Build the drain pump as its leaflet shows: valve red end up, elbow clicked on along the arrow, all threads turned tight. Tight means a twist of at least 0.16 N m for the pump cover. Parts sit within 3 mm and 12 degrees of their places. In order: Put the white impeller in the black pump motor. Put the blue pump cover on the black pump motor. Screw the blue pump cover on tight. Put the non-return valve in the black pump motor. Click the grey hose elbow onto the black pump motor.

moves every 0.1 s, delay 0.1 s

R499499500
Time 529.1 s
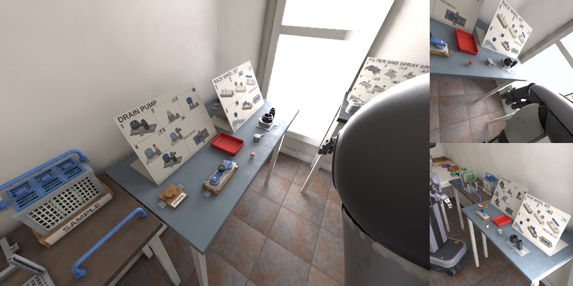C540 R579590329500600500503500600080t513490603i518589604m503590605r489590602e527519263 E500540

R499497500
R499490500e500491500
R499481499e500482500
R499472499e499474499
R499467499e498472499
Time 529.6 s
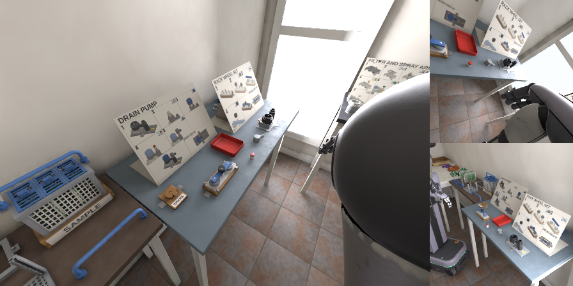C540 R579590329500600500503500600080t513490603i518589604m503590605r489590602e527518262 E500540

R499467499e499472499
R499469500e499472499
R499471500e500472500
R499473500e500472500
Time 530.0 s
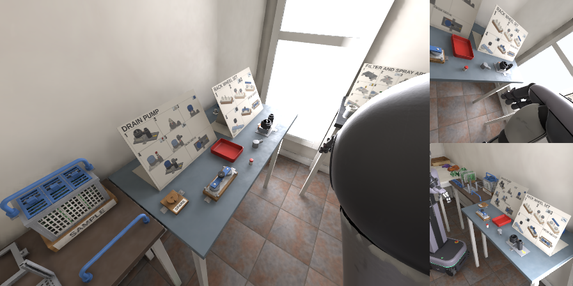C540 R579589329499600500503500600080t513490603i518589604m503590605r489590602e527518262 E500540

R499478500e502472501
hold
hold
hold
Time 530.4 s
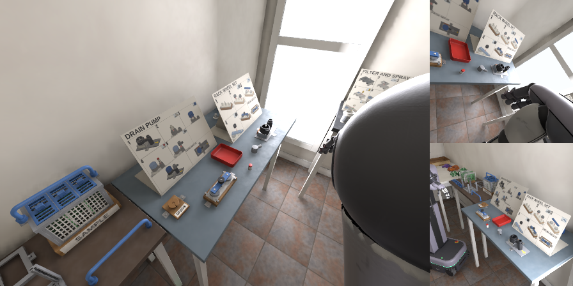C540 R579590329499600500503500600080t513490603i518589604m503590605r489590602e527519263 E500540

hold
E498502
E486518
E465545
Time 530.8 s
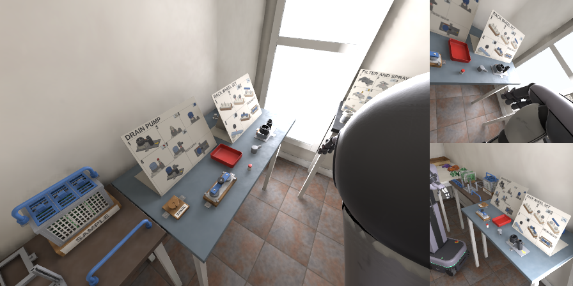C541 R578590330499600500501500600080t513490603i518589604m503590605r489590602e527519263 E500541

E447569
E442575
E455558
hold
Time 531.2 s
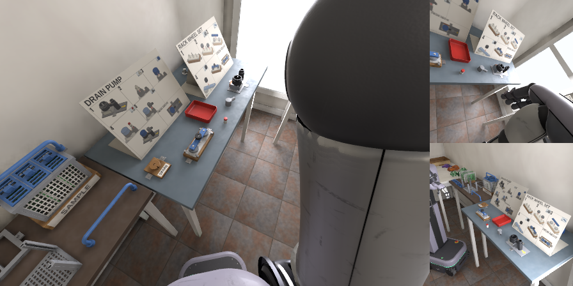C558 R552584348499600500478500598080t513490603i518589604m503590605r489590602e518513271 E486558

hold
hold
hold
R499499499
hold
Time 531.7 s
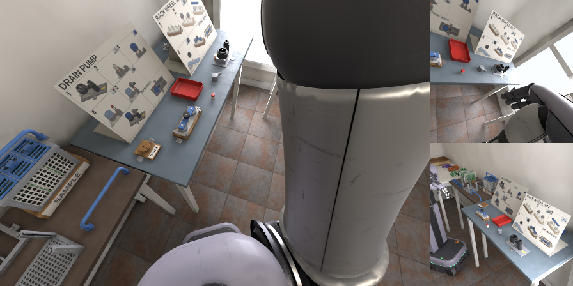C560 R550584349499600500476500597080t513490603i518589604m503590605r489590602e517513272 E485560

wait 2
Ri501500500r500489501
Rm501500500r500467495
Ri502500500m502500500r501448474
Rr502455458
Rr502477459
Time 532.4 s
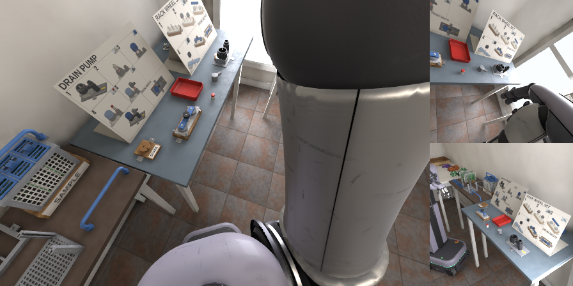C560 R550584349499600500476500597080t513490603i520589604m505590605r491535572e517513272 E485560

hold
hold
Rr500500497
B500499501
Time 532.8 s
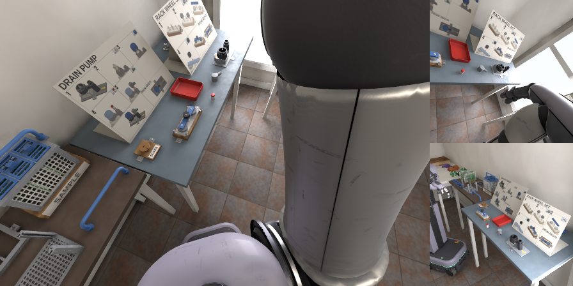C560 R550584349499600500476500597080t513489603i520589604m505590605r492534556e517513272 E485560

B501495504
B503490508
B505486513
B506482517
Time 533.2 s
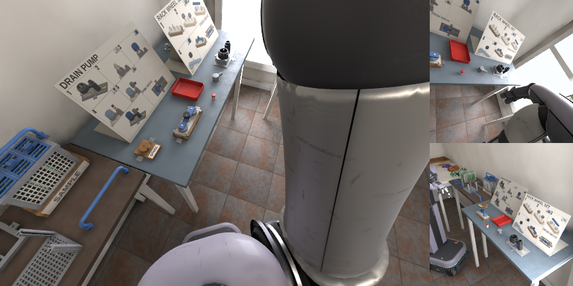C560 R550583349500600500476500597080t513489603i520589604m505590605r492534555e518513272 E485560

B507477520
B508473524
B510469528
B511465531
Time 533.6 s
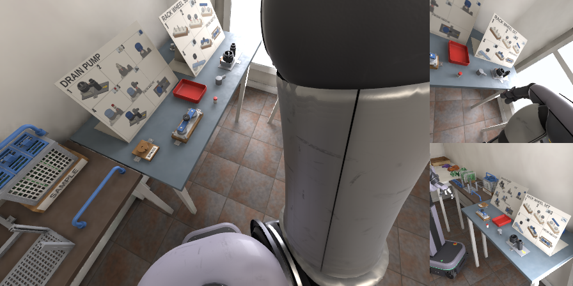C560 R550583349500600500476500597080t513489603i520589604m505590605r492534555e517513271 E485560

B513460534
B514457538
B515453542
B516450545
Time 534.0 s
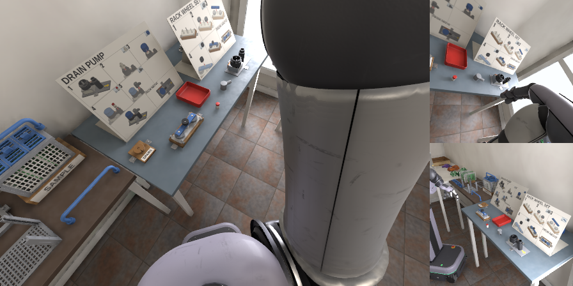C560 R550583349500600500476500597080t513489603i520589604m505590605r492534555e518513272 E485560

B518447547
B519444550
B520441553
B521439555
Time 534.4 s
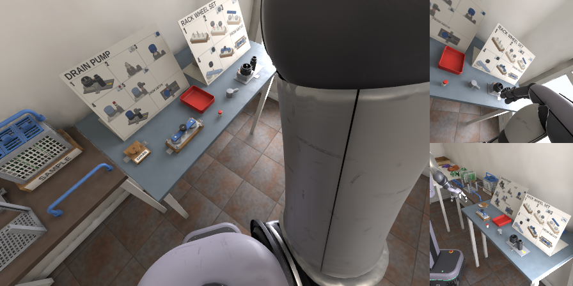C560 R550583349500600500476500597080t513489603i520589604m505590605r492534555e518513272 E485560

B522436557
B522434559
B523432561
B524431562
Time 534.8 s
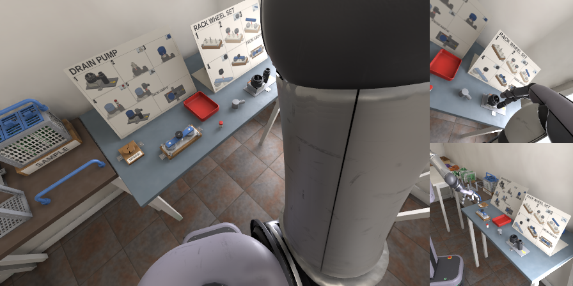C560 R550583349499600500476500597080t513489603i520589604m505590605r492534555e515513270 E485560

B525430563
B525429564
B526428565
B526427566
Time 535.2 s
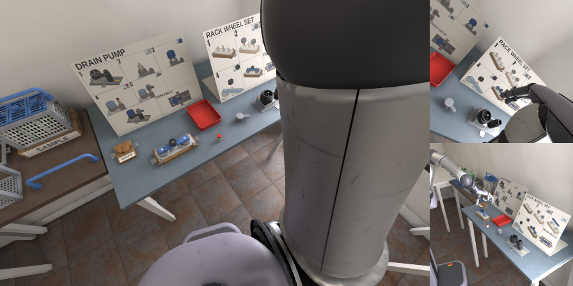C560 R550583349499600500476500597080t513489603i520589604m505590605r492534555e517513272 E485560

B526427566
B525427565
B525427565
B525428565
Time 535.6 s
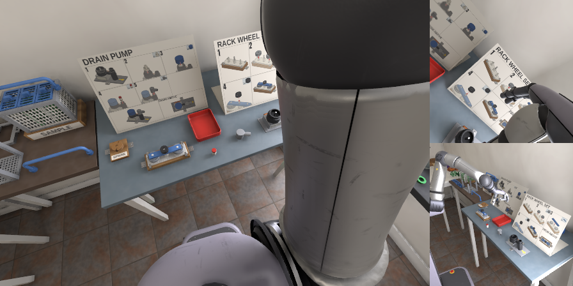C560 R549583349499600500476500597080t513489603i520589604m505590605r492534555e515513270 E485560

B525429564
B525430563
B524431562
B523433560
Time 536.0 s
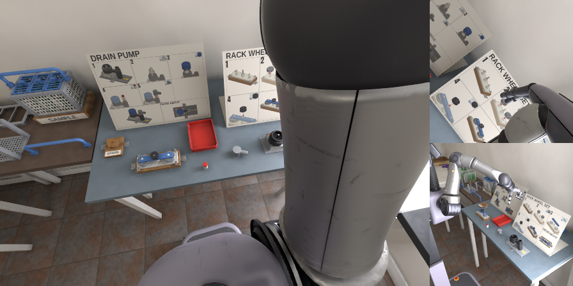C560 R549584349499600500476500597080t513489603i520589604m505590605r492534555e515513269 E485560

B522435558
B522437556
B521439554
B520442552
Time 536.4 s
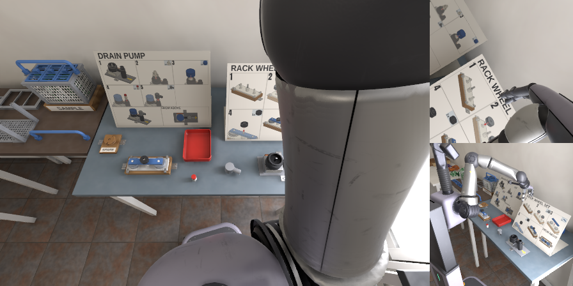C560 R549583349499600500476500597080t513489603i520589604m505590605r492534555e517513272 E485560

B518445549
B517448547
B516451544
B515455540
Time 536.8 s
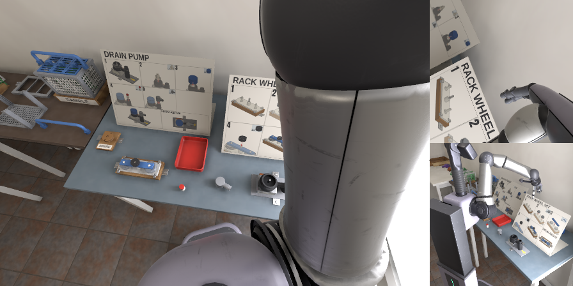C560 R549584349499600500476500597080t513489603i520589604m505590605r492534555e515513270 E485560

B514459537
B512462534
B511466530
B509470526
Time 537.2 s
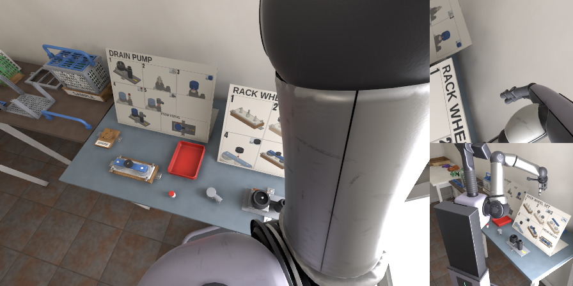C560 R549584349499600500476500597080t513489603i520589604m505590605r492534555e517513271 E485560

B508474523
B506479519
B505483515
B504488511
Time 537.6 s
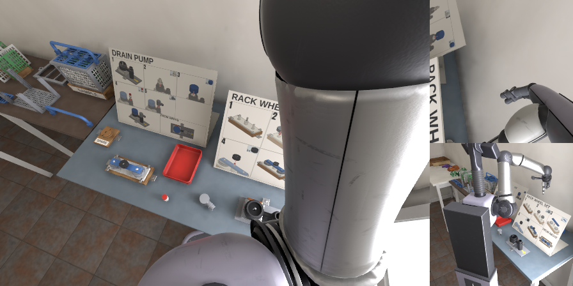C560 R549584349499600500476500597080t513489603i520589604m505590605r492534555e517513271 E485560

B503492507
hold
hold
hold
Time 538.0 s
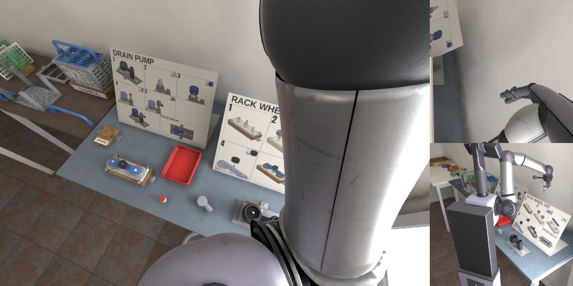C560 R549584349499600500476500597080t513489603i520589604m505590605r492534555e517513271 E485560

hold
hold
hold
hold
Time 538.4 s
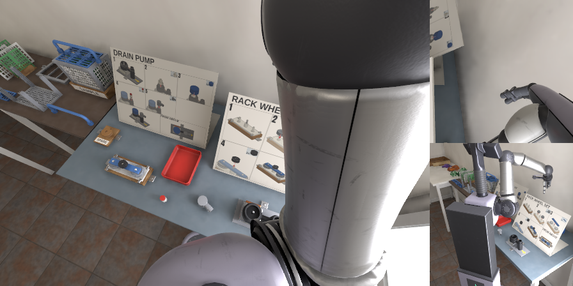C560 R550584349499600500476500597080t513489603i520589604m505590605r492534555e517513272 E485560

hold
R502499500500493500500t500503501i500495501m500497500
R505499502500484500500t500511501i500486501m500488500
R511500504500470500500t500511501i500486501m500488500
R516500506500459500500t500512500i500489500m500488500e545503525
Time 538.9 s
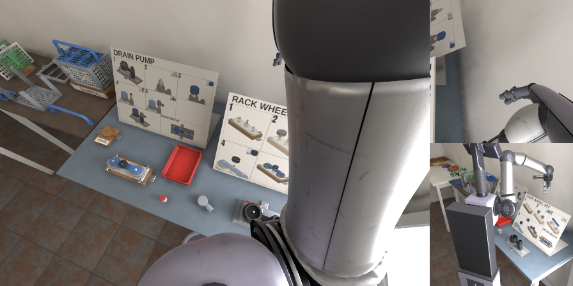C560 R551583350499600500466500594073t513496605i520579606m505583605r492534555e523512274 E485560

R519501507500451500500t500511500i500491500m500488500e550509531
R520502508500447500500t500510500i500496500m500495500
R520507508500446500500i500496500m500495500
R520515507501448500500t500505500
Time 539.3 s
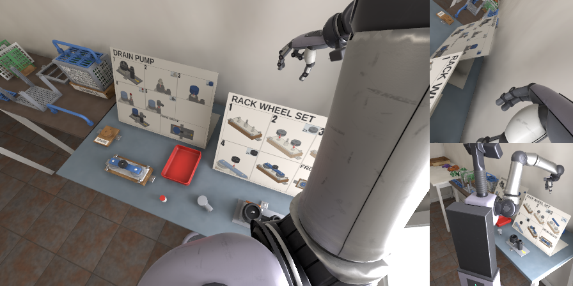C560 R557584352500600500418500557048t513509605i520570606m505571605r492534555e540516284 E485560

R516530505501459500500t501514498i500493499m500492498r500500498
R511544503500471500500t500503500i500498500m500498500r500500499
R505554501500484500500t500498500i500501500r500500501e518525524
R501558500i500503500r500500501e514523520
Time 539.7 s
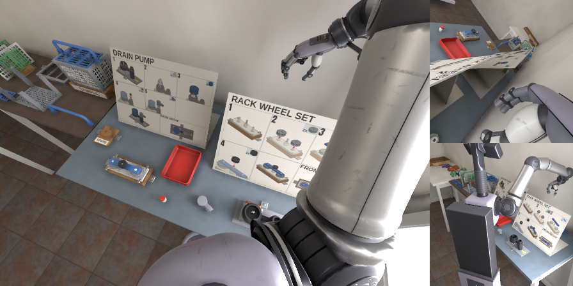C560 R562594354500600500403500523036t513517604i520566605m505567605r492534554e549525294 E485560

R500559499r500500501
R499560498
R499559498t500499500
R499559499
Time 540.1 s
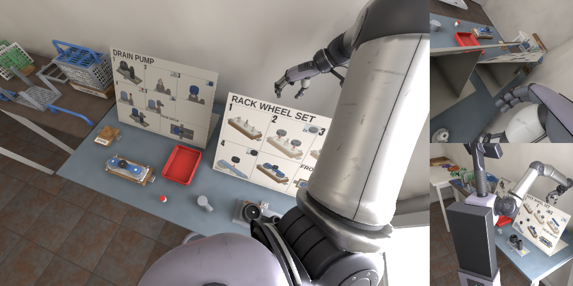C560 R562616354500600500402500519044t513511604i520568605m505568605r492534555e553533300 E485560

R499559499e512531518
R499560499
R499558499
R500555499
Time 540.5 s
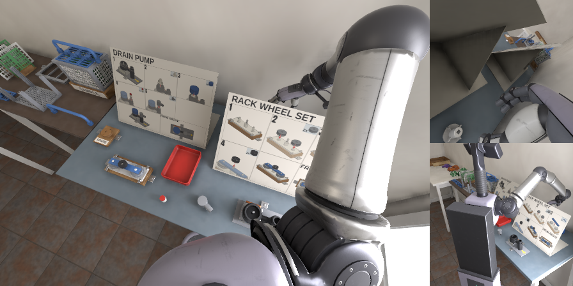C560 R562636354500600500402500519044t513511604i520568605m505568605r492534555e556543306 E485560

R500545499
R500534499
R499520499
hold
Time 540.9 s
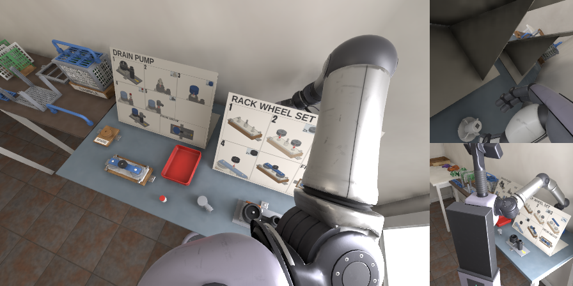C560 R562649354500600500402500519044t513511604i520568605m505568605r492534555e558552309 E485560

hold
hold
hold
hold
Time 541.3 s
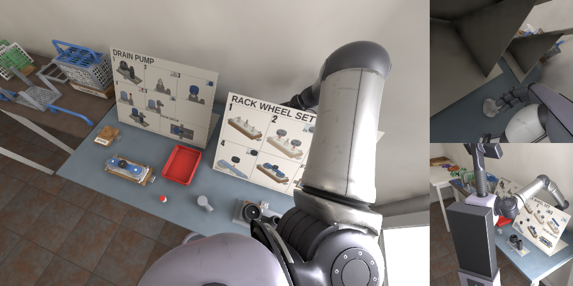C560 R562650354500600500402500519044t513511604i520568605m505568605r492534555e558552310 E485560

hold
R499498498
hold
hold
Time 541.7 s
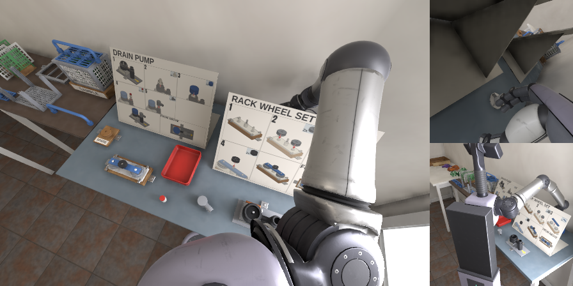C560 R562649354500600500402500519044t513511604i520568605m505568605r492534555e558552309 E485560

hold
hold
R493499501500499500500
R486499503
R475500507
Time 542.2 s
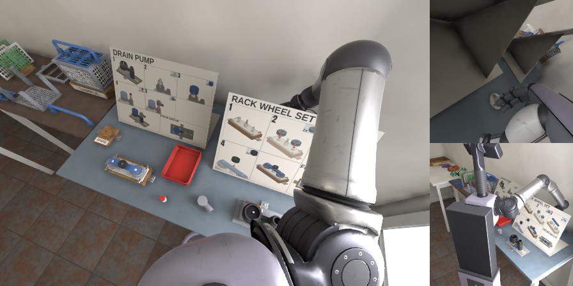C560 R560649354500600500402500519044t513511604i520568605m505568605r492534555e557552310 E485560

R466501510500499500500e486500504
R460501512
R459501513500498500500
R466501510
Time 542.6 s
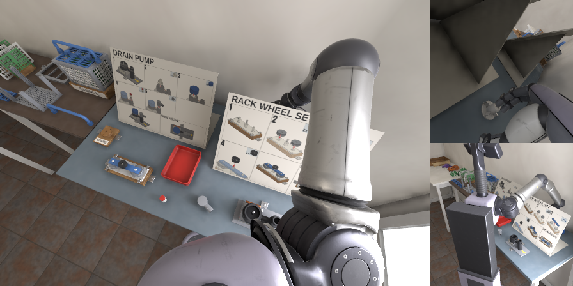C560 R549650358500600500402500518044t513511604i520568605m505568605r492534555e552553311 E485560

R474500507
R484499504
hold
R497499500
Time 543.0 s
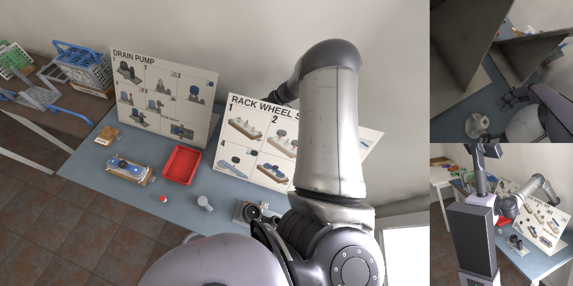C560 R543650360500600500401500517044t513511604i520568605m505568605r492534555e548553312 E485560

hold
hold
R500503498t500505500i500495500m500495500
R500506498
R500512498t500505500i500495500m500495500
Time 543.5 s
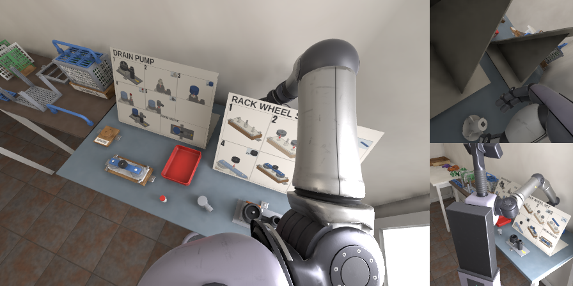C560 R543651360500600500401500517040t513513604i520566605m505566605r492534555e548554312 E485560

R500515498t500504500i500498500
R500515498501500500500t501515497i500493499m500493498r500500498
R500512498t500504499i500498500m500497499r500500499
R500507499t500498500i500500501m500501500r500500501
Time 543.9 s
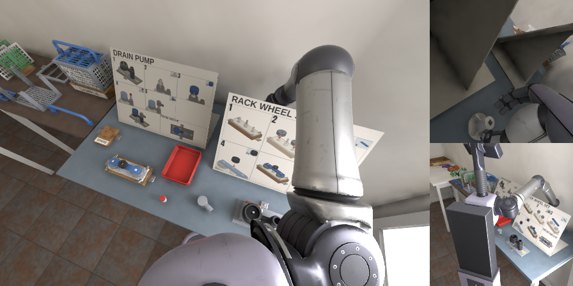C560 R543656360500600500401500517025t513522604i520560605m505560604r492534555e549557313 E485560

Rm500503501r500500501
Ri500501500r500500501
hold
hold
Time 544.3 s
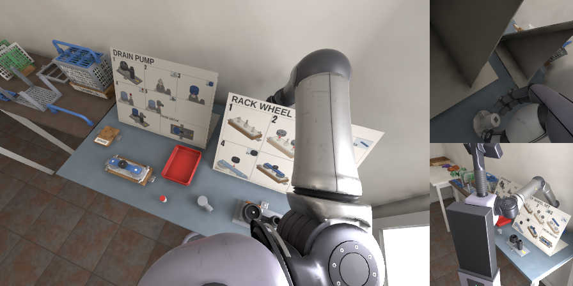C560 R543657360500600501401500517031t513517604i520561605m505562605r492534555e549558314 E485560

R499500499t500508500i500490500m500492500
Rt500512500i500488500m500488500
Ri500488500m500488500
R499498499t500502499i500498499m500499499
R499490499t501508497i499496498m500498498r500500499
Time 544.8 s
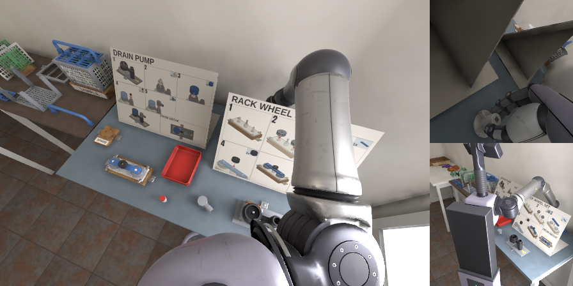C560 R543657360500600501401500517013t513526605i520551606m505552606r492534555e549558314 E485560

R500480499t501515495i499494497m500495497r500500497
R500464500e499474492
R500450500t501510497m500495498e498465488
R499438500t501510497r500500498e496459484
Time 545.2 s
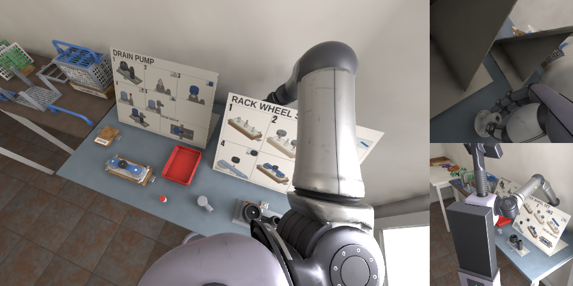C560 R543648360500600501401500517010t513528603i520551605m506552605r492534553e548551311 E485560

R499432499m499494498r500500498e493457481
R499430499t502512497i498493498r500500498e491459479
R500430500t502514495i498492497m499493497r500500498e491463479
R500430500499500499500t502516494i498491497m500492496r500500498e492466478
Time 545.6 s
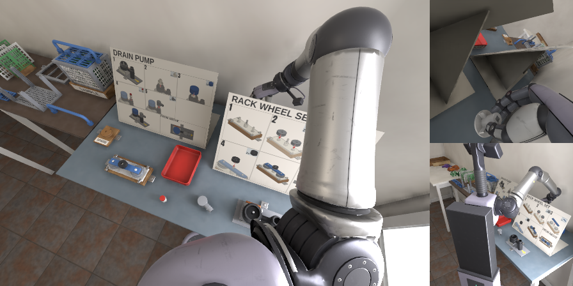C560 R543626361500600501401500517010t513528604i520551605m505551605r492534550e545537305 E485560

R500430500r500501498
R500430500t502516494i499490497m500491497r500501498
R500430500
R499431500
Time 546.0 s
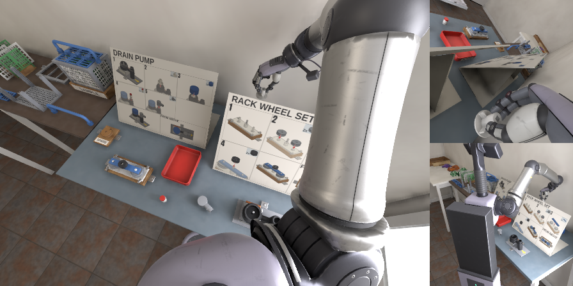C560 R543604361501600500401500517009t513528604i520550605m505551605r492535548e543528298 E485560

R499436499r500501499
R499447499
R499460499e502492491
R499476500
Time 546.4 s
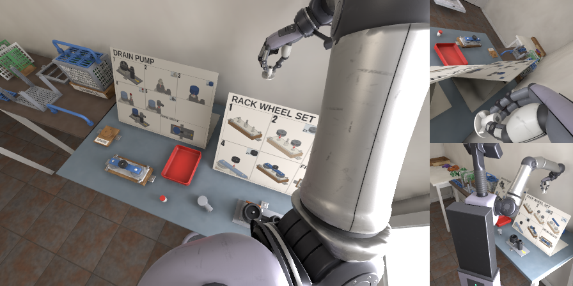C560 R543585361501600500401501516009t513528604i521550605m505551605r492536547e541523294 E485560

hold
R500496499
hold
hold
B497502500
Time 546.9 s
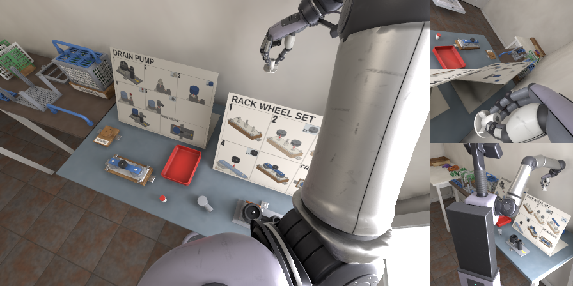C560 R543582361500600500401500516009t513528604i521550605m505551605r492536547e542523293 E485560

B489508500
B477516500
B465524500
B457530500
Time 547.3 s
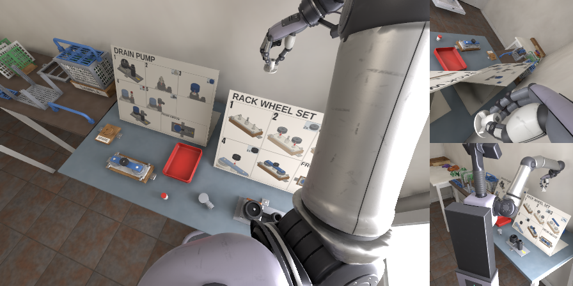C560 R543583360500600499401500516009t513528604i521550605m505551605r492536547e540522288 E485560

B452534500
B451535500
B453533500
Rm500491495 B459529500
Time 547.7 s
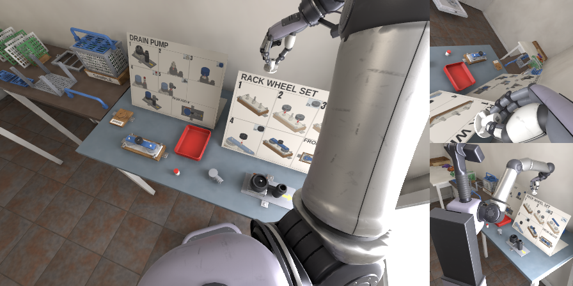C560 R543582361501600500401500516009t513528604i521550605m505551605r492536547e541523291 E485560

R500500501 B468523500
B479515500
B491506500
hold
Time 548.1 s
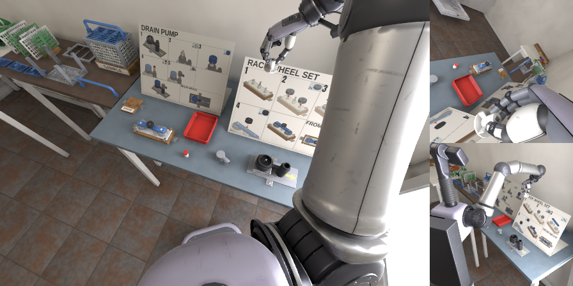C560 R544582362501600501401501516009t513528604i521550605m505551605r492536547e543523295 E485560

hold
hold
hold
hold
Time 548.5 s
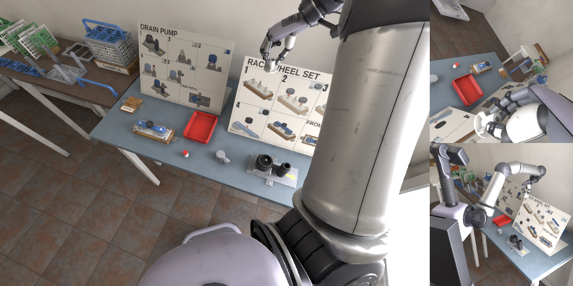C560 R543583361500600500401500516009t513528604i521550605m505551605r492536547e542523293 E485560

hold
hold
hold
hold
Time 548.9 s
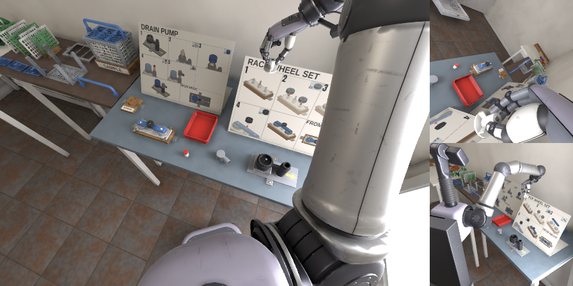C560 R543583361500600500401500516009t513528604i521550605m505551605r492536547e542523293 E485560

hold
R499504493
R500511486500501500500
R502523474500502500500
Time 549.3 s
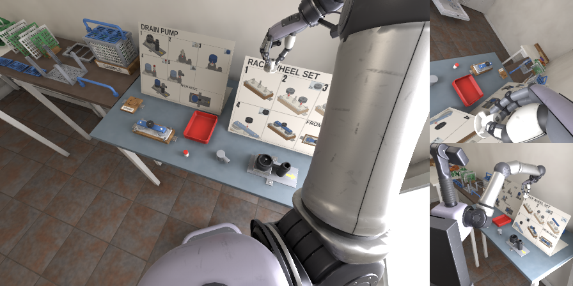C560 R543584360500600500401500517009t513528604i521550605m505551605r492536547e542522292 E485560

R502533463500503500500
R503543452500503500500
R503550444500504500500e504485479
R504554440500504500500e509488481
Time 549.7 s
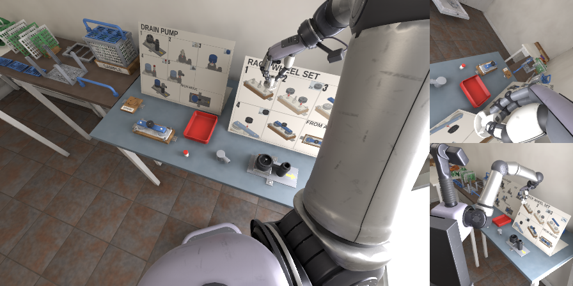C560 R544597347500600500402500520009t513528604i521550605m505551605r492536547e541517286 E485560

R504556438500504500500e514491485
R504556437500504500500e519496489
R503555439499504500500e524500494
R502551445499504499500e528504499
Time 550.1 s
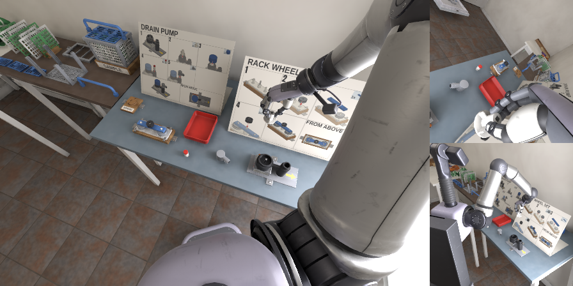C560 R546613329500600501403499525009t513528604i521550605m505551605r492536547e547515282 E485560

R502546454499503499500e530508503
R501540467
R501535479
R500530489500501500500
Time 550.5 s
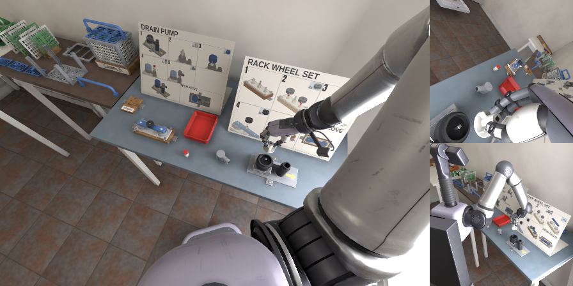C560 R546630315500600500404500528009t513528604i521550605m505551604r492536547e556519284 E485560

R499524495
R499516498
hold
hold
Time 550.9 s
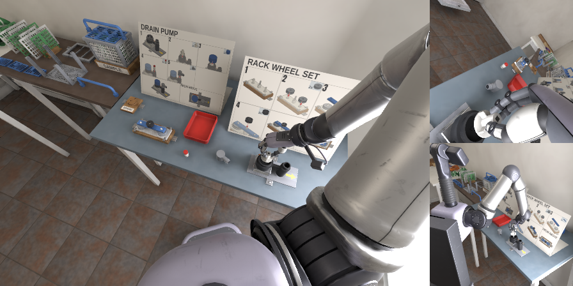C560 R546636313500600500404500529009t513528604i521550605m505551604r492536547e561523286 E485560

hold
hold
R500500500500499501500
R501502500501498502500
R501503500502497503500
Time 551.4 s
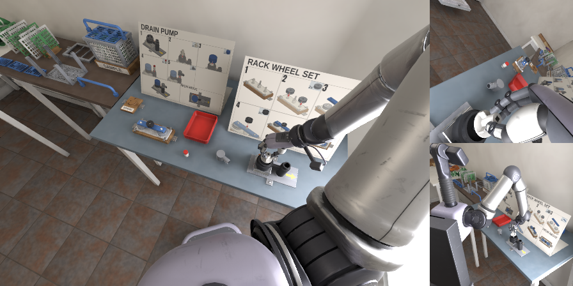C560 R546636313499600500404499528009t513528604i521550605m505551604r492536547e562523287 E485560

R501505500
R500505500
R499506500
R499506500
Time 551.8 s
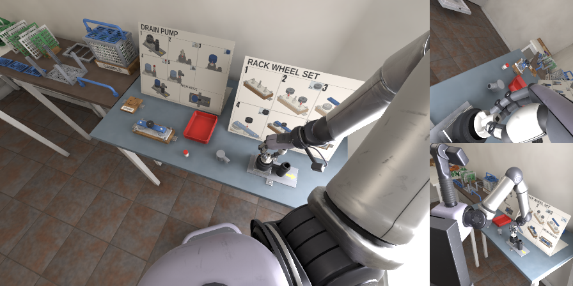C560 R547638314497600502403497526009t513528604i521550605m505551604r492536547e564525288 E485560

R499506499
R499506499
R499506499
R499506500
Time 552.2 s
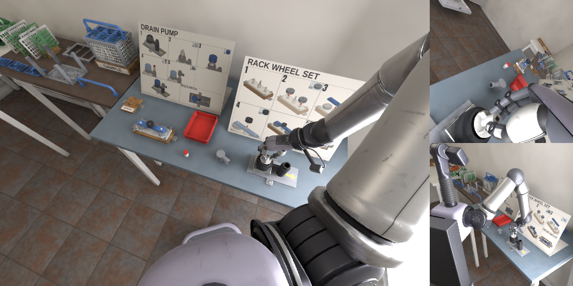C560 R547640314497600502403497526009t513528604i521550605m505551604r492536547e566527289 E485560

R499507500
R499507500
R499507499
R499506500
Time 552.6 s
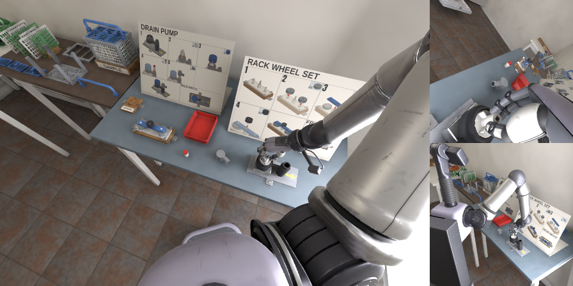C560 R547643314497600502403497526009t513528604i521550605m505551604r492536547e567529290 E485560

R499506500
R499506500
R499506499e507506501
R499506499e507506501
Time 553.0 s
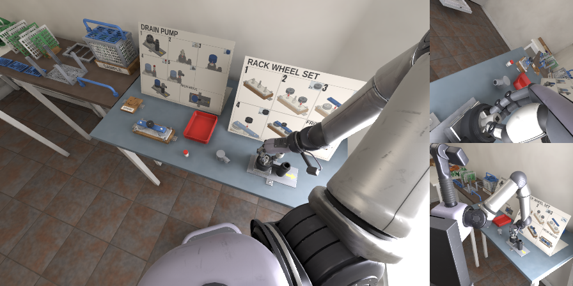C560 R547645314497600502404497526009t513528604i521550605m505551604r492536547e568531291 E485560

R499506500t501516494i497490497m500490495e507507501
R499506500
R499499500
hold
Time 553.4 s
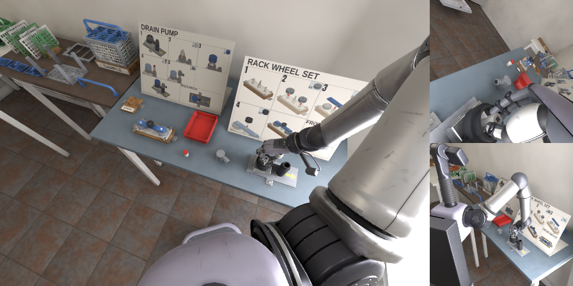C560 R547645314497600502404496526009t513527604i520549605m505550604r492536547e570531291 E485560

hold
hold
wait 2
R499499499t501509497i499496498m500495498
R499498499t500501500i500499500m500499500
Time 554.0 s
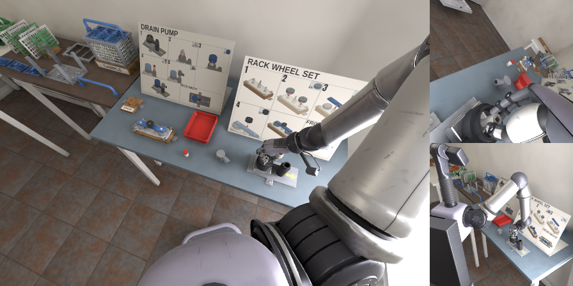C560 R547645314497600502404497526010t513527604i520549605m505551604r492536547e569531291 E485560

Rt500498500i500501500m500502500
R499497500t500497500i500503500m500503500
R499491500t500497500i500504500m500504500
R500483500499500499500t500492500i500511500m500508500r500499502
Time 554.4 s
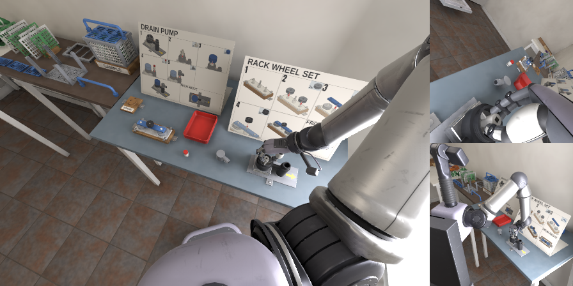C560 R547644314497600502404497526016t513524604i520552605m506554604r492536547e568530290 E485560

R499469500t500485501i500517500m500516501r500499504
R500457500499500498500t500478501i500523500m500523501r500499504
R505449501499501498500t500474500i500526500m500527501r500499505
R513446504499503498500t500478498i500521498m500522499r500499504e452470480
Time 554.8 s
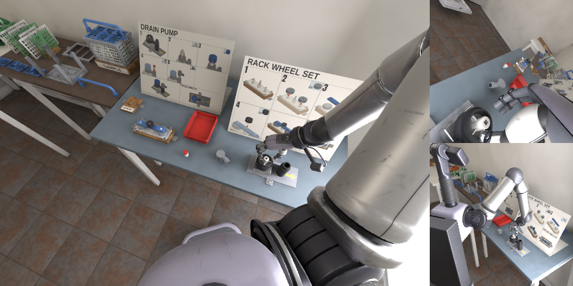C560 R547634314498600501403498526052t513508605i520572606m506572606r492535551e558521285 E485560

R527447509499505499500m500513499r500499504e452480489
R541448515499508499500r500500502e463489496
R552451520499510500500e476498504
R560453522499512500500e494503506
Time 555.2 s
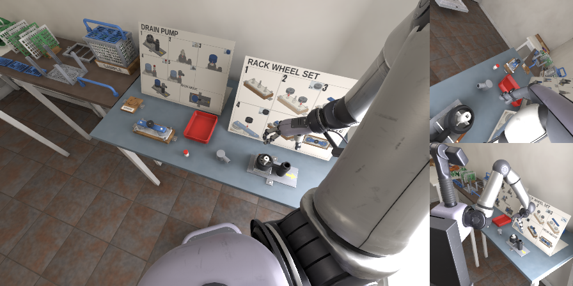C560 R559615318500600500406500534080t513490603i520585605m506589605r492534555e546515283 E485560

R563455522500512500500e508505506
R565455522500512499500e519506504
R565456522500512499500e526507504
R564457522499513499500
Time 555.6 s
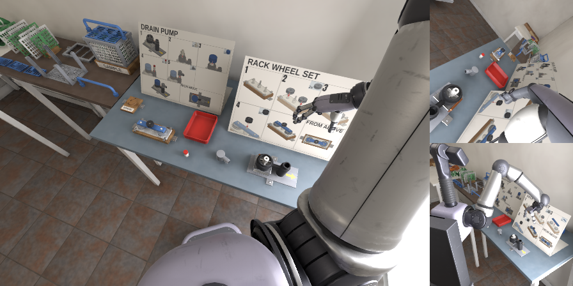C560 R579601325500600500411500546080t513490603i520585605m506589605r492534555e550517284 E485560

R559460520500512500500
R552465517500510500500
R540473513500508500500
R528481509500506499500
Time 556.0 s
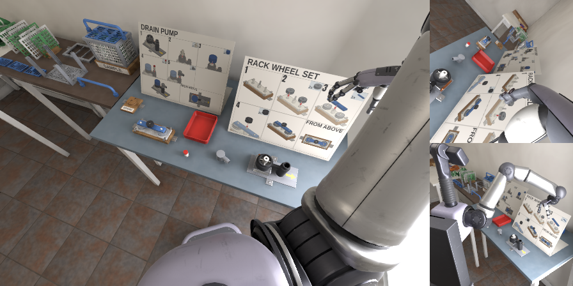C560 R596590330499600500417500555080t513490603i520585605m506589605r492534555e558521285 E485560

R515489505
hold
hold
R500499500
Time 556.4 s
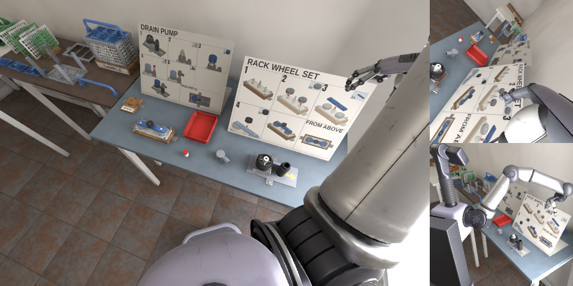C560 R601586332500600500419500559080t513490603i520585605m506589605r492534555e561522286 E485560

hold
hold
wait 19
B502497502
B509490507
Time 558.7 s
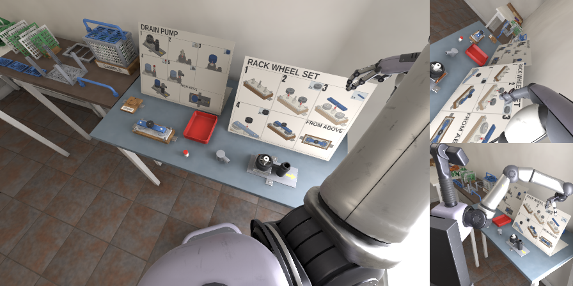C560 R602586332500600500419500559080t513490603i520585605m506589605r492534555e561522286 E485560

B519479514
B529469521
B536461527
B540457531
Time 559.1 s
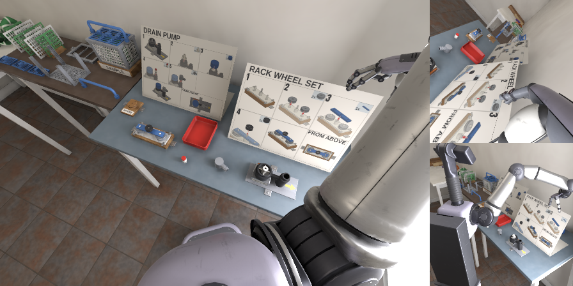C560 R602586333500600500419500559080t513490603i520585605m506589605r492534555e561522287 E485560

B541455532
B540457530
B535462527
B528470522
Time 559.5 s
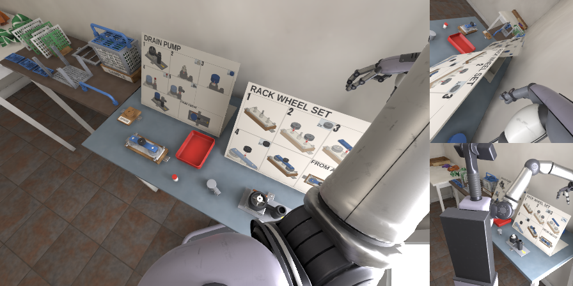C560 R601587332500600499419501559080t513490603i520585605m506589605r492534555e559522283 E485560

B519479515
B510490507
hold
hold
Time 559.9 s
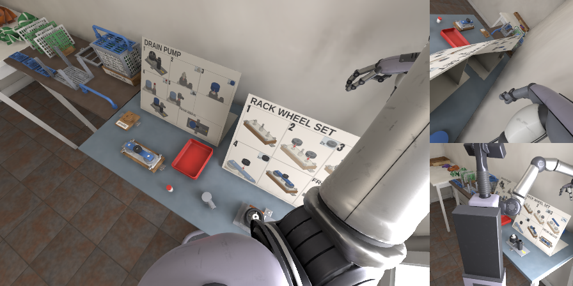C560 R601587332500600499419501559080t513490603i520585605m506589605r492534555e560522285 E485560

hold
hold
hold
hold
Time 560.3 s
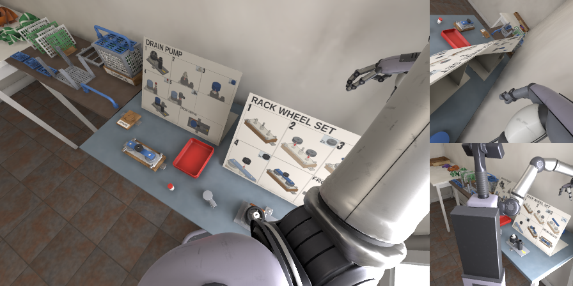C560 R602587332500600500419500559080t513490603i520585605m506589605r492534555e561522286 E485560

hold
hold
hold
hold
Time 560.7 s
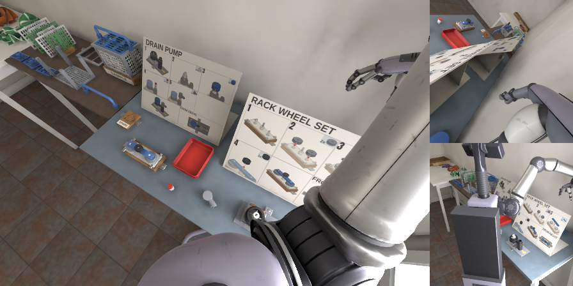C560 R602586332500600500419500559080t513490603i520585605m506589605r492534555e561522286 E485560

hold
hold
R500506501
R501514503
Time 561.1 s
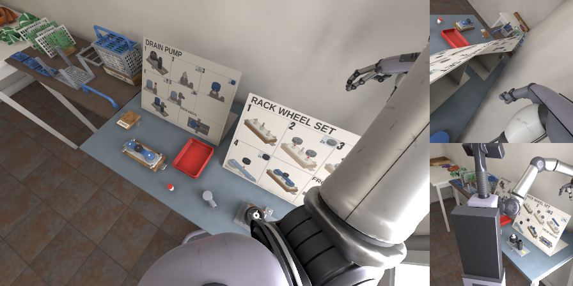C560 R602587332500600500419500559080t513490603i520585605m506589605r492534555e561522286 E485560

R503529507
R505541509
R504551509
R503557507501500500500
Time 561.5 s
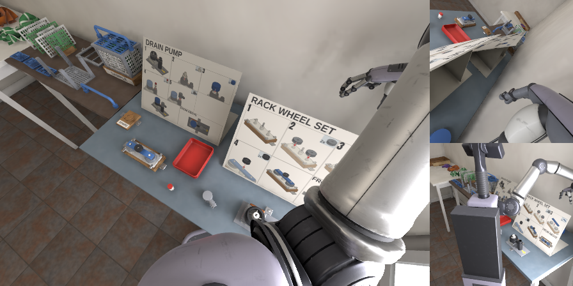C560 R603598335500600500419500559080t513490603i520585605m506589605r492534555e564527290 E485560

R501559503e519524512
R500560501e520525510
R499560499
R499561499
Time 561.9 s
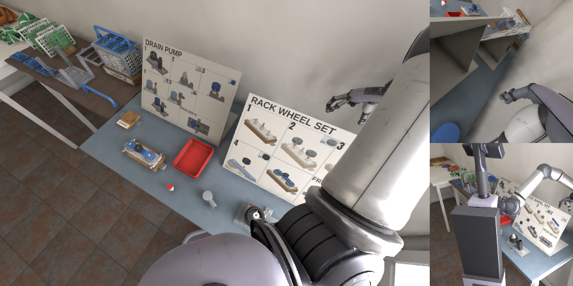C560 R604618336500600500419500559080t513490603i520585605m506589605r492534555e570535294 E485560

R499561499
R499560499
R499557499e519535507
R499553499e518534505
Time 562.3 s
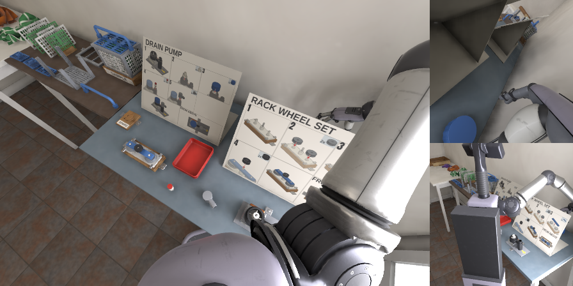C560 R604640336500600500419500559080t513490603i520585605m506589605r492534555e576546297 E485560

R499542499e515529503
R499531499e511522502
R499517499
hold
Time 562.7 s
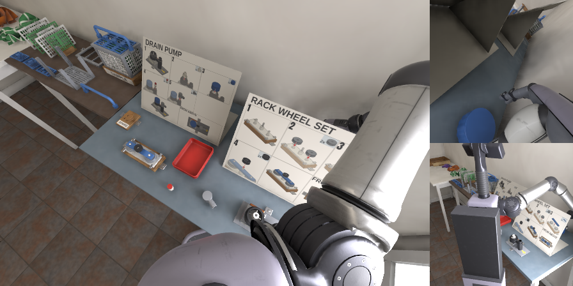C560 R603650336500600500419500559080t513490603i520585605m506589605r492534555e579554298 E485560

hold
hold
hold
hold
R499499500
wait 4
R500502500t500507501i500497500m500495500
R500505500i500497500
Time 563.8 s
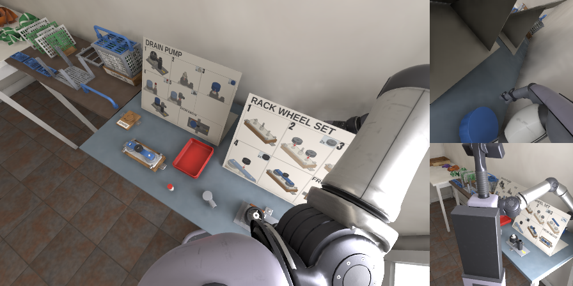C560 R604652336500600500419500559079t513493604i520583606m506587605r492534555e580555298 E485560

R500509501i500498499m500495500
R500513501m500496500
R500515500
R500516500i500501499
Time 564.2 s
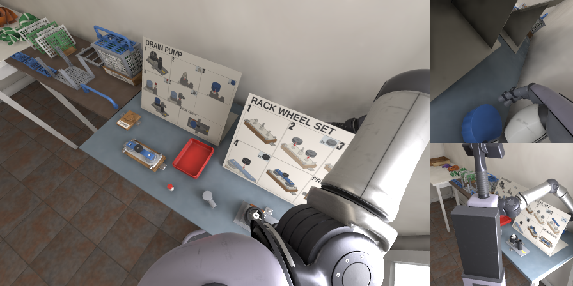C560 R604655336500600500419500559073t513497604i520582605m506583605r492534555e581558299 E485560

R500514499
R499510500
R499506500
hold
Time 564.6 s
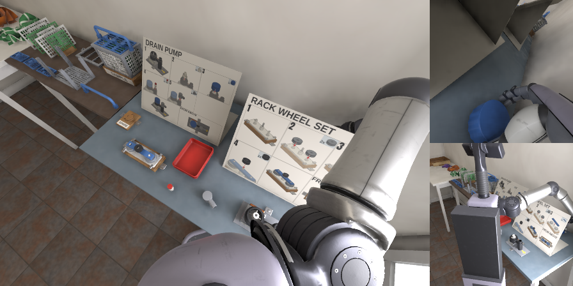C560 R604659336500600500419500559073t513497604i520582605m506582605r492534555e582561299 E485560

hold
hold
R499500499500499500500t500506500i500494500m500496500
Rt500514500i500487500m500488500
Ri500487500m500488500
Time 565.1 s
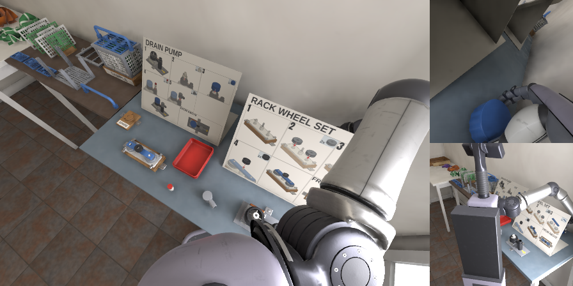C560 R604660336500600500419500558057t513505604i520573605m506575605r492534555e582562299 E485560

R499498500t500513500i500487500m500488500
R499490500t500501500i500499500m500494500
R499480500t500513499i500495500m500496499r500500499
R499463499t502526496i499490499m499492498r500500498
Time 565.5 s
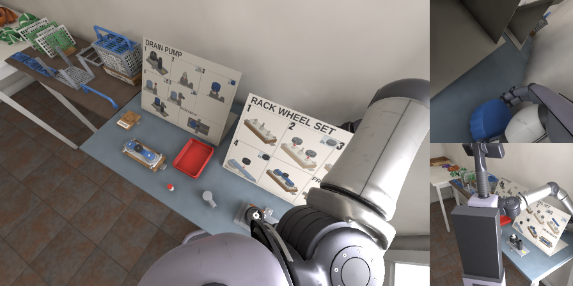C560 R604656336500600500419500558052t513506604i520571605m506571605r492534555e581560299 E485560

R499450499t502536493i499485499m499487497e490465495
R499438499t503533493i499484498r500500498e486458493
R499433499t503533492i498482497m500483496r500500498e484457491
R499430499r500500498e482459490
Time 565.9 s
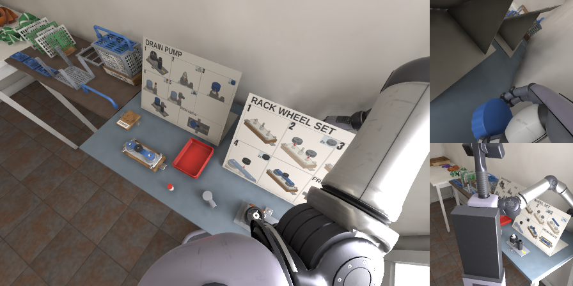C560 R604640337500600500419500558050t513508604i520571605m505572605r492534553e577547297 E485560

R499430499r500500498
R500430499
R500430499t502533492i499482498r500500498
R499429499
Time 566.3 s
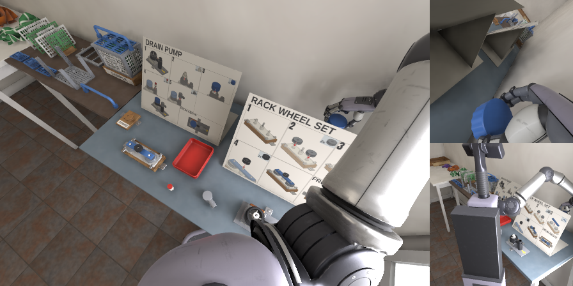C560 R604614337500600501419500558050t513508604i520571605m505571605r492534550e570535294 E485560

R499430499e486474486
R499432499r500501498e488477485
R499436499e491481486
R499447499e493487489
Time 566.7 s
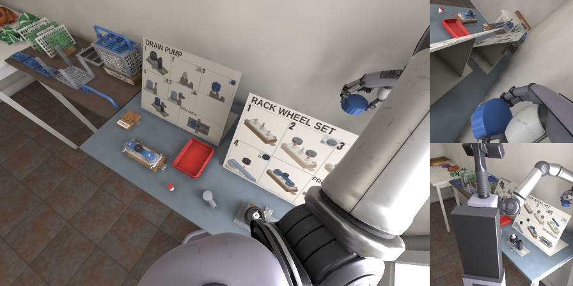C560 R604593336500600500419500558050t513508604i520571605m505571605r492535548e565527289 E485560

R499460499
R499476499r500501499
hold
hold
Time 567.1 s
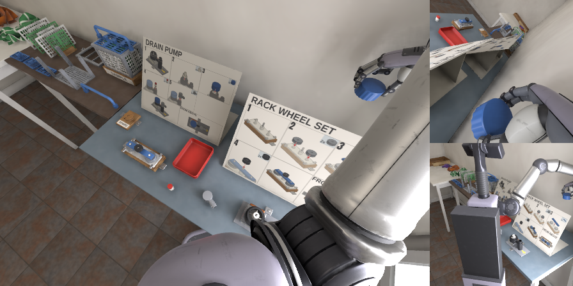C560 R604585336500600500419500558050t513508604i520571605m505571605r492536547e564525287 E485560

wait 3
R498499500500501500500
R498500500
hold
hold
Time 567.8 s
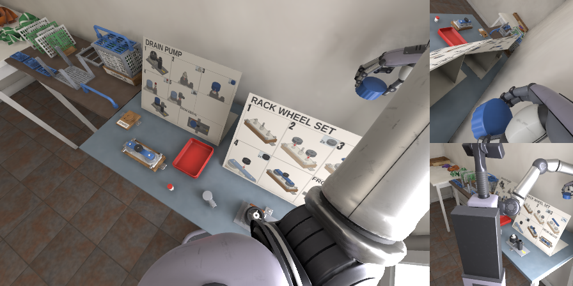C560 R604585336500600500419500559050t513508604i520571605m505571605r492536547e564525287 E485560

hold
hold
B498505498
B494515495
R497498498 B490526492
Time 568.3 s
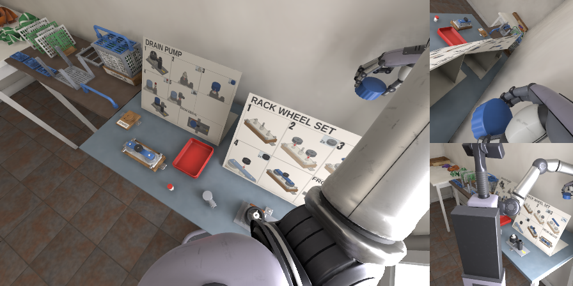C560 R604586336499600500419500559050t513508604i520571605m505571605r492536547e562524286 E485560

B487536489
B484545486
B481553483
B479558481
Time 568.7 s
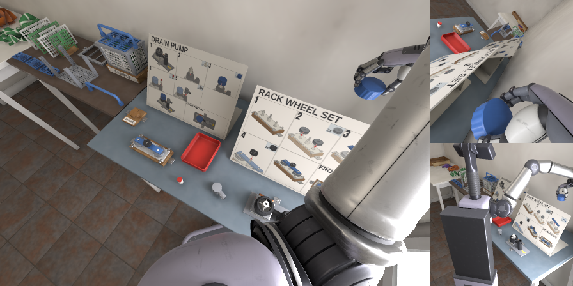C560 R604585336500600500419500559050t513508604i520571605m505571605r492536547e563524287 E485560

B478562480
B477564479
B477564479
B478562480
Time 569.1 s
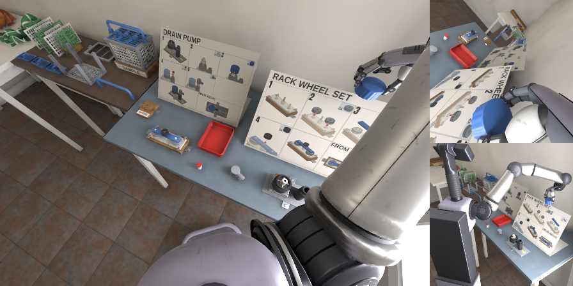C560 R604585336500600500419500559050t513508604i520571605m505571605r492536547e561525285 E485560

B479559481
B481553483
B484545485
B487536488
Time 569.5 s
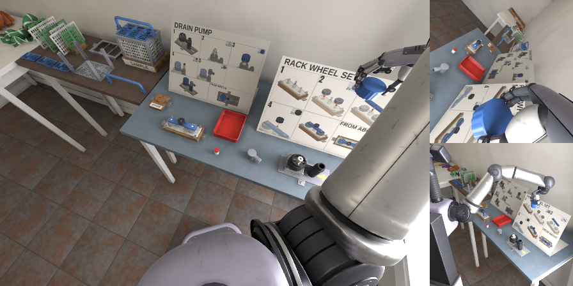C560 R604585337500600500419500559050t513508604i520571605m505571605r492536547e563525287 E485560

B490527491
B494516495
hold
hold
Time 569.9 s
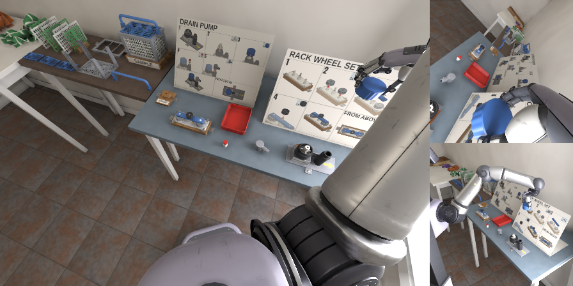C560 R605585337500600500419500559050t513508604i520571605m505571605r492536547e565525288 E485560

hold
hold
hold
hold
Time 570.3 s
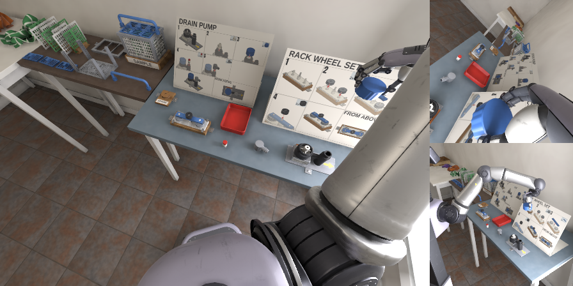C560 R604585336500600500419500559050t513508604i520571605m505571605r492536547e563525287 E485560

hold
Rt503533492i497481497m500484497
hold
hold
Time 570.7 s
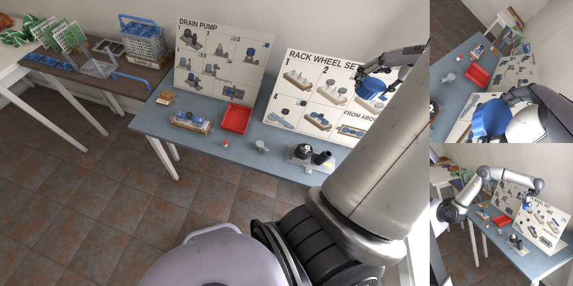C560 R604585336500600500419500559050t513508604i520571605m505571605r492536547e564525287 E485560

R496503498500494500500
R494509496500486500500
R491518494500473500500
R489526492500463500500
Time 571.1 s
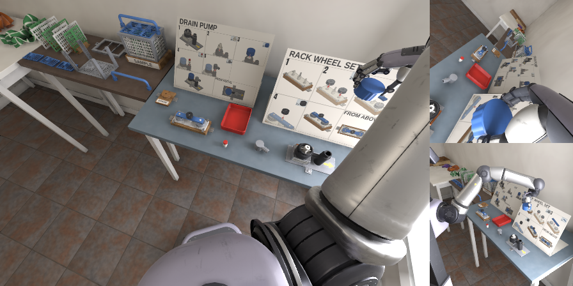C560 R603587336500600500414500551050t513508604i519571605m505571605r492536547e565526289 E485560

R486532490500454500500
R484536489500449500500e506520516
R483537489500447500500e502519517
R482537489500446500500e495518519
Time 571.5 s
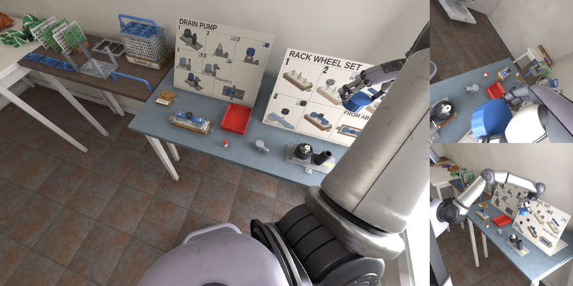C560 R599597333500600500400500503050t513508604i519571605m505571605r492536547e566532293 E485560

R483537488500445500500e482518524
R482537488499445500500e468520530
R482537488499445500500e454524535
R482537489499445501500e443528534
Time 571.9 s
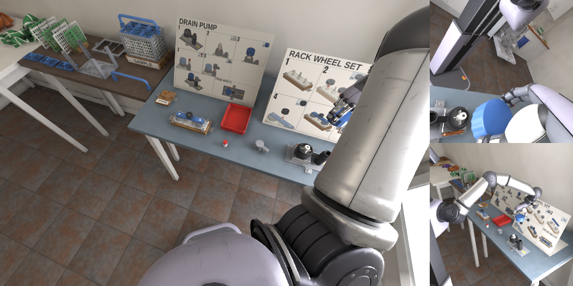C560 R594610329501600500417501445050t513508604i519571605m505571605r492536547e558538302 E485560

R482538489500445501500e435532531
R483538488500447501500t501533492m501484497e432535525
R485537489500453500500e438535518
R488535491499462500500e448536512
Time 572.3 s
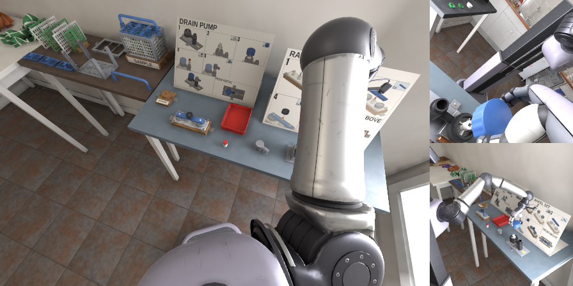C560 R588624325500600500469500405050t512508604i519571605m506571605r492536547e537548311 E485560

R492534494500474500500e465534509
R495533496500484500500e479530507
R497529497
R499524498
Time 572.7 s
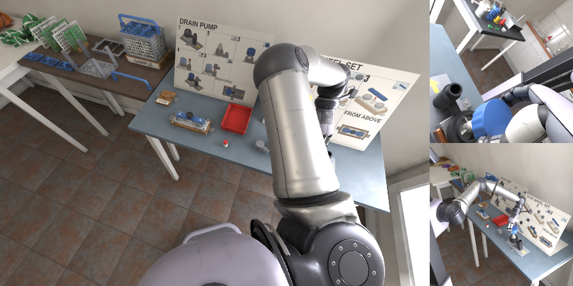C560 R586635324500600500493500400050t512508604i519571605m506572605r492536547e528558314 E485560

R499515499
R499508499
hold
hold
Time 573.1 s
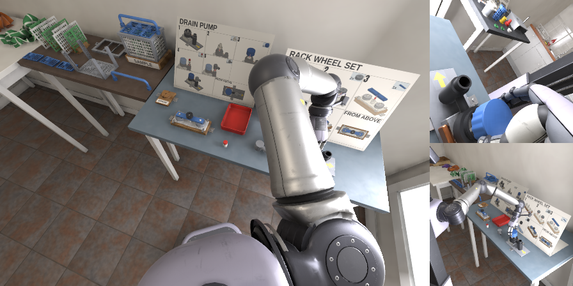C560 R586640324500600500493500400050t512508604i519571605m506572605r492536547e528561315 E485560

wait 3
Rt504533492i499482497
R500498499
hold
hold
R500499499
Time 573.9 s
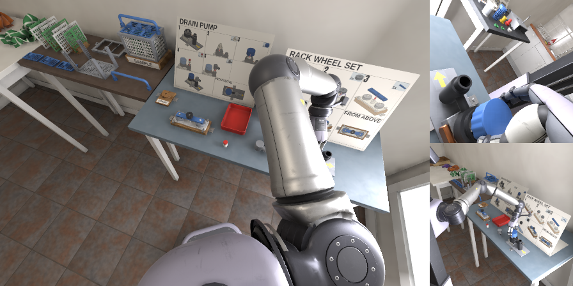C560 R586639324500600500493500400050t513508604i520571605m506571605r492536547e529561315 E485560

R501500499501500501500
R502501499
R502502499501500502500
R502502500
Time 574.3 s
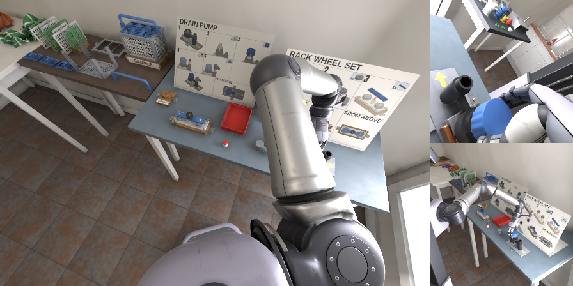C560 R586640324499600501493501400050t513508604i520571605m506571605r492536547e530561315 E485560

R501504499
R500505499
R499506499
R499506499
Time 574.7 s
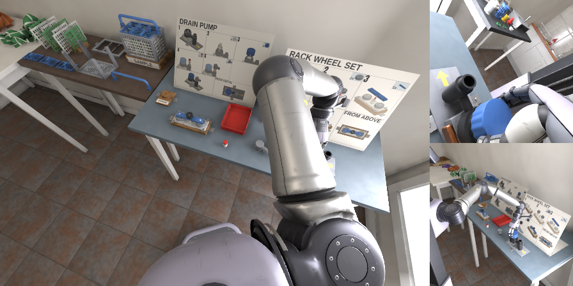C560 R587642324498600501493501400050t513508604i520571605m506571605r492536547e531562315 E485560

R499506499
R499506499
R499506499
R499506499
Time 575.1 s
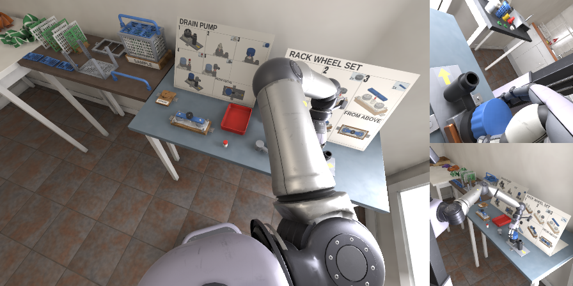C560 R587644324498600501493501400050t512508604i520570605m506571605r492536547e531563315 E485560

R500506499
R500507499
R500499499
hold
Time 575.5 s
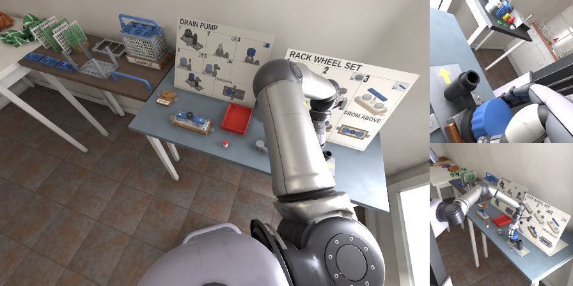C560 R587644325498600501493501400050t512508604i520570605m506571605r492536547e532564316 E485560

Rt505534492i498483498m499485497
hold
hold
hold
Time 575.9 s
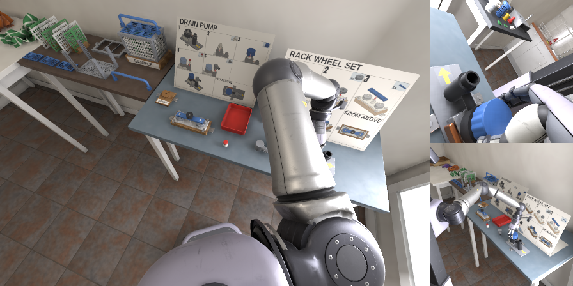C560 R587644324498600501493501400050t513508604i520570605m505571605r492536547e531563315 E485560

R500500499500511500500
R500500499500525500500
R500501498501542500500
R500501498501555500500
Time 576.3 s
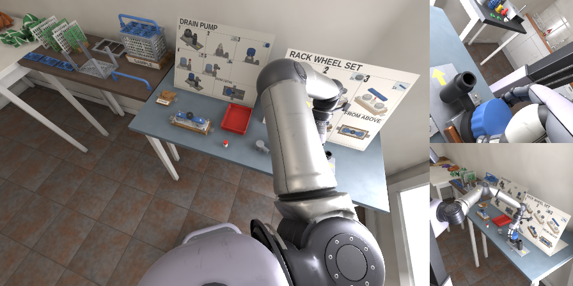C560 R587644324499600502465501406050t514508604i520570605m505571605r492536547e536564316 E485560

R500501498500563500500
R500501497500566500500
R500501497500568500500
R500501497500568500500
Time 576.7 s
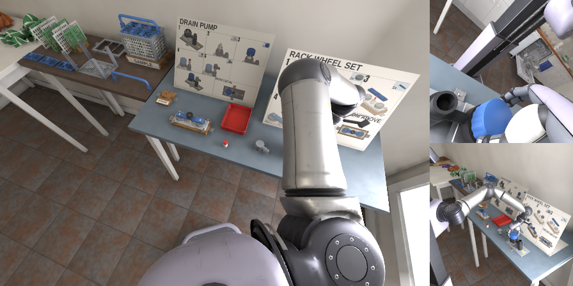C560 R587644324500600502411501454050t513508604i519570605m505571605r492536547e546563315 E485560

R499501497500568500500
R499501497500568500500
R499501497501568500500e509477492
R498501498500569500500
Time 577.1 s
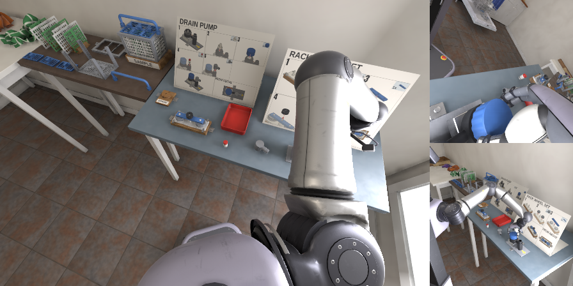C560 R586644324501600502402501518050t513508604i519571605m505571605r492536547e551557313 E485560

R498501498500569500500
R498501498500568500500
R498501498500568500500
R498501498500568500500
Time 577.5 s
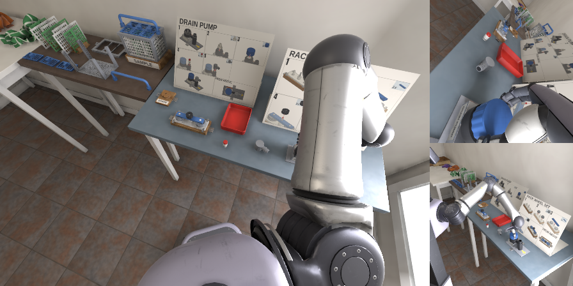C560 R586644324502600501449500586050t513508604i520570605m505571605r492536547e549549311 E485560

R498501499500568500500t503534492m500484497
R498501499499568500500
R498501499499568500500
R498501499499567500500
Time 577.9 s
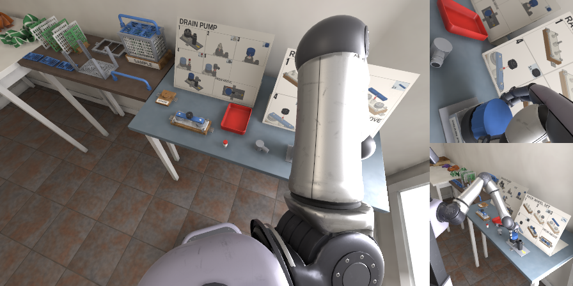C560 R586644325502600499522501597050t513508604i520570605m505571605r492536547e540542309 E485560

R498501499500559500500
R498501499500548500500
R498501498500531500500
hold
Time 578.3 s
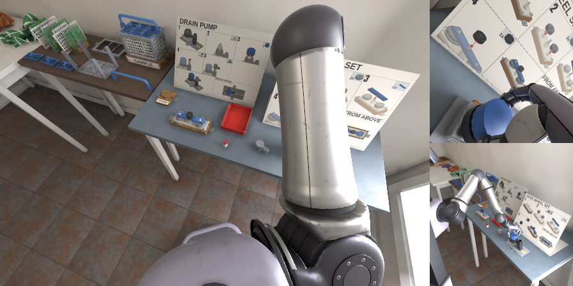C560 R586644324501600498565501576050t513508604i520571605m505571605r492536547e531540307 E485560

hold
hold
hold
R499499499500500500500
hold
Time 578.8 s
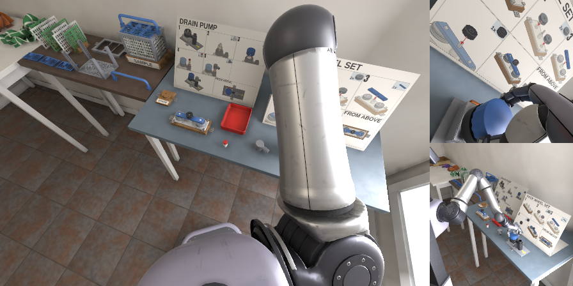C560 R586644324501600498569500572050t513508604i520571605m505571605r492536547e529539306 E485560

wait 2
R498500499t502529494i498484498m500486497
R498501499499498500500t501512499i499493500m500494499
R498501499499488500500t500499500i500501500m500501500
R498501498499475500500t500498500i500502500m500502500
R499501499500459500500t500497500i500503500m500503500
R499501499500446500500t500496500i500503500m500503500e536508506
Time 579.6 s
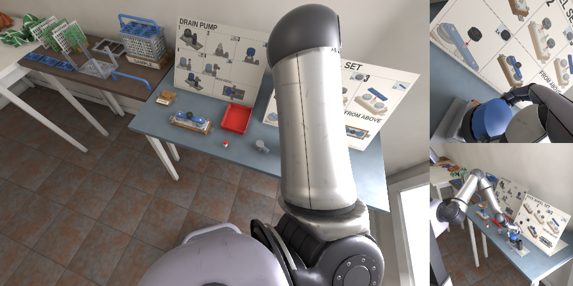C560 R586645324502600498551501586055t513506604i519574605m505574605r492536547e534540307 E485560

R499500499500437500500t500490499i500508500m500508500r500499503
R499499498500434501500t500493500i500505500m500506500r500499504
R499499498500433501500t500496500i500502500m500502500r500500505
R500499497500433501500t500501500r500499505
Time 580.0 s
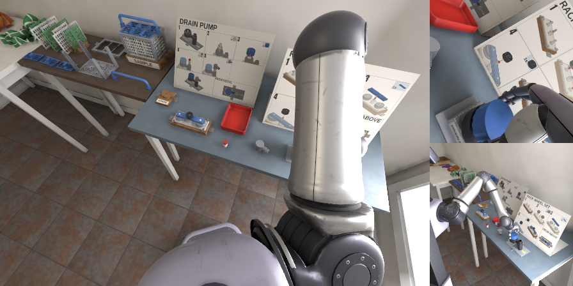C560 R586645325503600499491501600069t513498604i519580605m505581605r492535550e546544309 E485560

R500499497500433500500r500499504
R500499497499433500500r500499503
R499499498499433500500
R499499498499433501500r500500501
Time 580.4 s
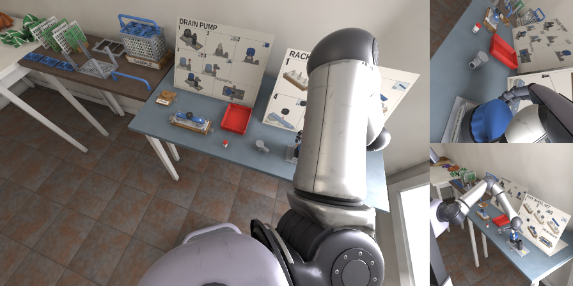C560 R586645324503600501419501559066t513500604i519579605m505579605r492534555e551551311 E485560

R500499498499433501500
R500499499500433501500
R500499499500433500500
R499499499500433500500
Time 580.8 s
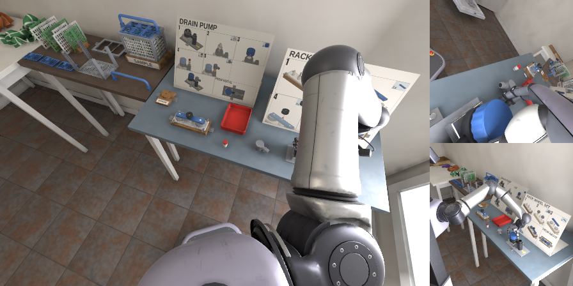C560 R586645324501600502400501496066t513500604i519579605m505579605r492534555e551558313 E485560

R499499499500433500500
R499499500499433500500
R499499500500433500500
R499499500500435500500
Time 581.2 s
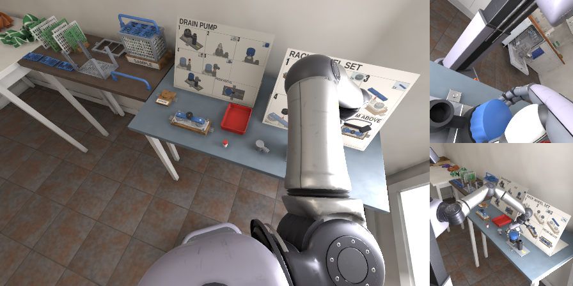C560 R586645324499600502431501428066t513500604i519579605m505579605r492534555e542562315 E485560

R499499499500443500500
R499499500499454500500
R500499500499470500500
hold
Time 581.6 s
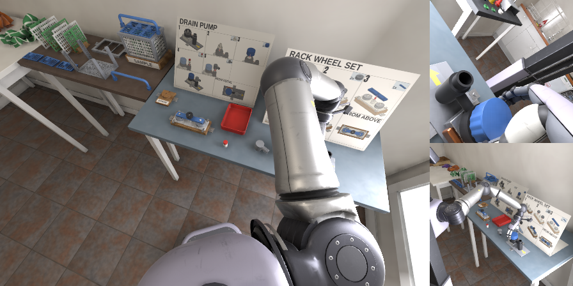C560 R586645324498600501486501401066t513500604i519579605m505579605r492534555e532563315 E485560

hold
hold
hold
hold
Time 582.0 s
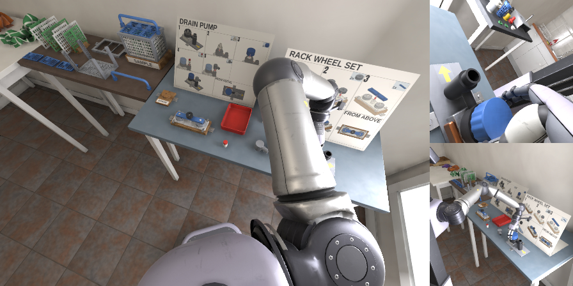C560 R586645324498600501494500400066t513500604i519579605m505579605r492534555e531563315 E485560

Rt500510500i500491500m500492500
R499499499501502500500t500514500i500488500m500488500
R499499499501512500500t500513500i500488500m500488500
R499499498500525500500t500499500i500499500m500488500
R499499498500542500500t501508500i500497500m500498499
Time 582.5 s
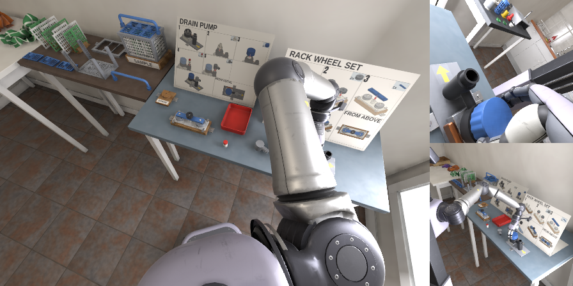C560 R586645324498600501483501401052t512506604i520571605m505570606r492534555e533563315 E485560

R499500499500554500500t502524497i499490499m500492497r500500498
R500500499500563500500t503539491i499483498m500487495
R499499499500566500500t504540490i499482498m500484496r500500497
R499499498500568500500t505540489i498481497m500482496
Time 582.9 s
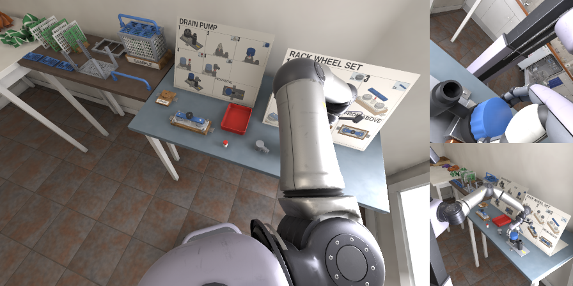C560 R586645324499600502427501431050t511508604i520570605m505570605r492534553e544563315 E485560

R499499498500568500500r500500498e526484493
R498499497500568500500r500500498
R498499498500568500500r500500498
R498499497500568500500
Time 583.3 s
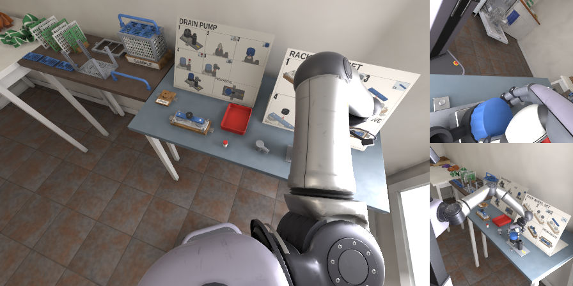C560 R586645324501600502400501500050t511507604i520570605m505569605r492534551e550558313 E485560

R498499498500568500500r500500498
R498499498501568500500
R498499498500568500500
R497499498500568500500t507540488r500501498
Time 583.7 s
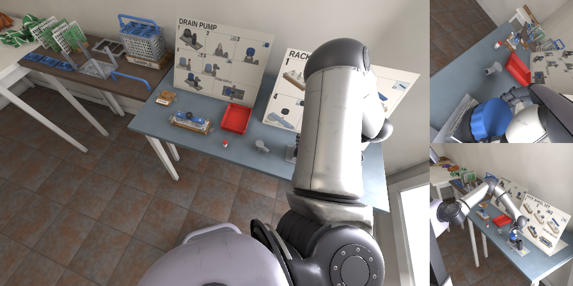C560 R586645325503600501428501569049t511508604i520570605m505570605r492534549e550550311 E485560

R497499498500568500500
R497499498500568500500
R497499498500568500500
R497499498500568500500t507539489i498480497r500501499
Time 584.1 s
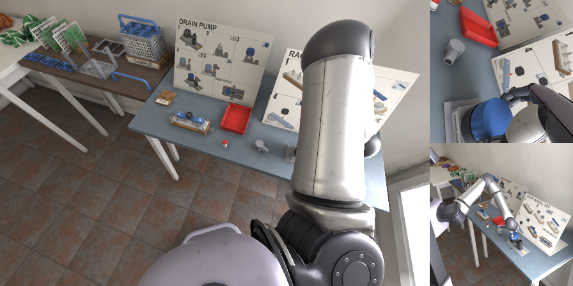C560 R586645325502600499495501600049t511508604i520570605m505570605r492535547e544543309 E485560

R497499499500567500500
R496499499500559500500
R496499499500547500500
R496499499500530500500
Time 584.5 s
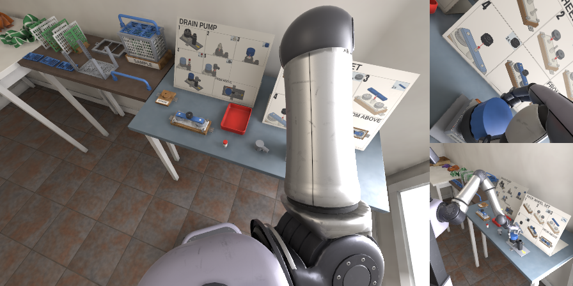C560 R586645324501600498559501580050t512508605i519571605m505570605r492536547e533540307 E485560

hold
hold
hold
hold
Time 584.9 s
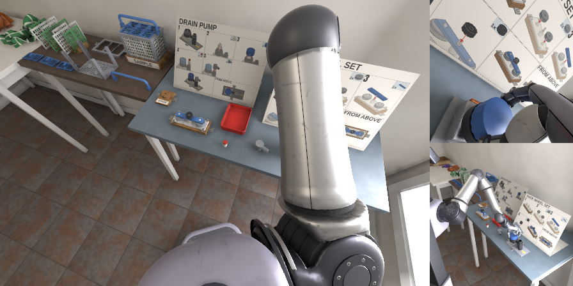C560 R586645324501600498570501572049t512508604i519571605m505570605r492536547e530540307 E485560

R498499500500500500500
hold
hold
R498499500
Rt506534492i499482498m500484496
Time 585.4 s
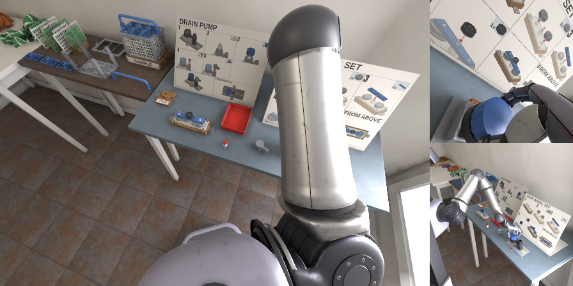C560 R586645324500600498570501571050t513508605i519571605m505570605r492536547e531540307 E485560

R497499500t502515499i500493500m500493499
R496499500499498499500t500499500i500501500m500501500
R496499500499489499500t499498500i500502500m500502500
R496499500499476499500t500497500i500503500m500503500
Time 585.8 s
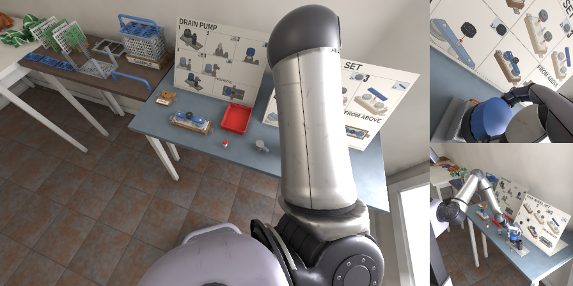C560 R586645324501600498566501575055t512506605i519573605m504573606r492536547e531540307 E485560

R498499500500458500500t500497500i500503500m500503500
R499500499500443500500t501490499i500510500m501509500r500499503e539506504
R500500498500434500500t500493500i500507500r500498505
R499500497500430500500t500496500i500503500m501504500r500498506
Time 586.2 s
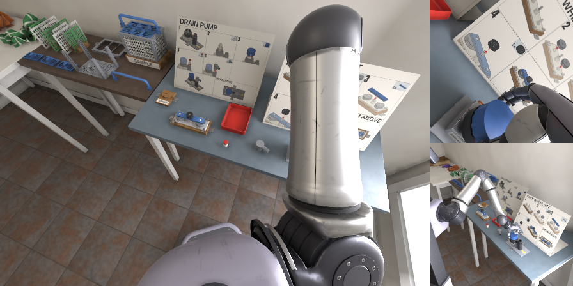C560 R586645325503600499510501599071t512498604i519582606m505581606r492534550e541541308 E485560

R498499497500428501500t500501500i500497499m500499499r500499505
R499499497499428501500i500497500r500500504
R500499497499428500500
R500499497499428500500r500500502
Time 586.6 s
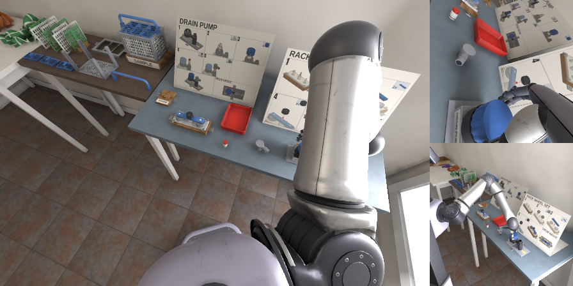C560 R586645325503600501435501576066t512500604i519579605m505579605r492534555e551547309 E485560

R500499497500428500500
R499499498499428501500
R500499498499428500500
R500499499499428500500
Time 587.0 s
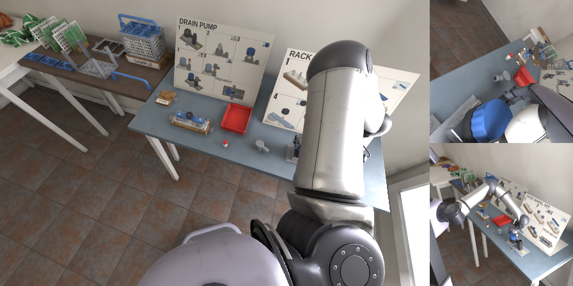C560 R586645324502600502401501514066t512500604i519578606m505579605r492534555e552555312 E485560

R500499499500428500500
R499499499500429500500
R499499500499437500500
R499499500499447500500
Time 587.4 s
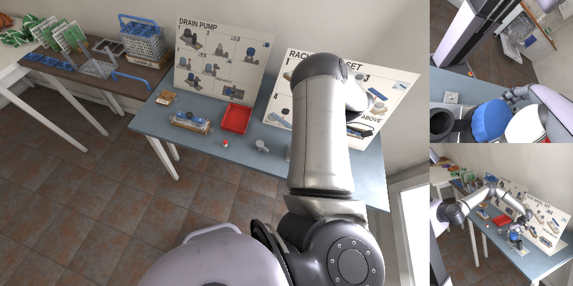C560 R586645324500600503421502439066t512500604i519578606m505579605r492534555e546561315 E485560

R499499500499465500500
R499499499500481500500
hold
R500500499500498500500
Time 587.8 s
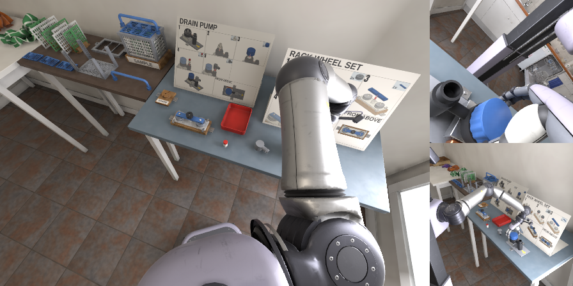C560 R586645324499600502443501418066t512500604i519578606m505579605r492534555e542562315 E485560

hold
hold
R499499499
Rt500508500i500495499m500493500
Rt500513500i500489499m500488500
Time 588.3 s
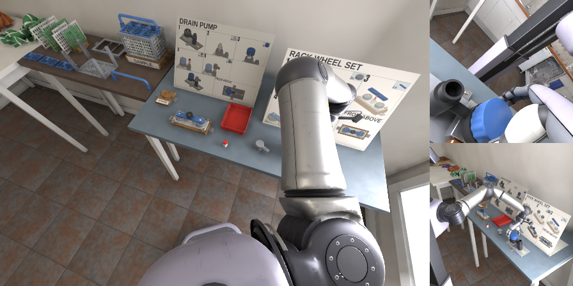C560 R586645324499600502443501418066t512500604i519578606m505579605r492534555e542563315 E485560

R499499499500505500500t500513500i501489500m500488500
R499499499500514500500t500499500i501487500m500488500
R499499499500527500500t501511500i500495501m500496500r500500499
R500499499501541500500t502527496i498490499m500491498r500500498
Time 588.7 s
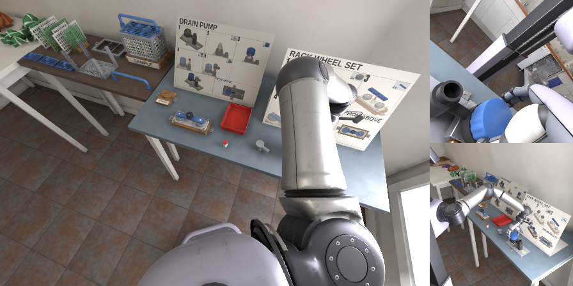C560 R586645324499600502434501425052t512504604i521569606m505569606r492534555e544562315 E485560

R500500500501551500500t504542490i498485497m500486495
R500500499500557500500i498483497m500484495r500500497
R499499499500560500500t505540489i498480496m500482495
R498499498500560500500r500500498
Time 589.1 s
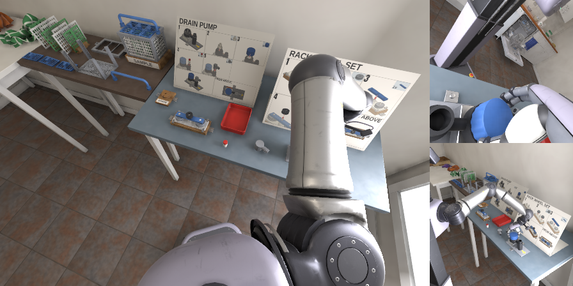C560 R586645324501600502403501476050t511507604i521570605m505570605r492534552e550559314 E485560

R498499499500561500500r500500498
R499500499500560500500
R499500498500557500500t506539489i497480497r500500498e503479493
R499499498500549500500
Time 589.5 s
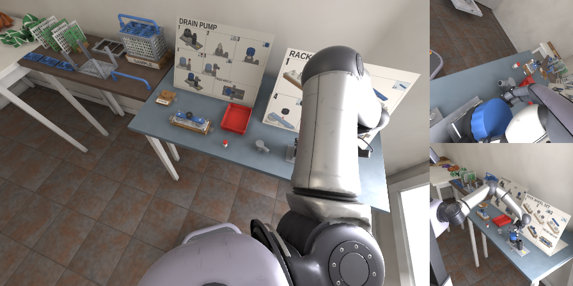C560 R586645324502600502406501534050t511507604i521570605m505570605r492534551e552554312 E485560

R499499498500540500500r500500498
R499499498500531500500
R498499498500525500500
R499499499500522500500t508538489m499481495r500501499
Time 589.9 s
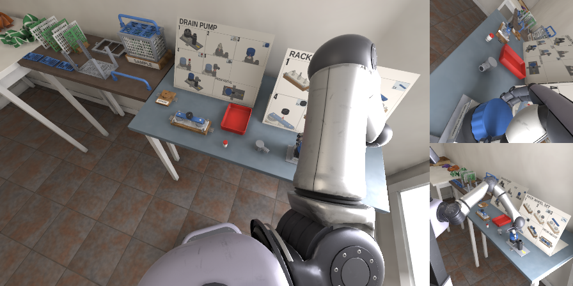C560 R586646324502600501432501574050t509508604i521570605m505571605r492534548e551549310 E485560

R499499499500521500500
R499499499500520499500t511538489
R499499499500519499500
R499499499500515499500r500501499
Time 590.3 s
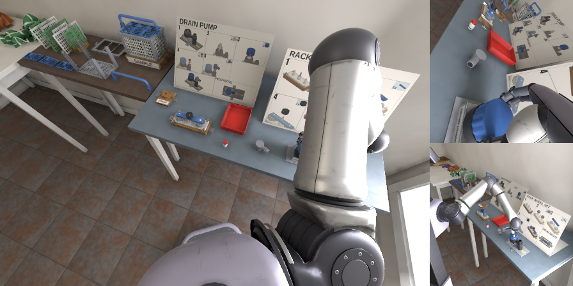C560 R586646324502600500448501585050t509508604i521570605m505571605r492535548e550547310 E485560

R499499499500512500500
R499499499500497500500t513539489
hold
Rt516539489m499480495
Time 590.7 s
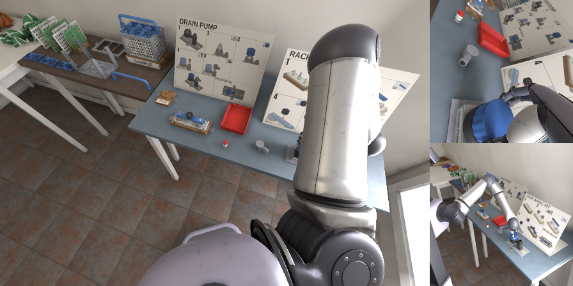C560 R586646324502600500454501589050t508508604i521570605m505571605r492536547e550547309 E485560

hold
hold
Rt508525496i498487499m500488498
R499498499t501504500i500498500m500498500
Rt500499500i500501500m500501500
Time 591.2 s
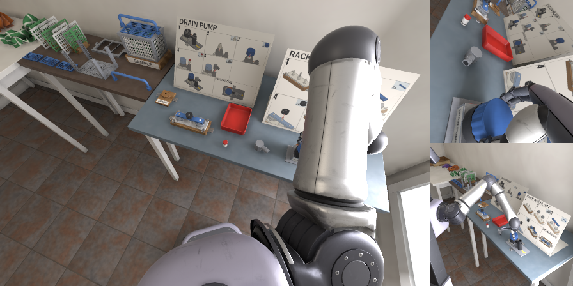C560 R586645324502600500450501587052t509507604i521571605m506572605r492536547e550547309 E485560

Rt500498500i500502500m500502500
Rt501497500i500504500m500503500
R499497499t502493499i500506500m500506500r500499501
R499491499t502491500i500510500m500510500r500499504
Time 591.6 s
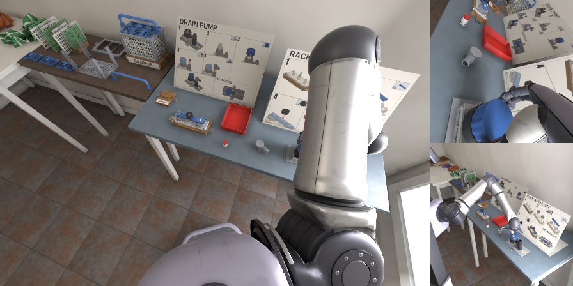C560 R586645324502600500451501587062t510502604i521576605m506576605r492535547e550547309 E485560

R497482499500499501500t502494500i499505500m500506500r500498506
R489471501500495501500t502499501i499501500m500501500r500499506
R478465503500488502500r500499505
R458472507500476501500t501502500r500500503
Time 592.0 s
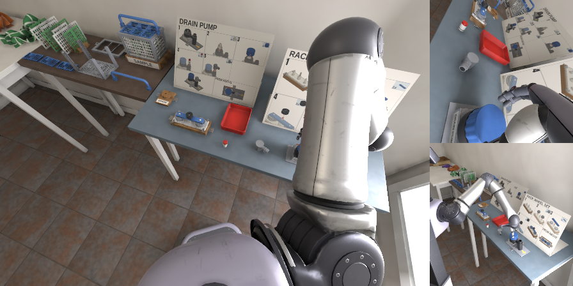C560 R583638325501600500447500585069t512498605i520579606m506580605r492534554e546542308 E485560

R439486510499466501500
R424498512499458500500
R418504514500454501500
R415506514500452501500
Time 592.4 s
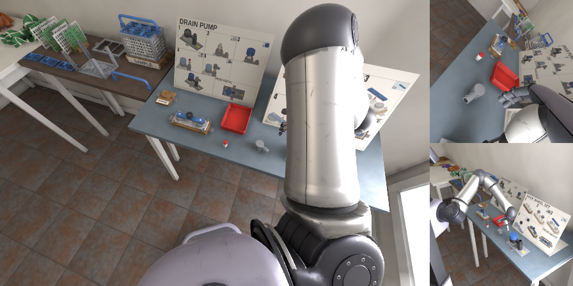C560 R562635329501600500417501556067t512499604i520579606m506579605r492534555e532540307 E485560

R415507513500452501500
R415507513500452500500
R415507512500452500500e458509491
R419509512500454500500e473505493
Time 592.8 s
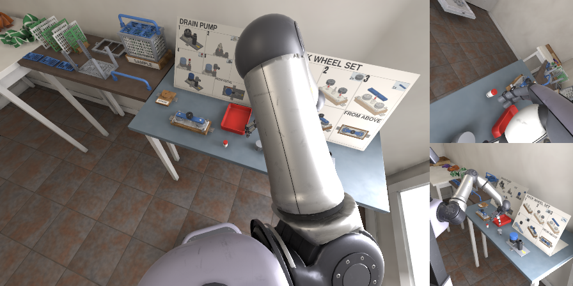C560 R535637334501600500400501504067t512499604i520579606m506579605r492534555e516542305 E485560

R427511511500459501500e489503497
R443518509500468501500e499507503
R460525507501478501500e501515508
R477528503500487500500
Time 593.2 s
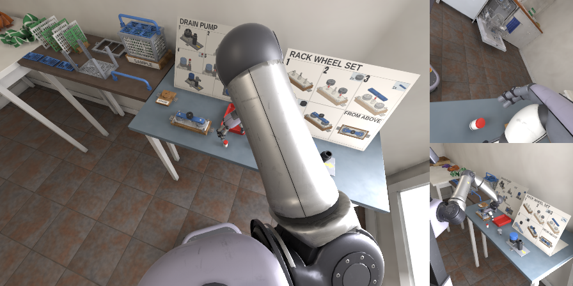C560 R513644338500600500407500463067t512499604i520579606m506579605r492534555e513545305 E485560

R489526501
R496518500
hold
hold
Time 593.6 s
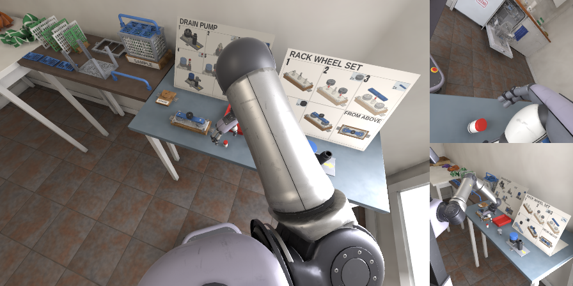C560 R512650338500600499409500460067t512499604i520579606m506579605r492534555e513550307 E485560

hold
hold
R500502499501500500500t500509500i500492500m500492500
R500506498t500513500i500489500m500488500
R500511498t500512500i500489500m500488500
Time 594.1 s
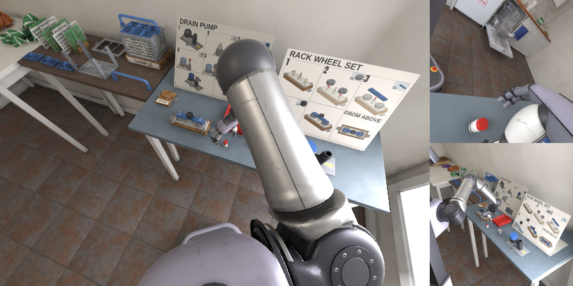C560 R512651338500600500409500460055t512505604i520573606m506573605r492534555e513550308 E485560

R500514498t500511500i500489500m500489500
R500514499t500504500i500498500m500498500
R499512499t501516498i500493499m500493498r500500498
R499508499t500503500i500497500m500497500r500500501
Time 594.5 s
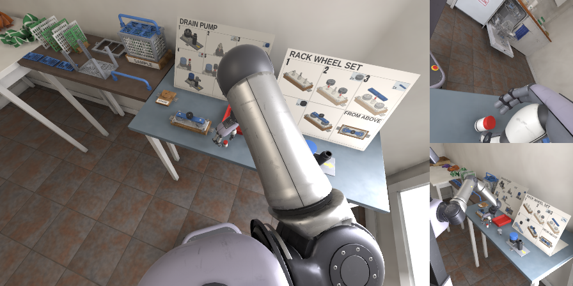C560 R512656338500600500409500460031t513519604i520563605m506563605r492534554e514554309 E485560

Rt501511498i500492499m500492498r500500499
Rt500496501i500499500m500500501r500500501
Ri500501500
hold
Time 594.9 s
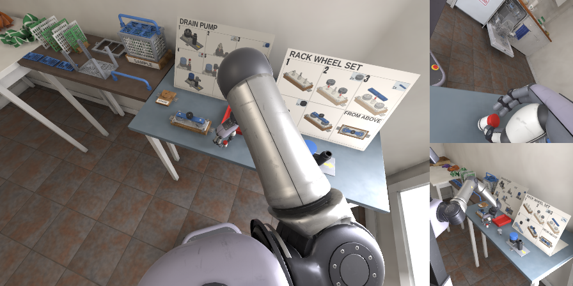C560 R512657338500600500409500460028t513520604i520560605m506561605r492534555e514554309 E485560

hold
Rt500509500i500492500m500491500
R500500499t500513500i500488500m500488500
Ri500488500m500488500
R500499499t500504499i500498499m500498499
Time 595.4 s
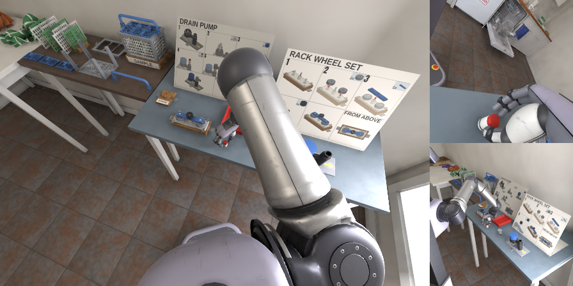C560 R512657338500600500409500460014t513526605i520554606m506553606r492534555e514555309 E485560

R499491499t501510496i499497498m499496497r500500498
R500481500t502518493i499494497m499493496
R501464500t502519492i499491497m499491496r500500497
R505450498t501517493
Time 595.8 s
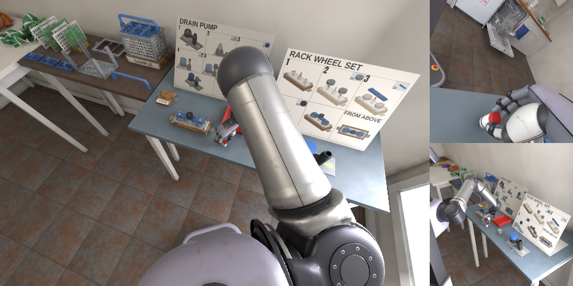C560 R512652338500600501409500460010t513529604i520553605m505551605r492534553e513551308 E485560

R522445494500502501500t501516494i498490497r500500498
R543448489500504501500r500500498
R563462485500505501500r500500498
R575475483499506500500
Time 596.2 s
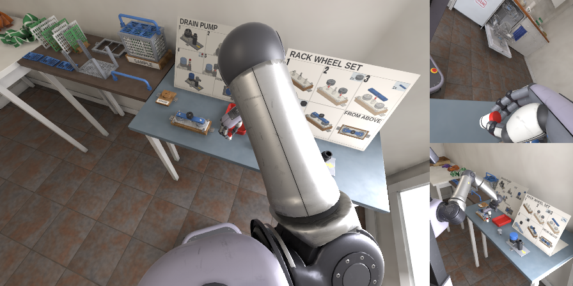C560 R523635336499600501407500463010t513529604i520553605m505551605r492534551e517539303 E485560

R581485482499506500500r500500498e544489505
R583489482499507500500e548494506
R583490481499507500500e550497506
R583490480500507499500t501516494r500501498e550501504
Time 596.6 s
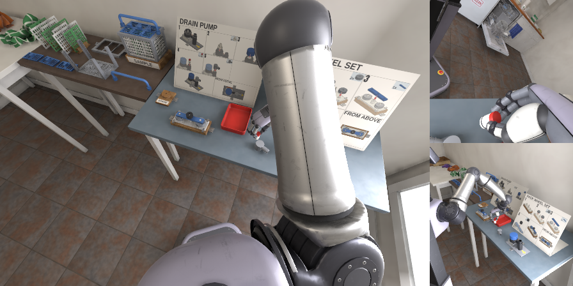C560 R550631330499600501405499470010t513529604i520553605m505551605r492534549e532536305 E485560

R583490480500506499500e551504503
R583490481500506499500e552507501
R583489481499506499500e554510499
R581490481499507499500r499501499
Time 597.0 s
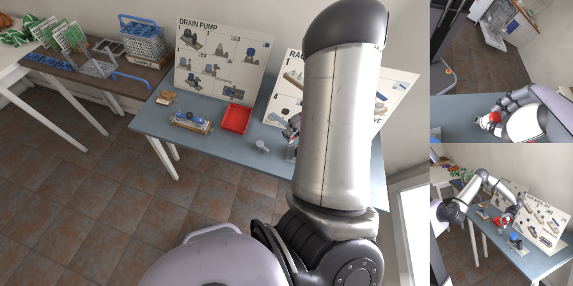C560 R573628325499600501403499476010t513529604i520553605m505551605r492535547e549538305 E485560

R574493482499506499500
R564498484500505499500
R546508488500504499500
R529518492
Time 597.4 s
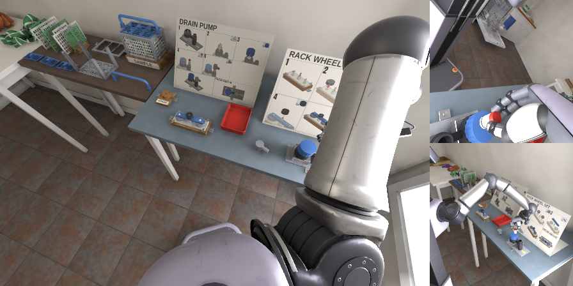C560 R599627319499600500402499483010t513529604i520553605m505551605r491536547e564544304 E485560

R515523496
R506523499
R501516499
R499508499t500516494r500501500
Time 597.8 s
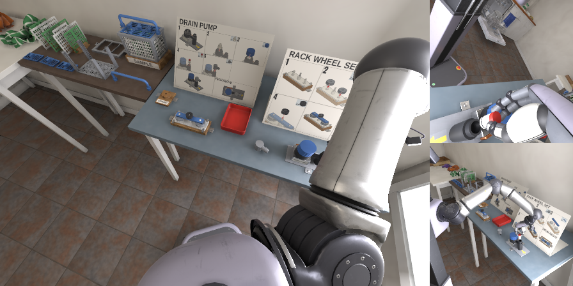C560 R603635317500600500401500484010t513529604i520553605m505551605r491536547e568550304 E485560

hold
hold
hold
hold
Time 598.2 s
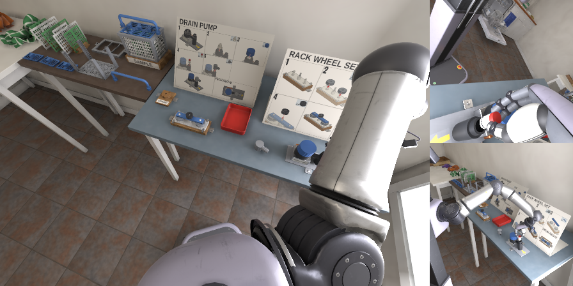C560 R603635317500600500401500484010t512529604i520552605m505551605r491537546e568550304 E485560

R499499500
R498499500
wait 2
R499499500
hold
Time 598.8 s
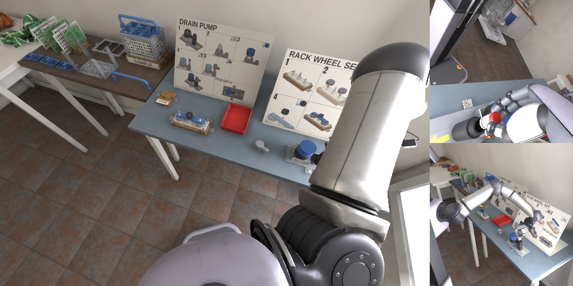C560 R603635318500600500401500484010t512529604i520552605m505551605r491537546e568550304 E485560

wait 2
R500500499500500501500
R501500500500500502500
R502501500499500503500
R502501500
R502503500499500502500
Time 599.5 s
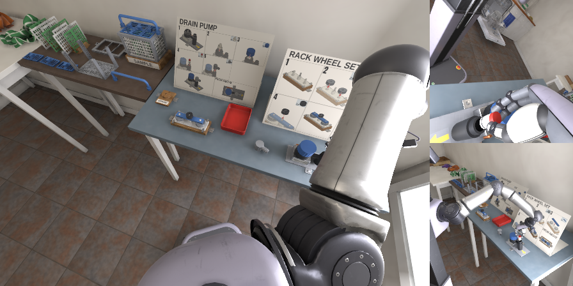C560 R603636318498600500401498484010t512529604i520552605m505551605r491537546e570551304 E485560

R501504500
R500505500
R499506499
R499507499
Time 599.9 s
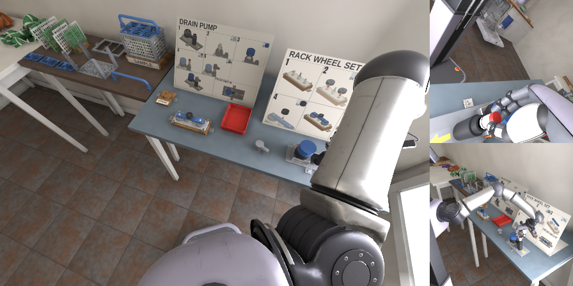C560 R604637318497600499401496484010t512529604i520552605m505551605r491537546e571553304 E485560

R499507499
R499507499
R499507500
R499506500
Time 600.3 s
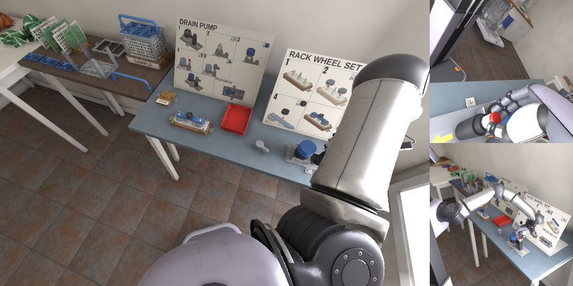C560 R604640318497600499401496484010t512529604i520552605m505551605r491537546e572555304 E485560

R499506500
R499506499
R499507499
R499507499i498489496
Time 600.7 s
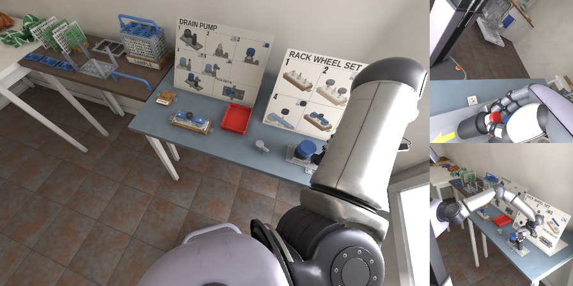C560 R604642318497600499401497484010t512529604i520552605m505551605r491537546e572556304 E485560

R499507499
R499499499
hold
R500499500
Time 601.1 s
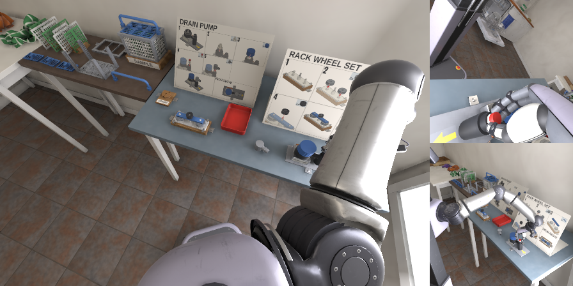C560 R604643318496600499401496484010t512529604i519552605m504551604r491537546e572557305 E485560

hold
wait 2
Rt502515495i499491497m500493498
R499498499t501507498i500496499m500497499
Rt500499500i500501500m500501500
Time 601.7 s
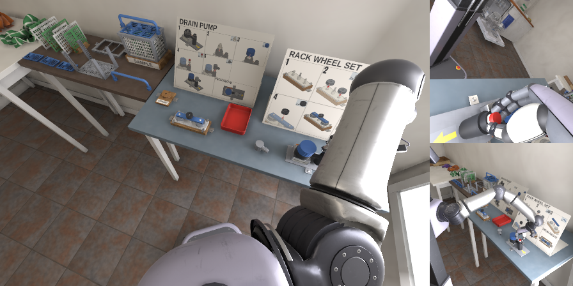C560 R604643318497600499401497484010t512529604i519552605m504551605r491537546e572557305 E485560

R499497499t500498500i500502500m500502500
R499491500t500497500i499503500m500503500
R498483500501500499500t500497500i500504500m500504500
R491473502501498498500t500490500i500510500m500510500r500499503
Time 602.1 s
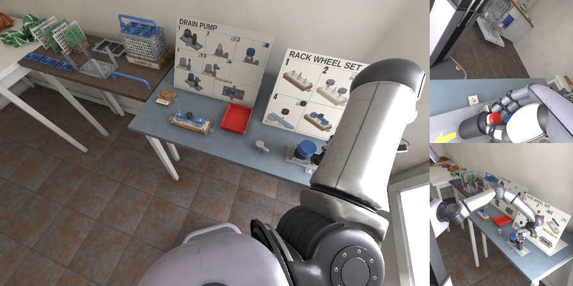C560 R604641318497600499401497484016t511526604i519554605m504554605r491537546e571555304 E485560

R480466504501494497500t501482500i500518500m500517500r501498505
R460472510501488498500t501480500i500518500m501519500r501498506
R443482515500483498500t501485500r500498506
R430493519500479499500r500499504e447482509
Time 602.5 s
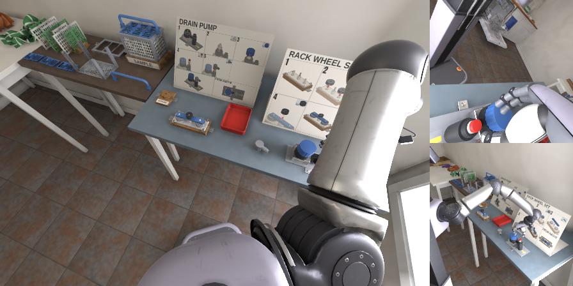C560 R594632321500600501404500474055t512506604i519574605m505574605r492534553e560546307 E485560

R425499521500478500500e446487507
R422502521500477500500r500500501e446491505
R422503520500477500500t500499500e446495503
R424504519500477500500e449499501
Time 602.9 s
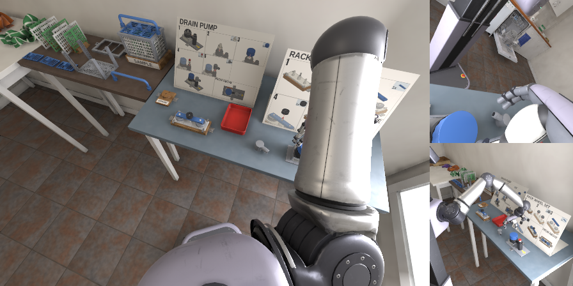C560 R570632328500600500413500450060t512503604i519575605m505576605r492534555e542543308 E485560

R429507518500479500500e455504501
R442515514500483501500
R457524510500487501500
R474532506500492501500
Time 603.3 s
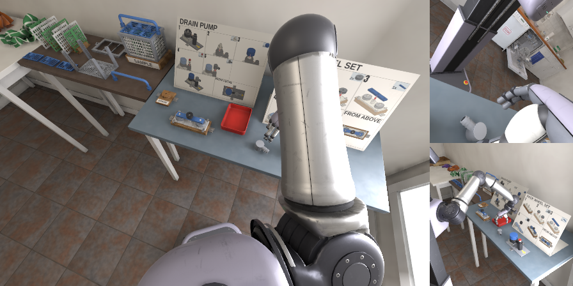C560 R551635334500600500425500434060t512502604i519575605m505576605r492534555e530545309 E485560

R486536503
R493534501
R497528500
R498517499
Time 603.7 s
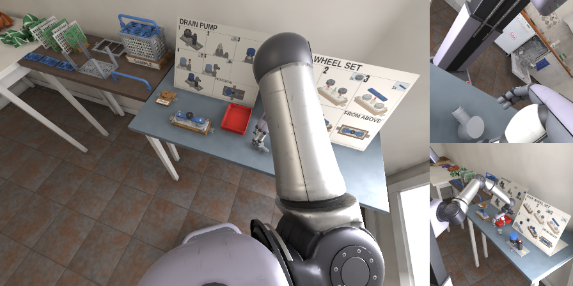C560 R546647335499600500428499430060t512502604i519575605m505576605r492534555e529553312 E485560

hold
hold
hold
hold
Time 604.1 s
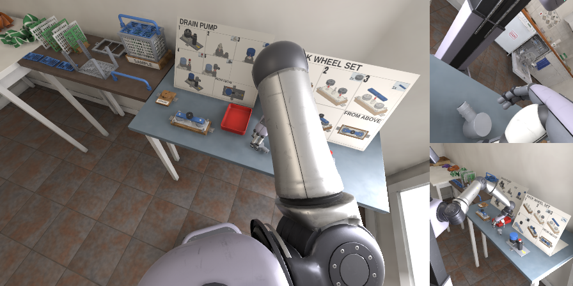C560 R546650335499600500428500430060t512502604i519575605m505576605r492534555e529554313 E485560

hold
R500499499
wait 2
R500501499t500506500i500495500m500495500
R500504499
R501509499m500495500
R500513499500500499500t500505500i500497500
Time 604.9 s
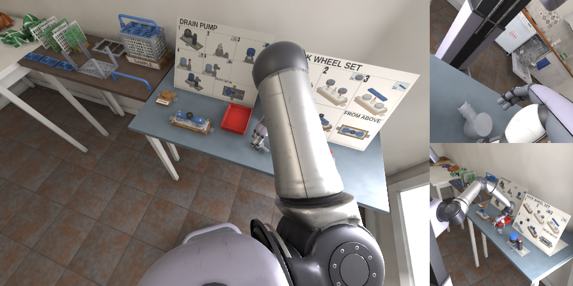C560 R546651335499600500428500430051t513507604i519571605m505571605r492534555e529555313 E485560

R500515498t500501500i500499500m500500501
R500515499m500499500
R500513499
R500510499
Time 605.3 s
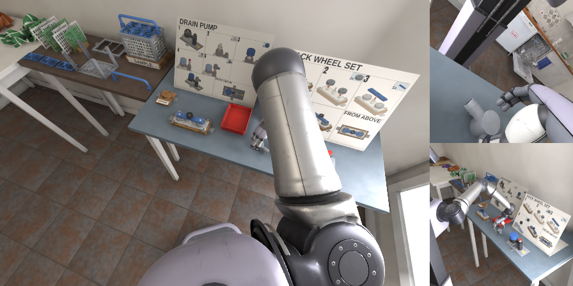C560 R547656335500600500428500430048t513509604i519570605m505570605r492534555e530559314 E485560

hold
hold
R499500499
hold
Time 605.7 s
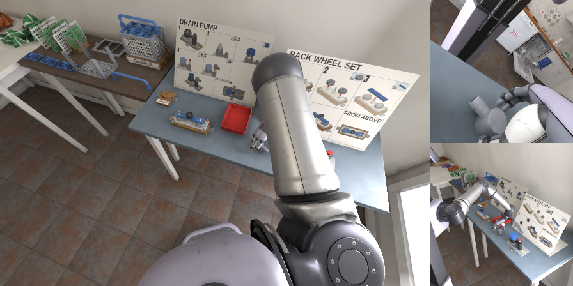C560 R547658335500600500428500430048t513509604i519570605m505570605r492534555e530560315 E485560

hold
Rt500509500i500491500m500492500
R499500499t500512500i500488500m500488500
Rt500512500i500488500m500488500
R499499499t500511500i500489500m500488500
R499491499t500499500i500501500m500499500
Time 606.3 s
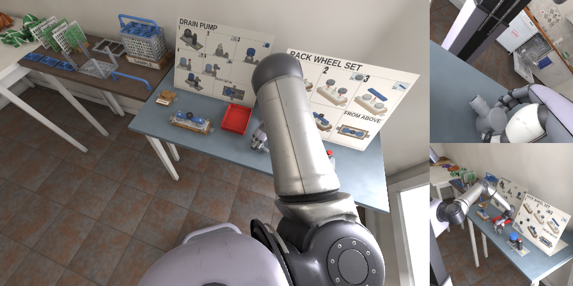C560 R547658335500600500428500430028t513518605i520558605m505559606r492534555e530560315 E485560

R500481499t501507498i500498499m500497498
R499463500t502517495i499495498m499494496r500500498
R500448499500499500500t502523493i499491498m499490496
R505433497500498500500i499491498r500500497e497455483
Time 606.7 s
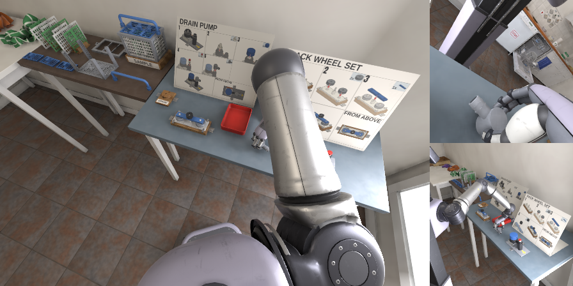C560 R547649335500600500428500430026t513520604i520558605m505559605r492534554e528553312 E485560

R516429494500496500500t501521493i499489497m500488496
R537442488500492500500t501521494r500500498
R557461482500488500500r500500498
R572479477499484500500r500500498
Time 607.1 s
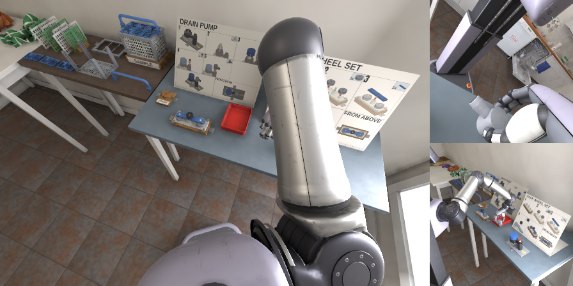C560 R554630333500600501432501426026t513520604i520558605m505559605r492534552e531541308 E485560

R580489475499483500500e529508506
R582494475499482500500r500501498e524519510
R581496475500482500500e521527513
R574497476500483500500e520531513
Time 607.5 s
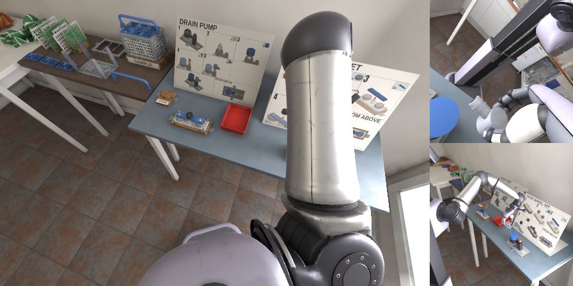C560 R582627324499600500449500414026t513520604i520558605m505559605r492535549e540545310 E485560

R566500479500485499500r500501498e522528510
R550509484500488499500e520527508
R534517489500492499500e515527507
R518522494500495499500e507527507
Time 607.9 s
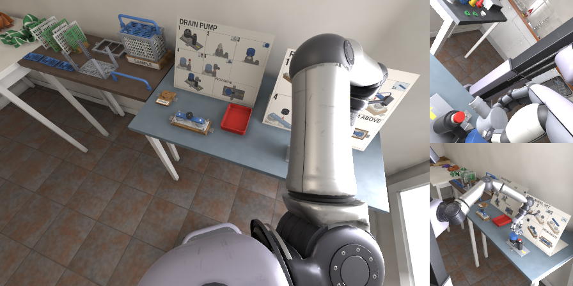C560 R599628319499600500462500408026t513520604i520558605m505559605r492535547e546554313 E485560

R508522497e503523506
R502516498
hold
hold
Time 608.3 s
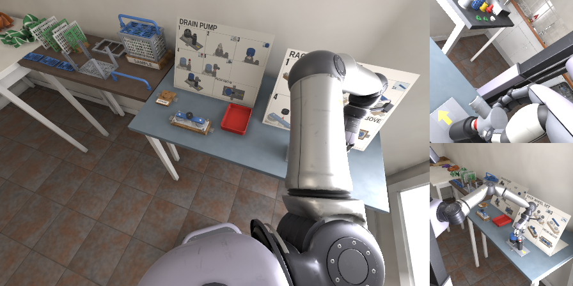C560 R603635318500600500464500407026t513520604i520558605m505559605r492535547e547560314 E485560

R499500499
hold
hold
R500499500500502500500
R501501500499506500500
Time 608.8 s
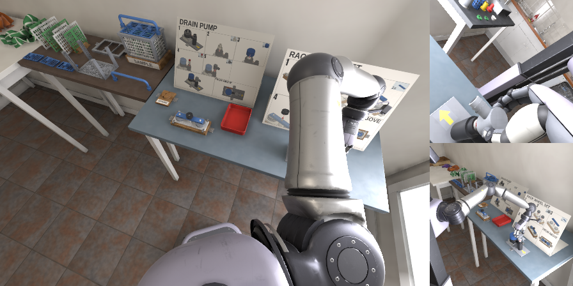C560 R603635318500600500463500407026t513520604i520558605m505559605r492535547e547560314 E485560

R501503500498507500500
R501505499
R500505499
R499506499500501500500
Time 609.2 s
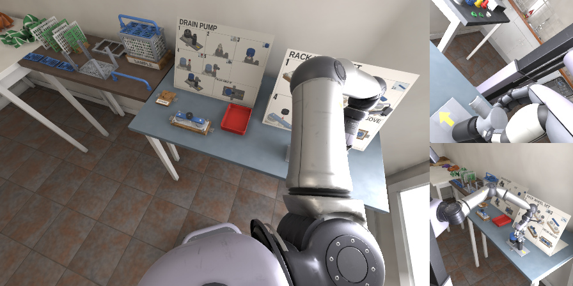C560 R603637318500600498458498409026t513520604i520558605m505559605r492535547e549562314 E485560

R499506499
R499506499
R500506499
R499506499
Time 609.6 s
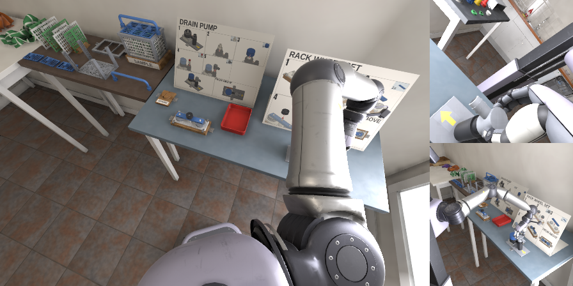C560 R603639318500600499458499409026t513520604i520558605m505559605r492535547e550564315 E485560

R499506499
R499506499
R499506499
R499506499
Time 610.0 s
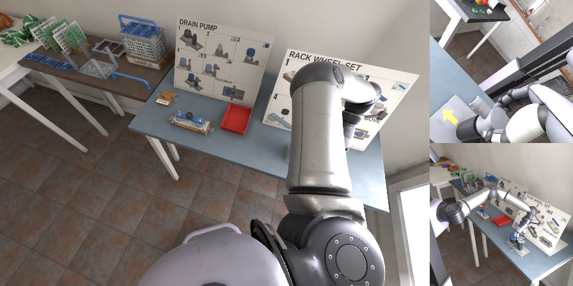C560 R603641318500600499458499409026t513520604i520558605m505559605r492535547e550565315 E485560

R499506500
R499506500
R499506500
R499508500
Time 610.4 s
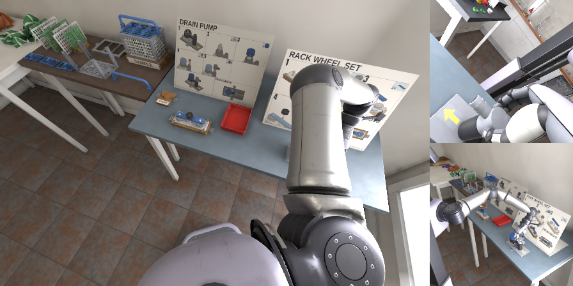C560 R604643318500600499458499409025t513520604i520557605m505558605r492535547e551566315 E485560

R500500500
hold
hold
hold
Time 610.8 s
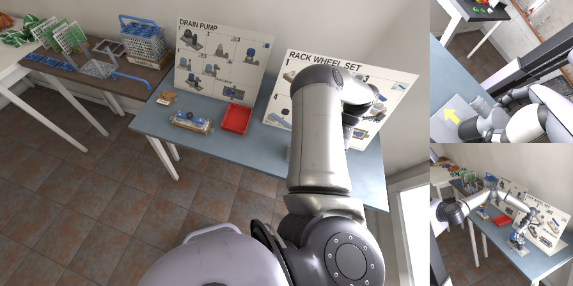C560 R604642318500600499458499409025t513520604i520557605m506558605r492536547e551566315 E485560

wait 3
R499502500t503532487i498484495m500484494r500501500
R499504500t505537483i497481494m499480492
R499506499t505539481i497480493m499479491
R499509499
R498512500
R498515500
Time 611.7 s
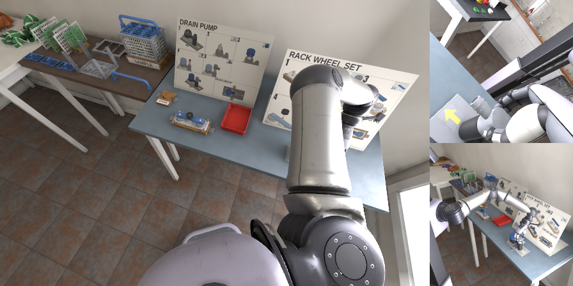C560 R604643318500600499458499409024t513520604i519557605m505558605r491536547e551567315 E485560

R499516500
R499515500
R499515501
R499513501
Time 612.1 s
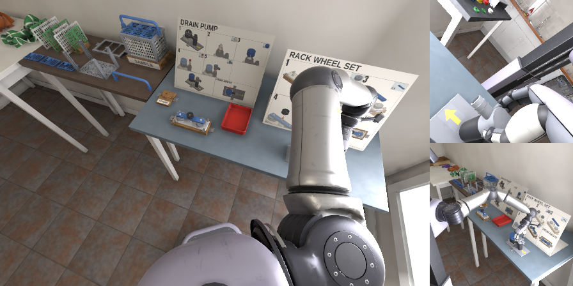C560 R604644318500600498458499409024t514519604i519556604m505557603r491536547e552568316 E485560

R499509501
R499503501
R499498501
R499494501
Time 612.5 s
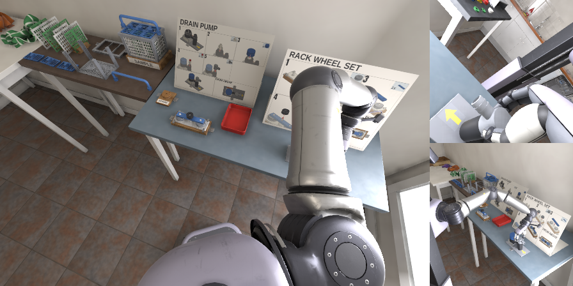C560 R604644318500600498458499409024t514520604i519556604m505557604r491536547e551567315 E485560

hold
R498495501
hold
hold
Rt502530488i499485495m499484494
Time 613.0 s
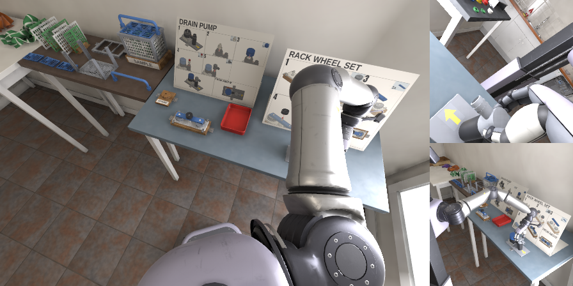C560 R603643317499600498458498409024t514520604i519557605m505558605r491536547e550566315 E485560

R498495500t500511498i500495499m500494499
Rt500499500i500501500m500501500
Rt500498500i499502500m501502500
Rt500498500i499503500m500503500
R499497500t500497500i499504500m500504500
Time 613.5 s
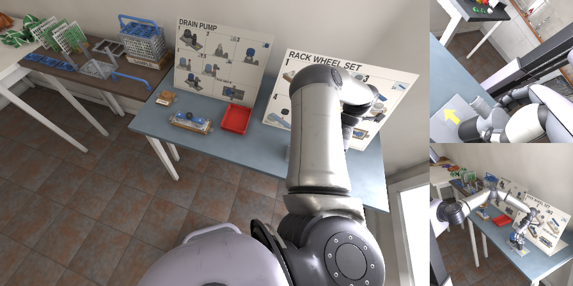C560 R603642318500600498458498409029t514517605i519559605m505560605r491536547e550566315 E485560

R500491500t499488499i500513500m500512500r500499504
R500482499501500500500t499484500i501517500m500516500
R498467497t499487500i501513500m500512500r500499504
R495455495501500500500i501506500r500499504
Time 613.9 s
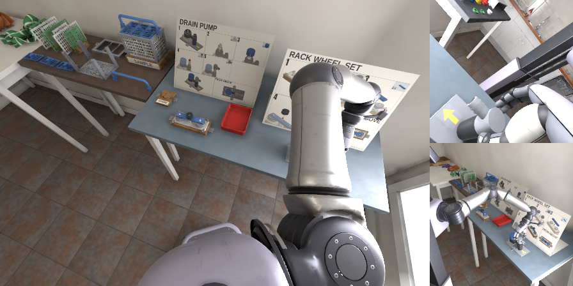C560 R603638318500600499458499409059t513504605i519575605m505575605r492535551e549563314 E485560

R492447491501500500500t499498500r500499504
R489446489
R488454488t500501500r500499502
R489466489t500501500
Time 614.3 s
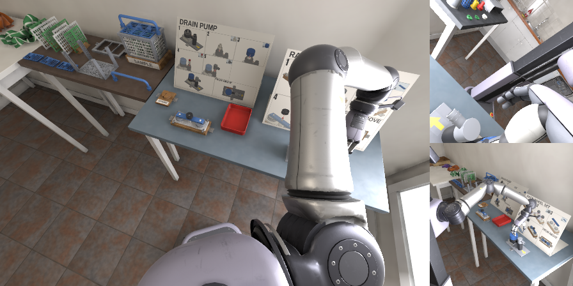C560 R601621315500600501458500409062t513502605i520576605m505576605r492534555e543552313 E485560

R493480492500500500500
R496491496
hold
hold
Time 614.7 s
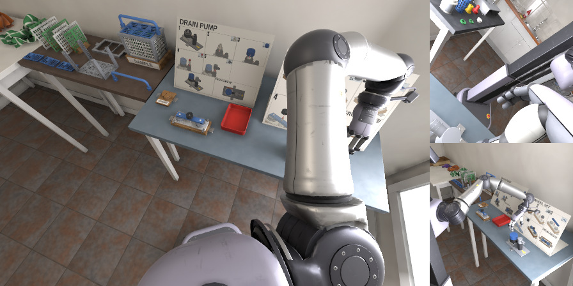C560 R599616313500600501458500409061t513502605i520576605m505576605r492534555e541549312 E485560

hold
hold
hold
hold
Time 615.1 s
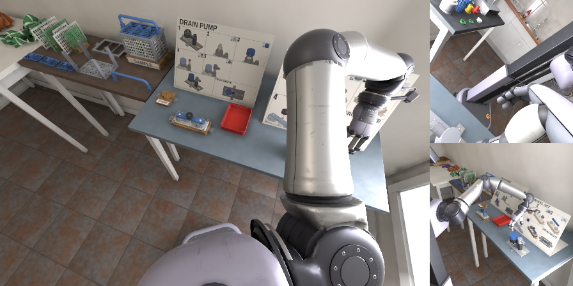C560 R599616314500600500458500409061t513502605i520576605m505576605r492534555e541549312 E485560

hold
hold
hold
hold
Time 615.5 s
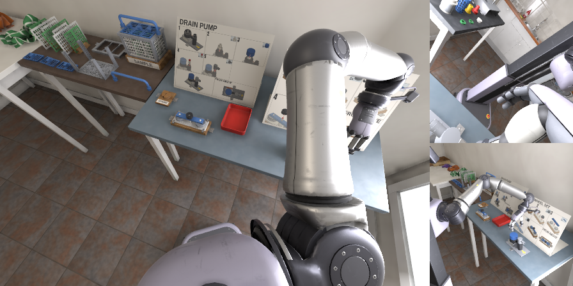C560 R599616314500600500458500409061t513502605i520576605m505576605r492534555e541549312 E485560

done
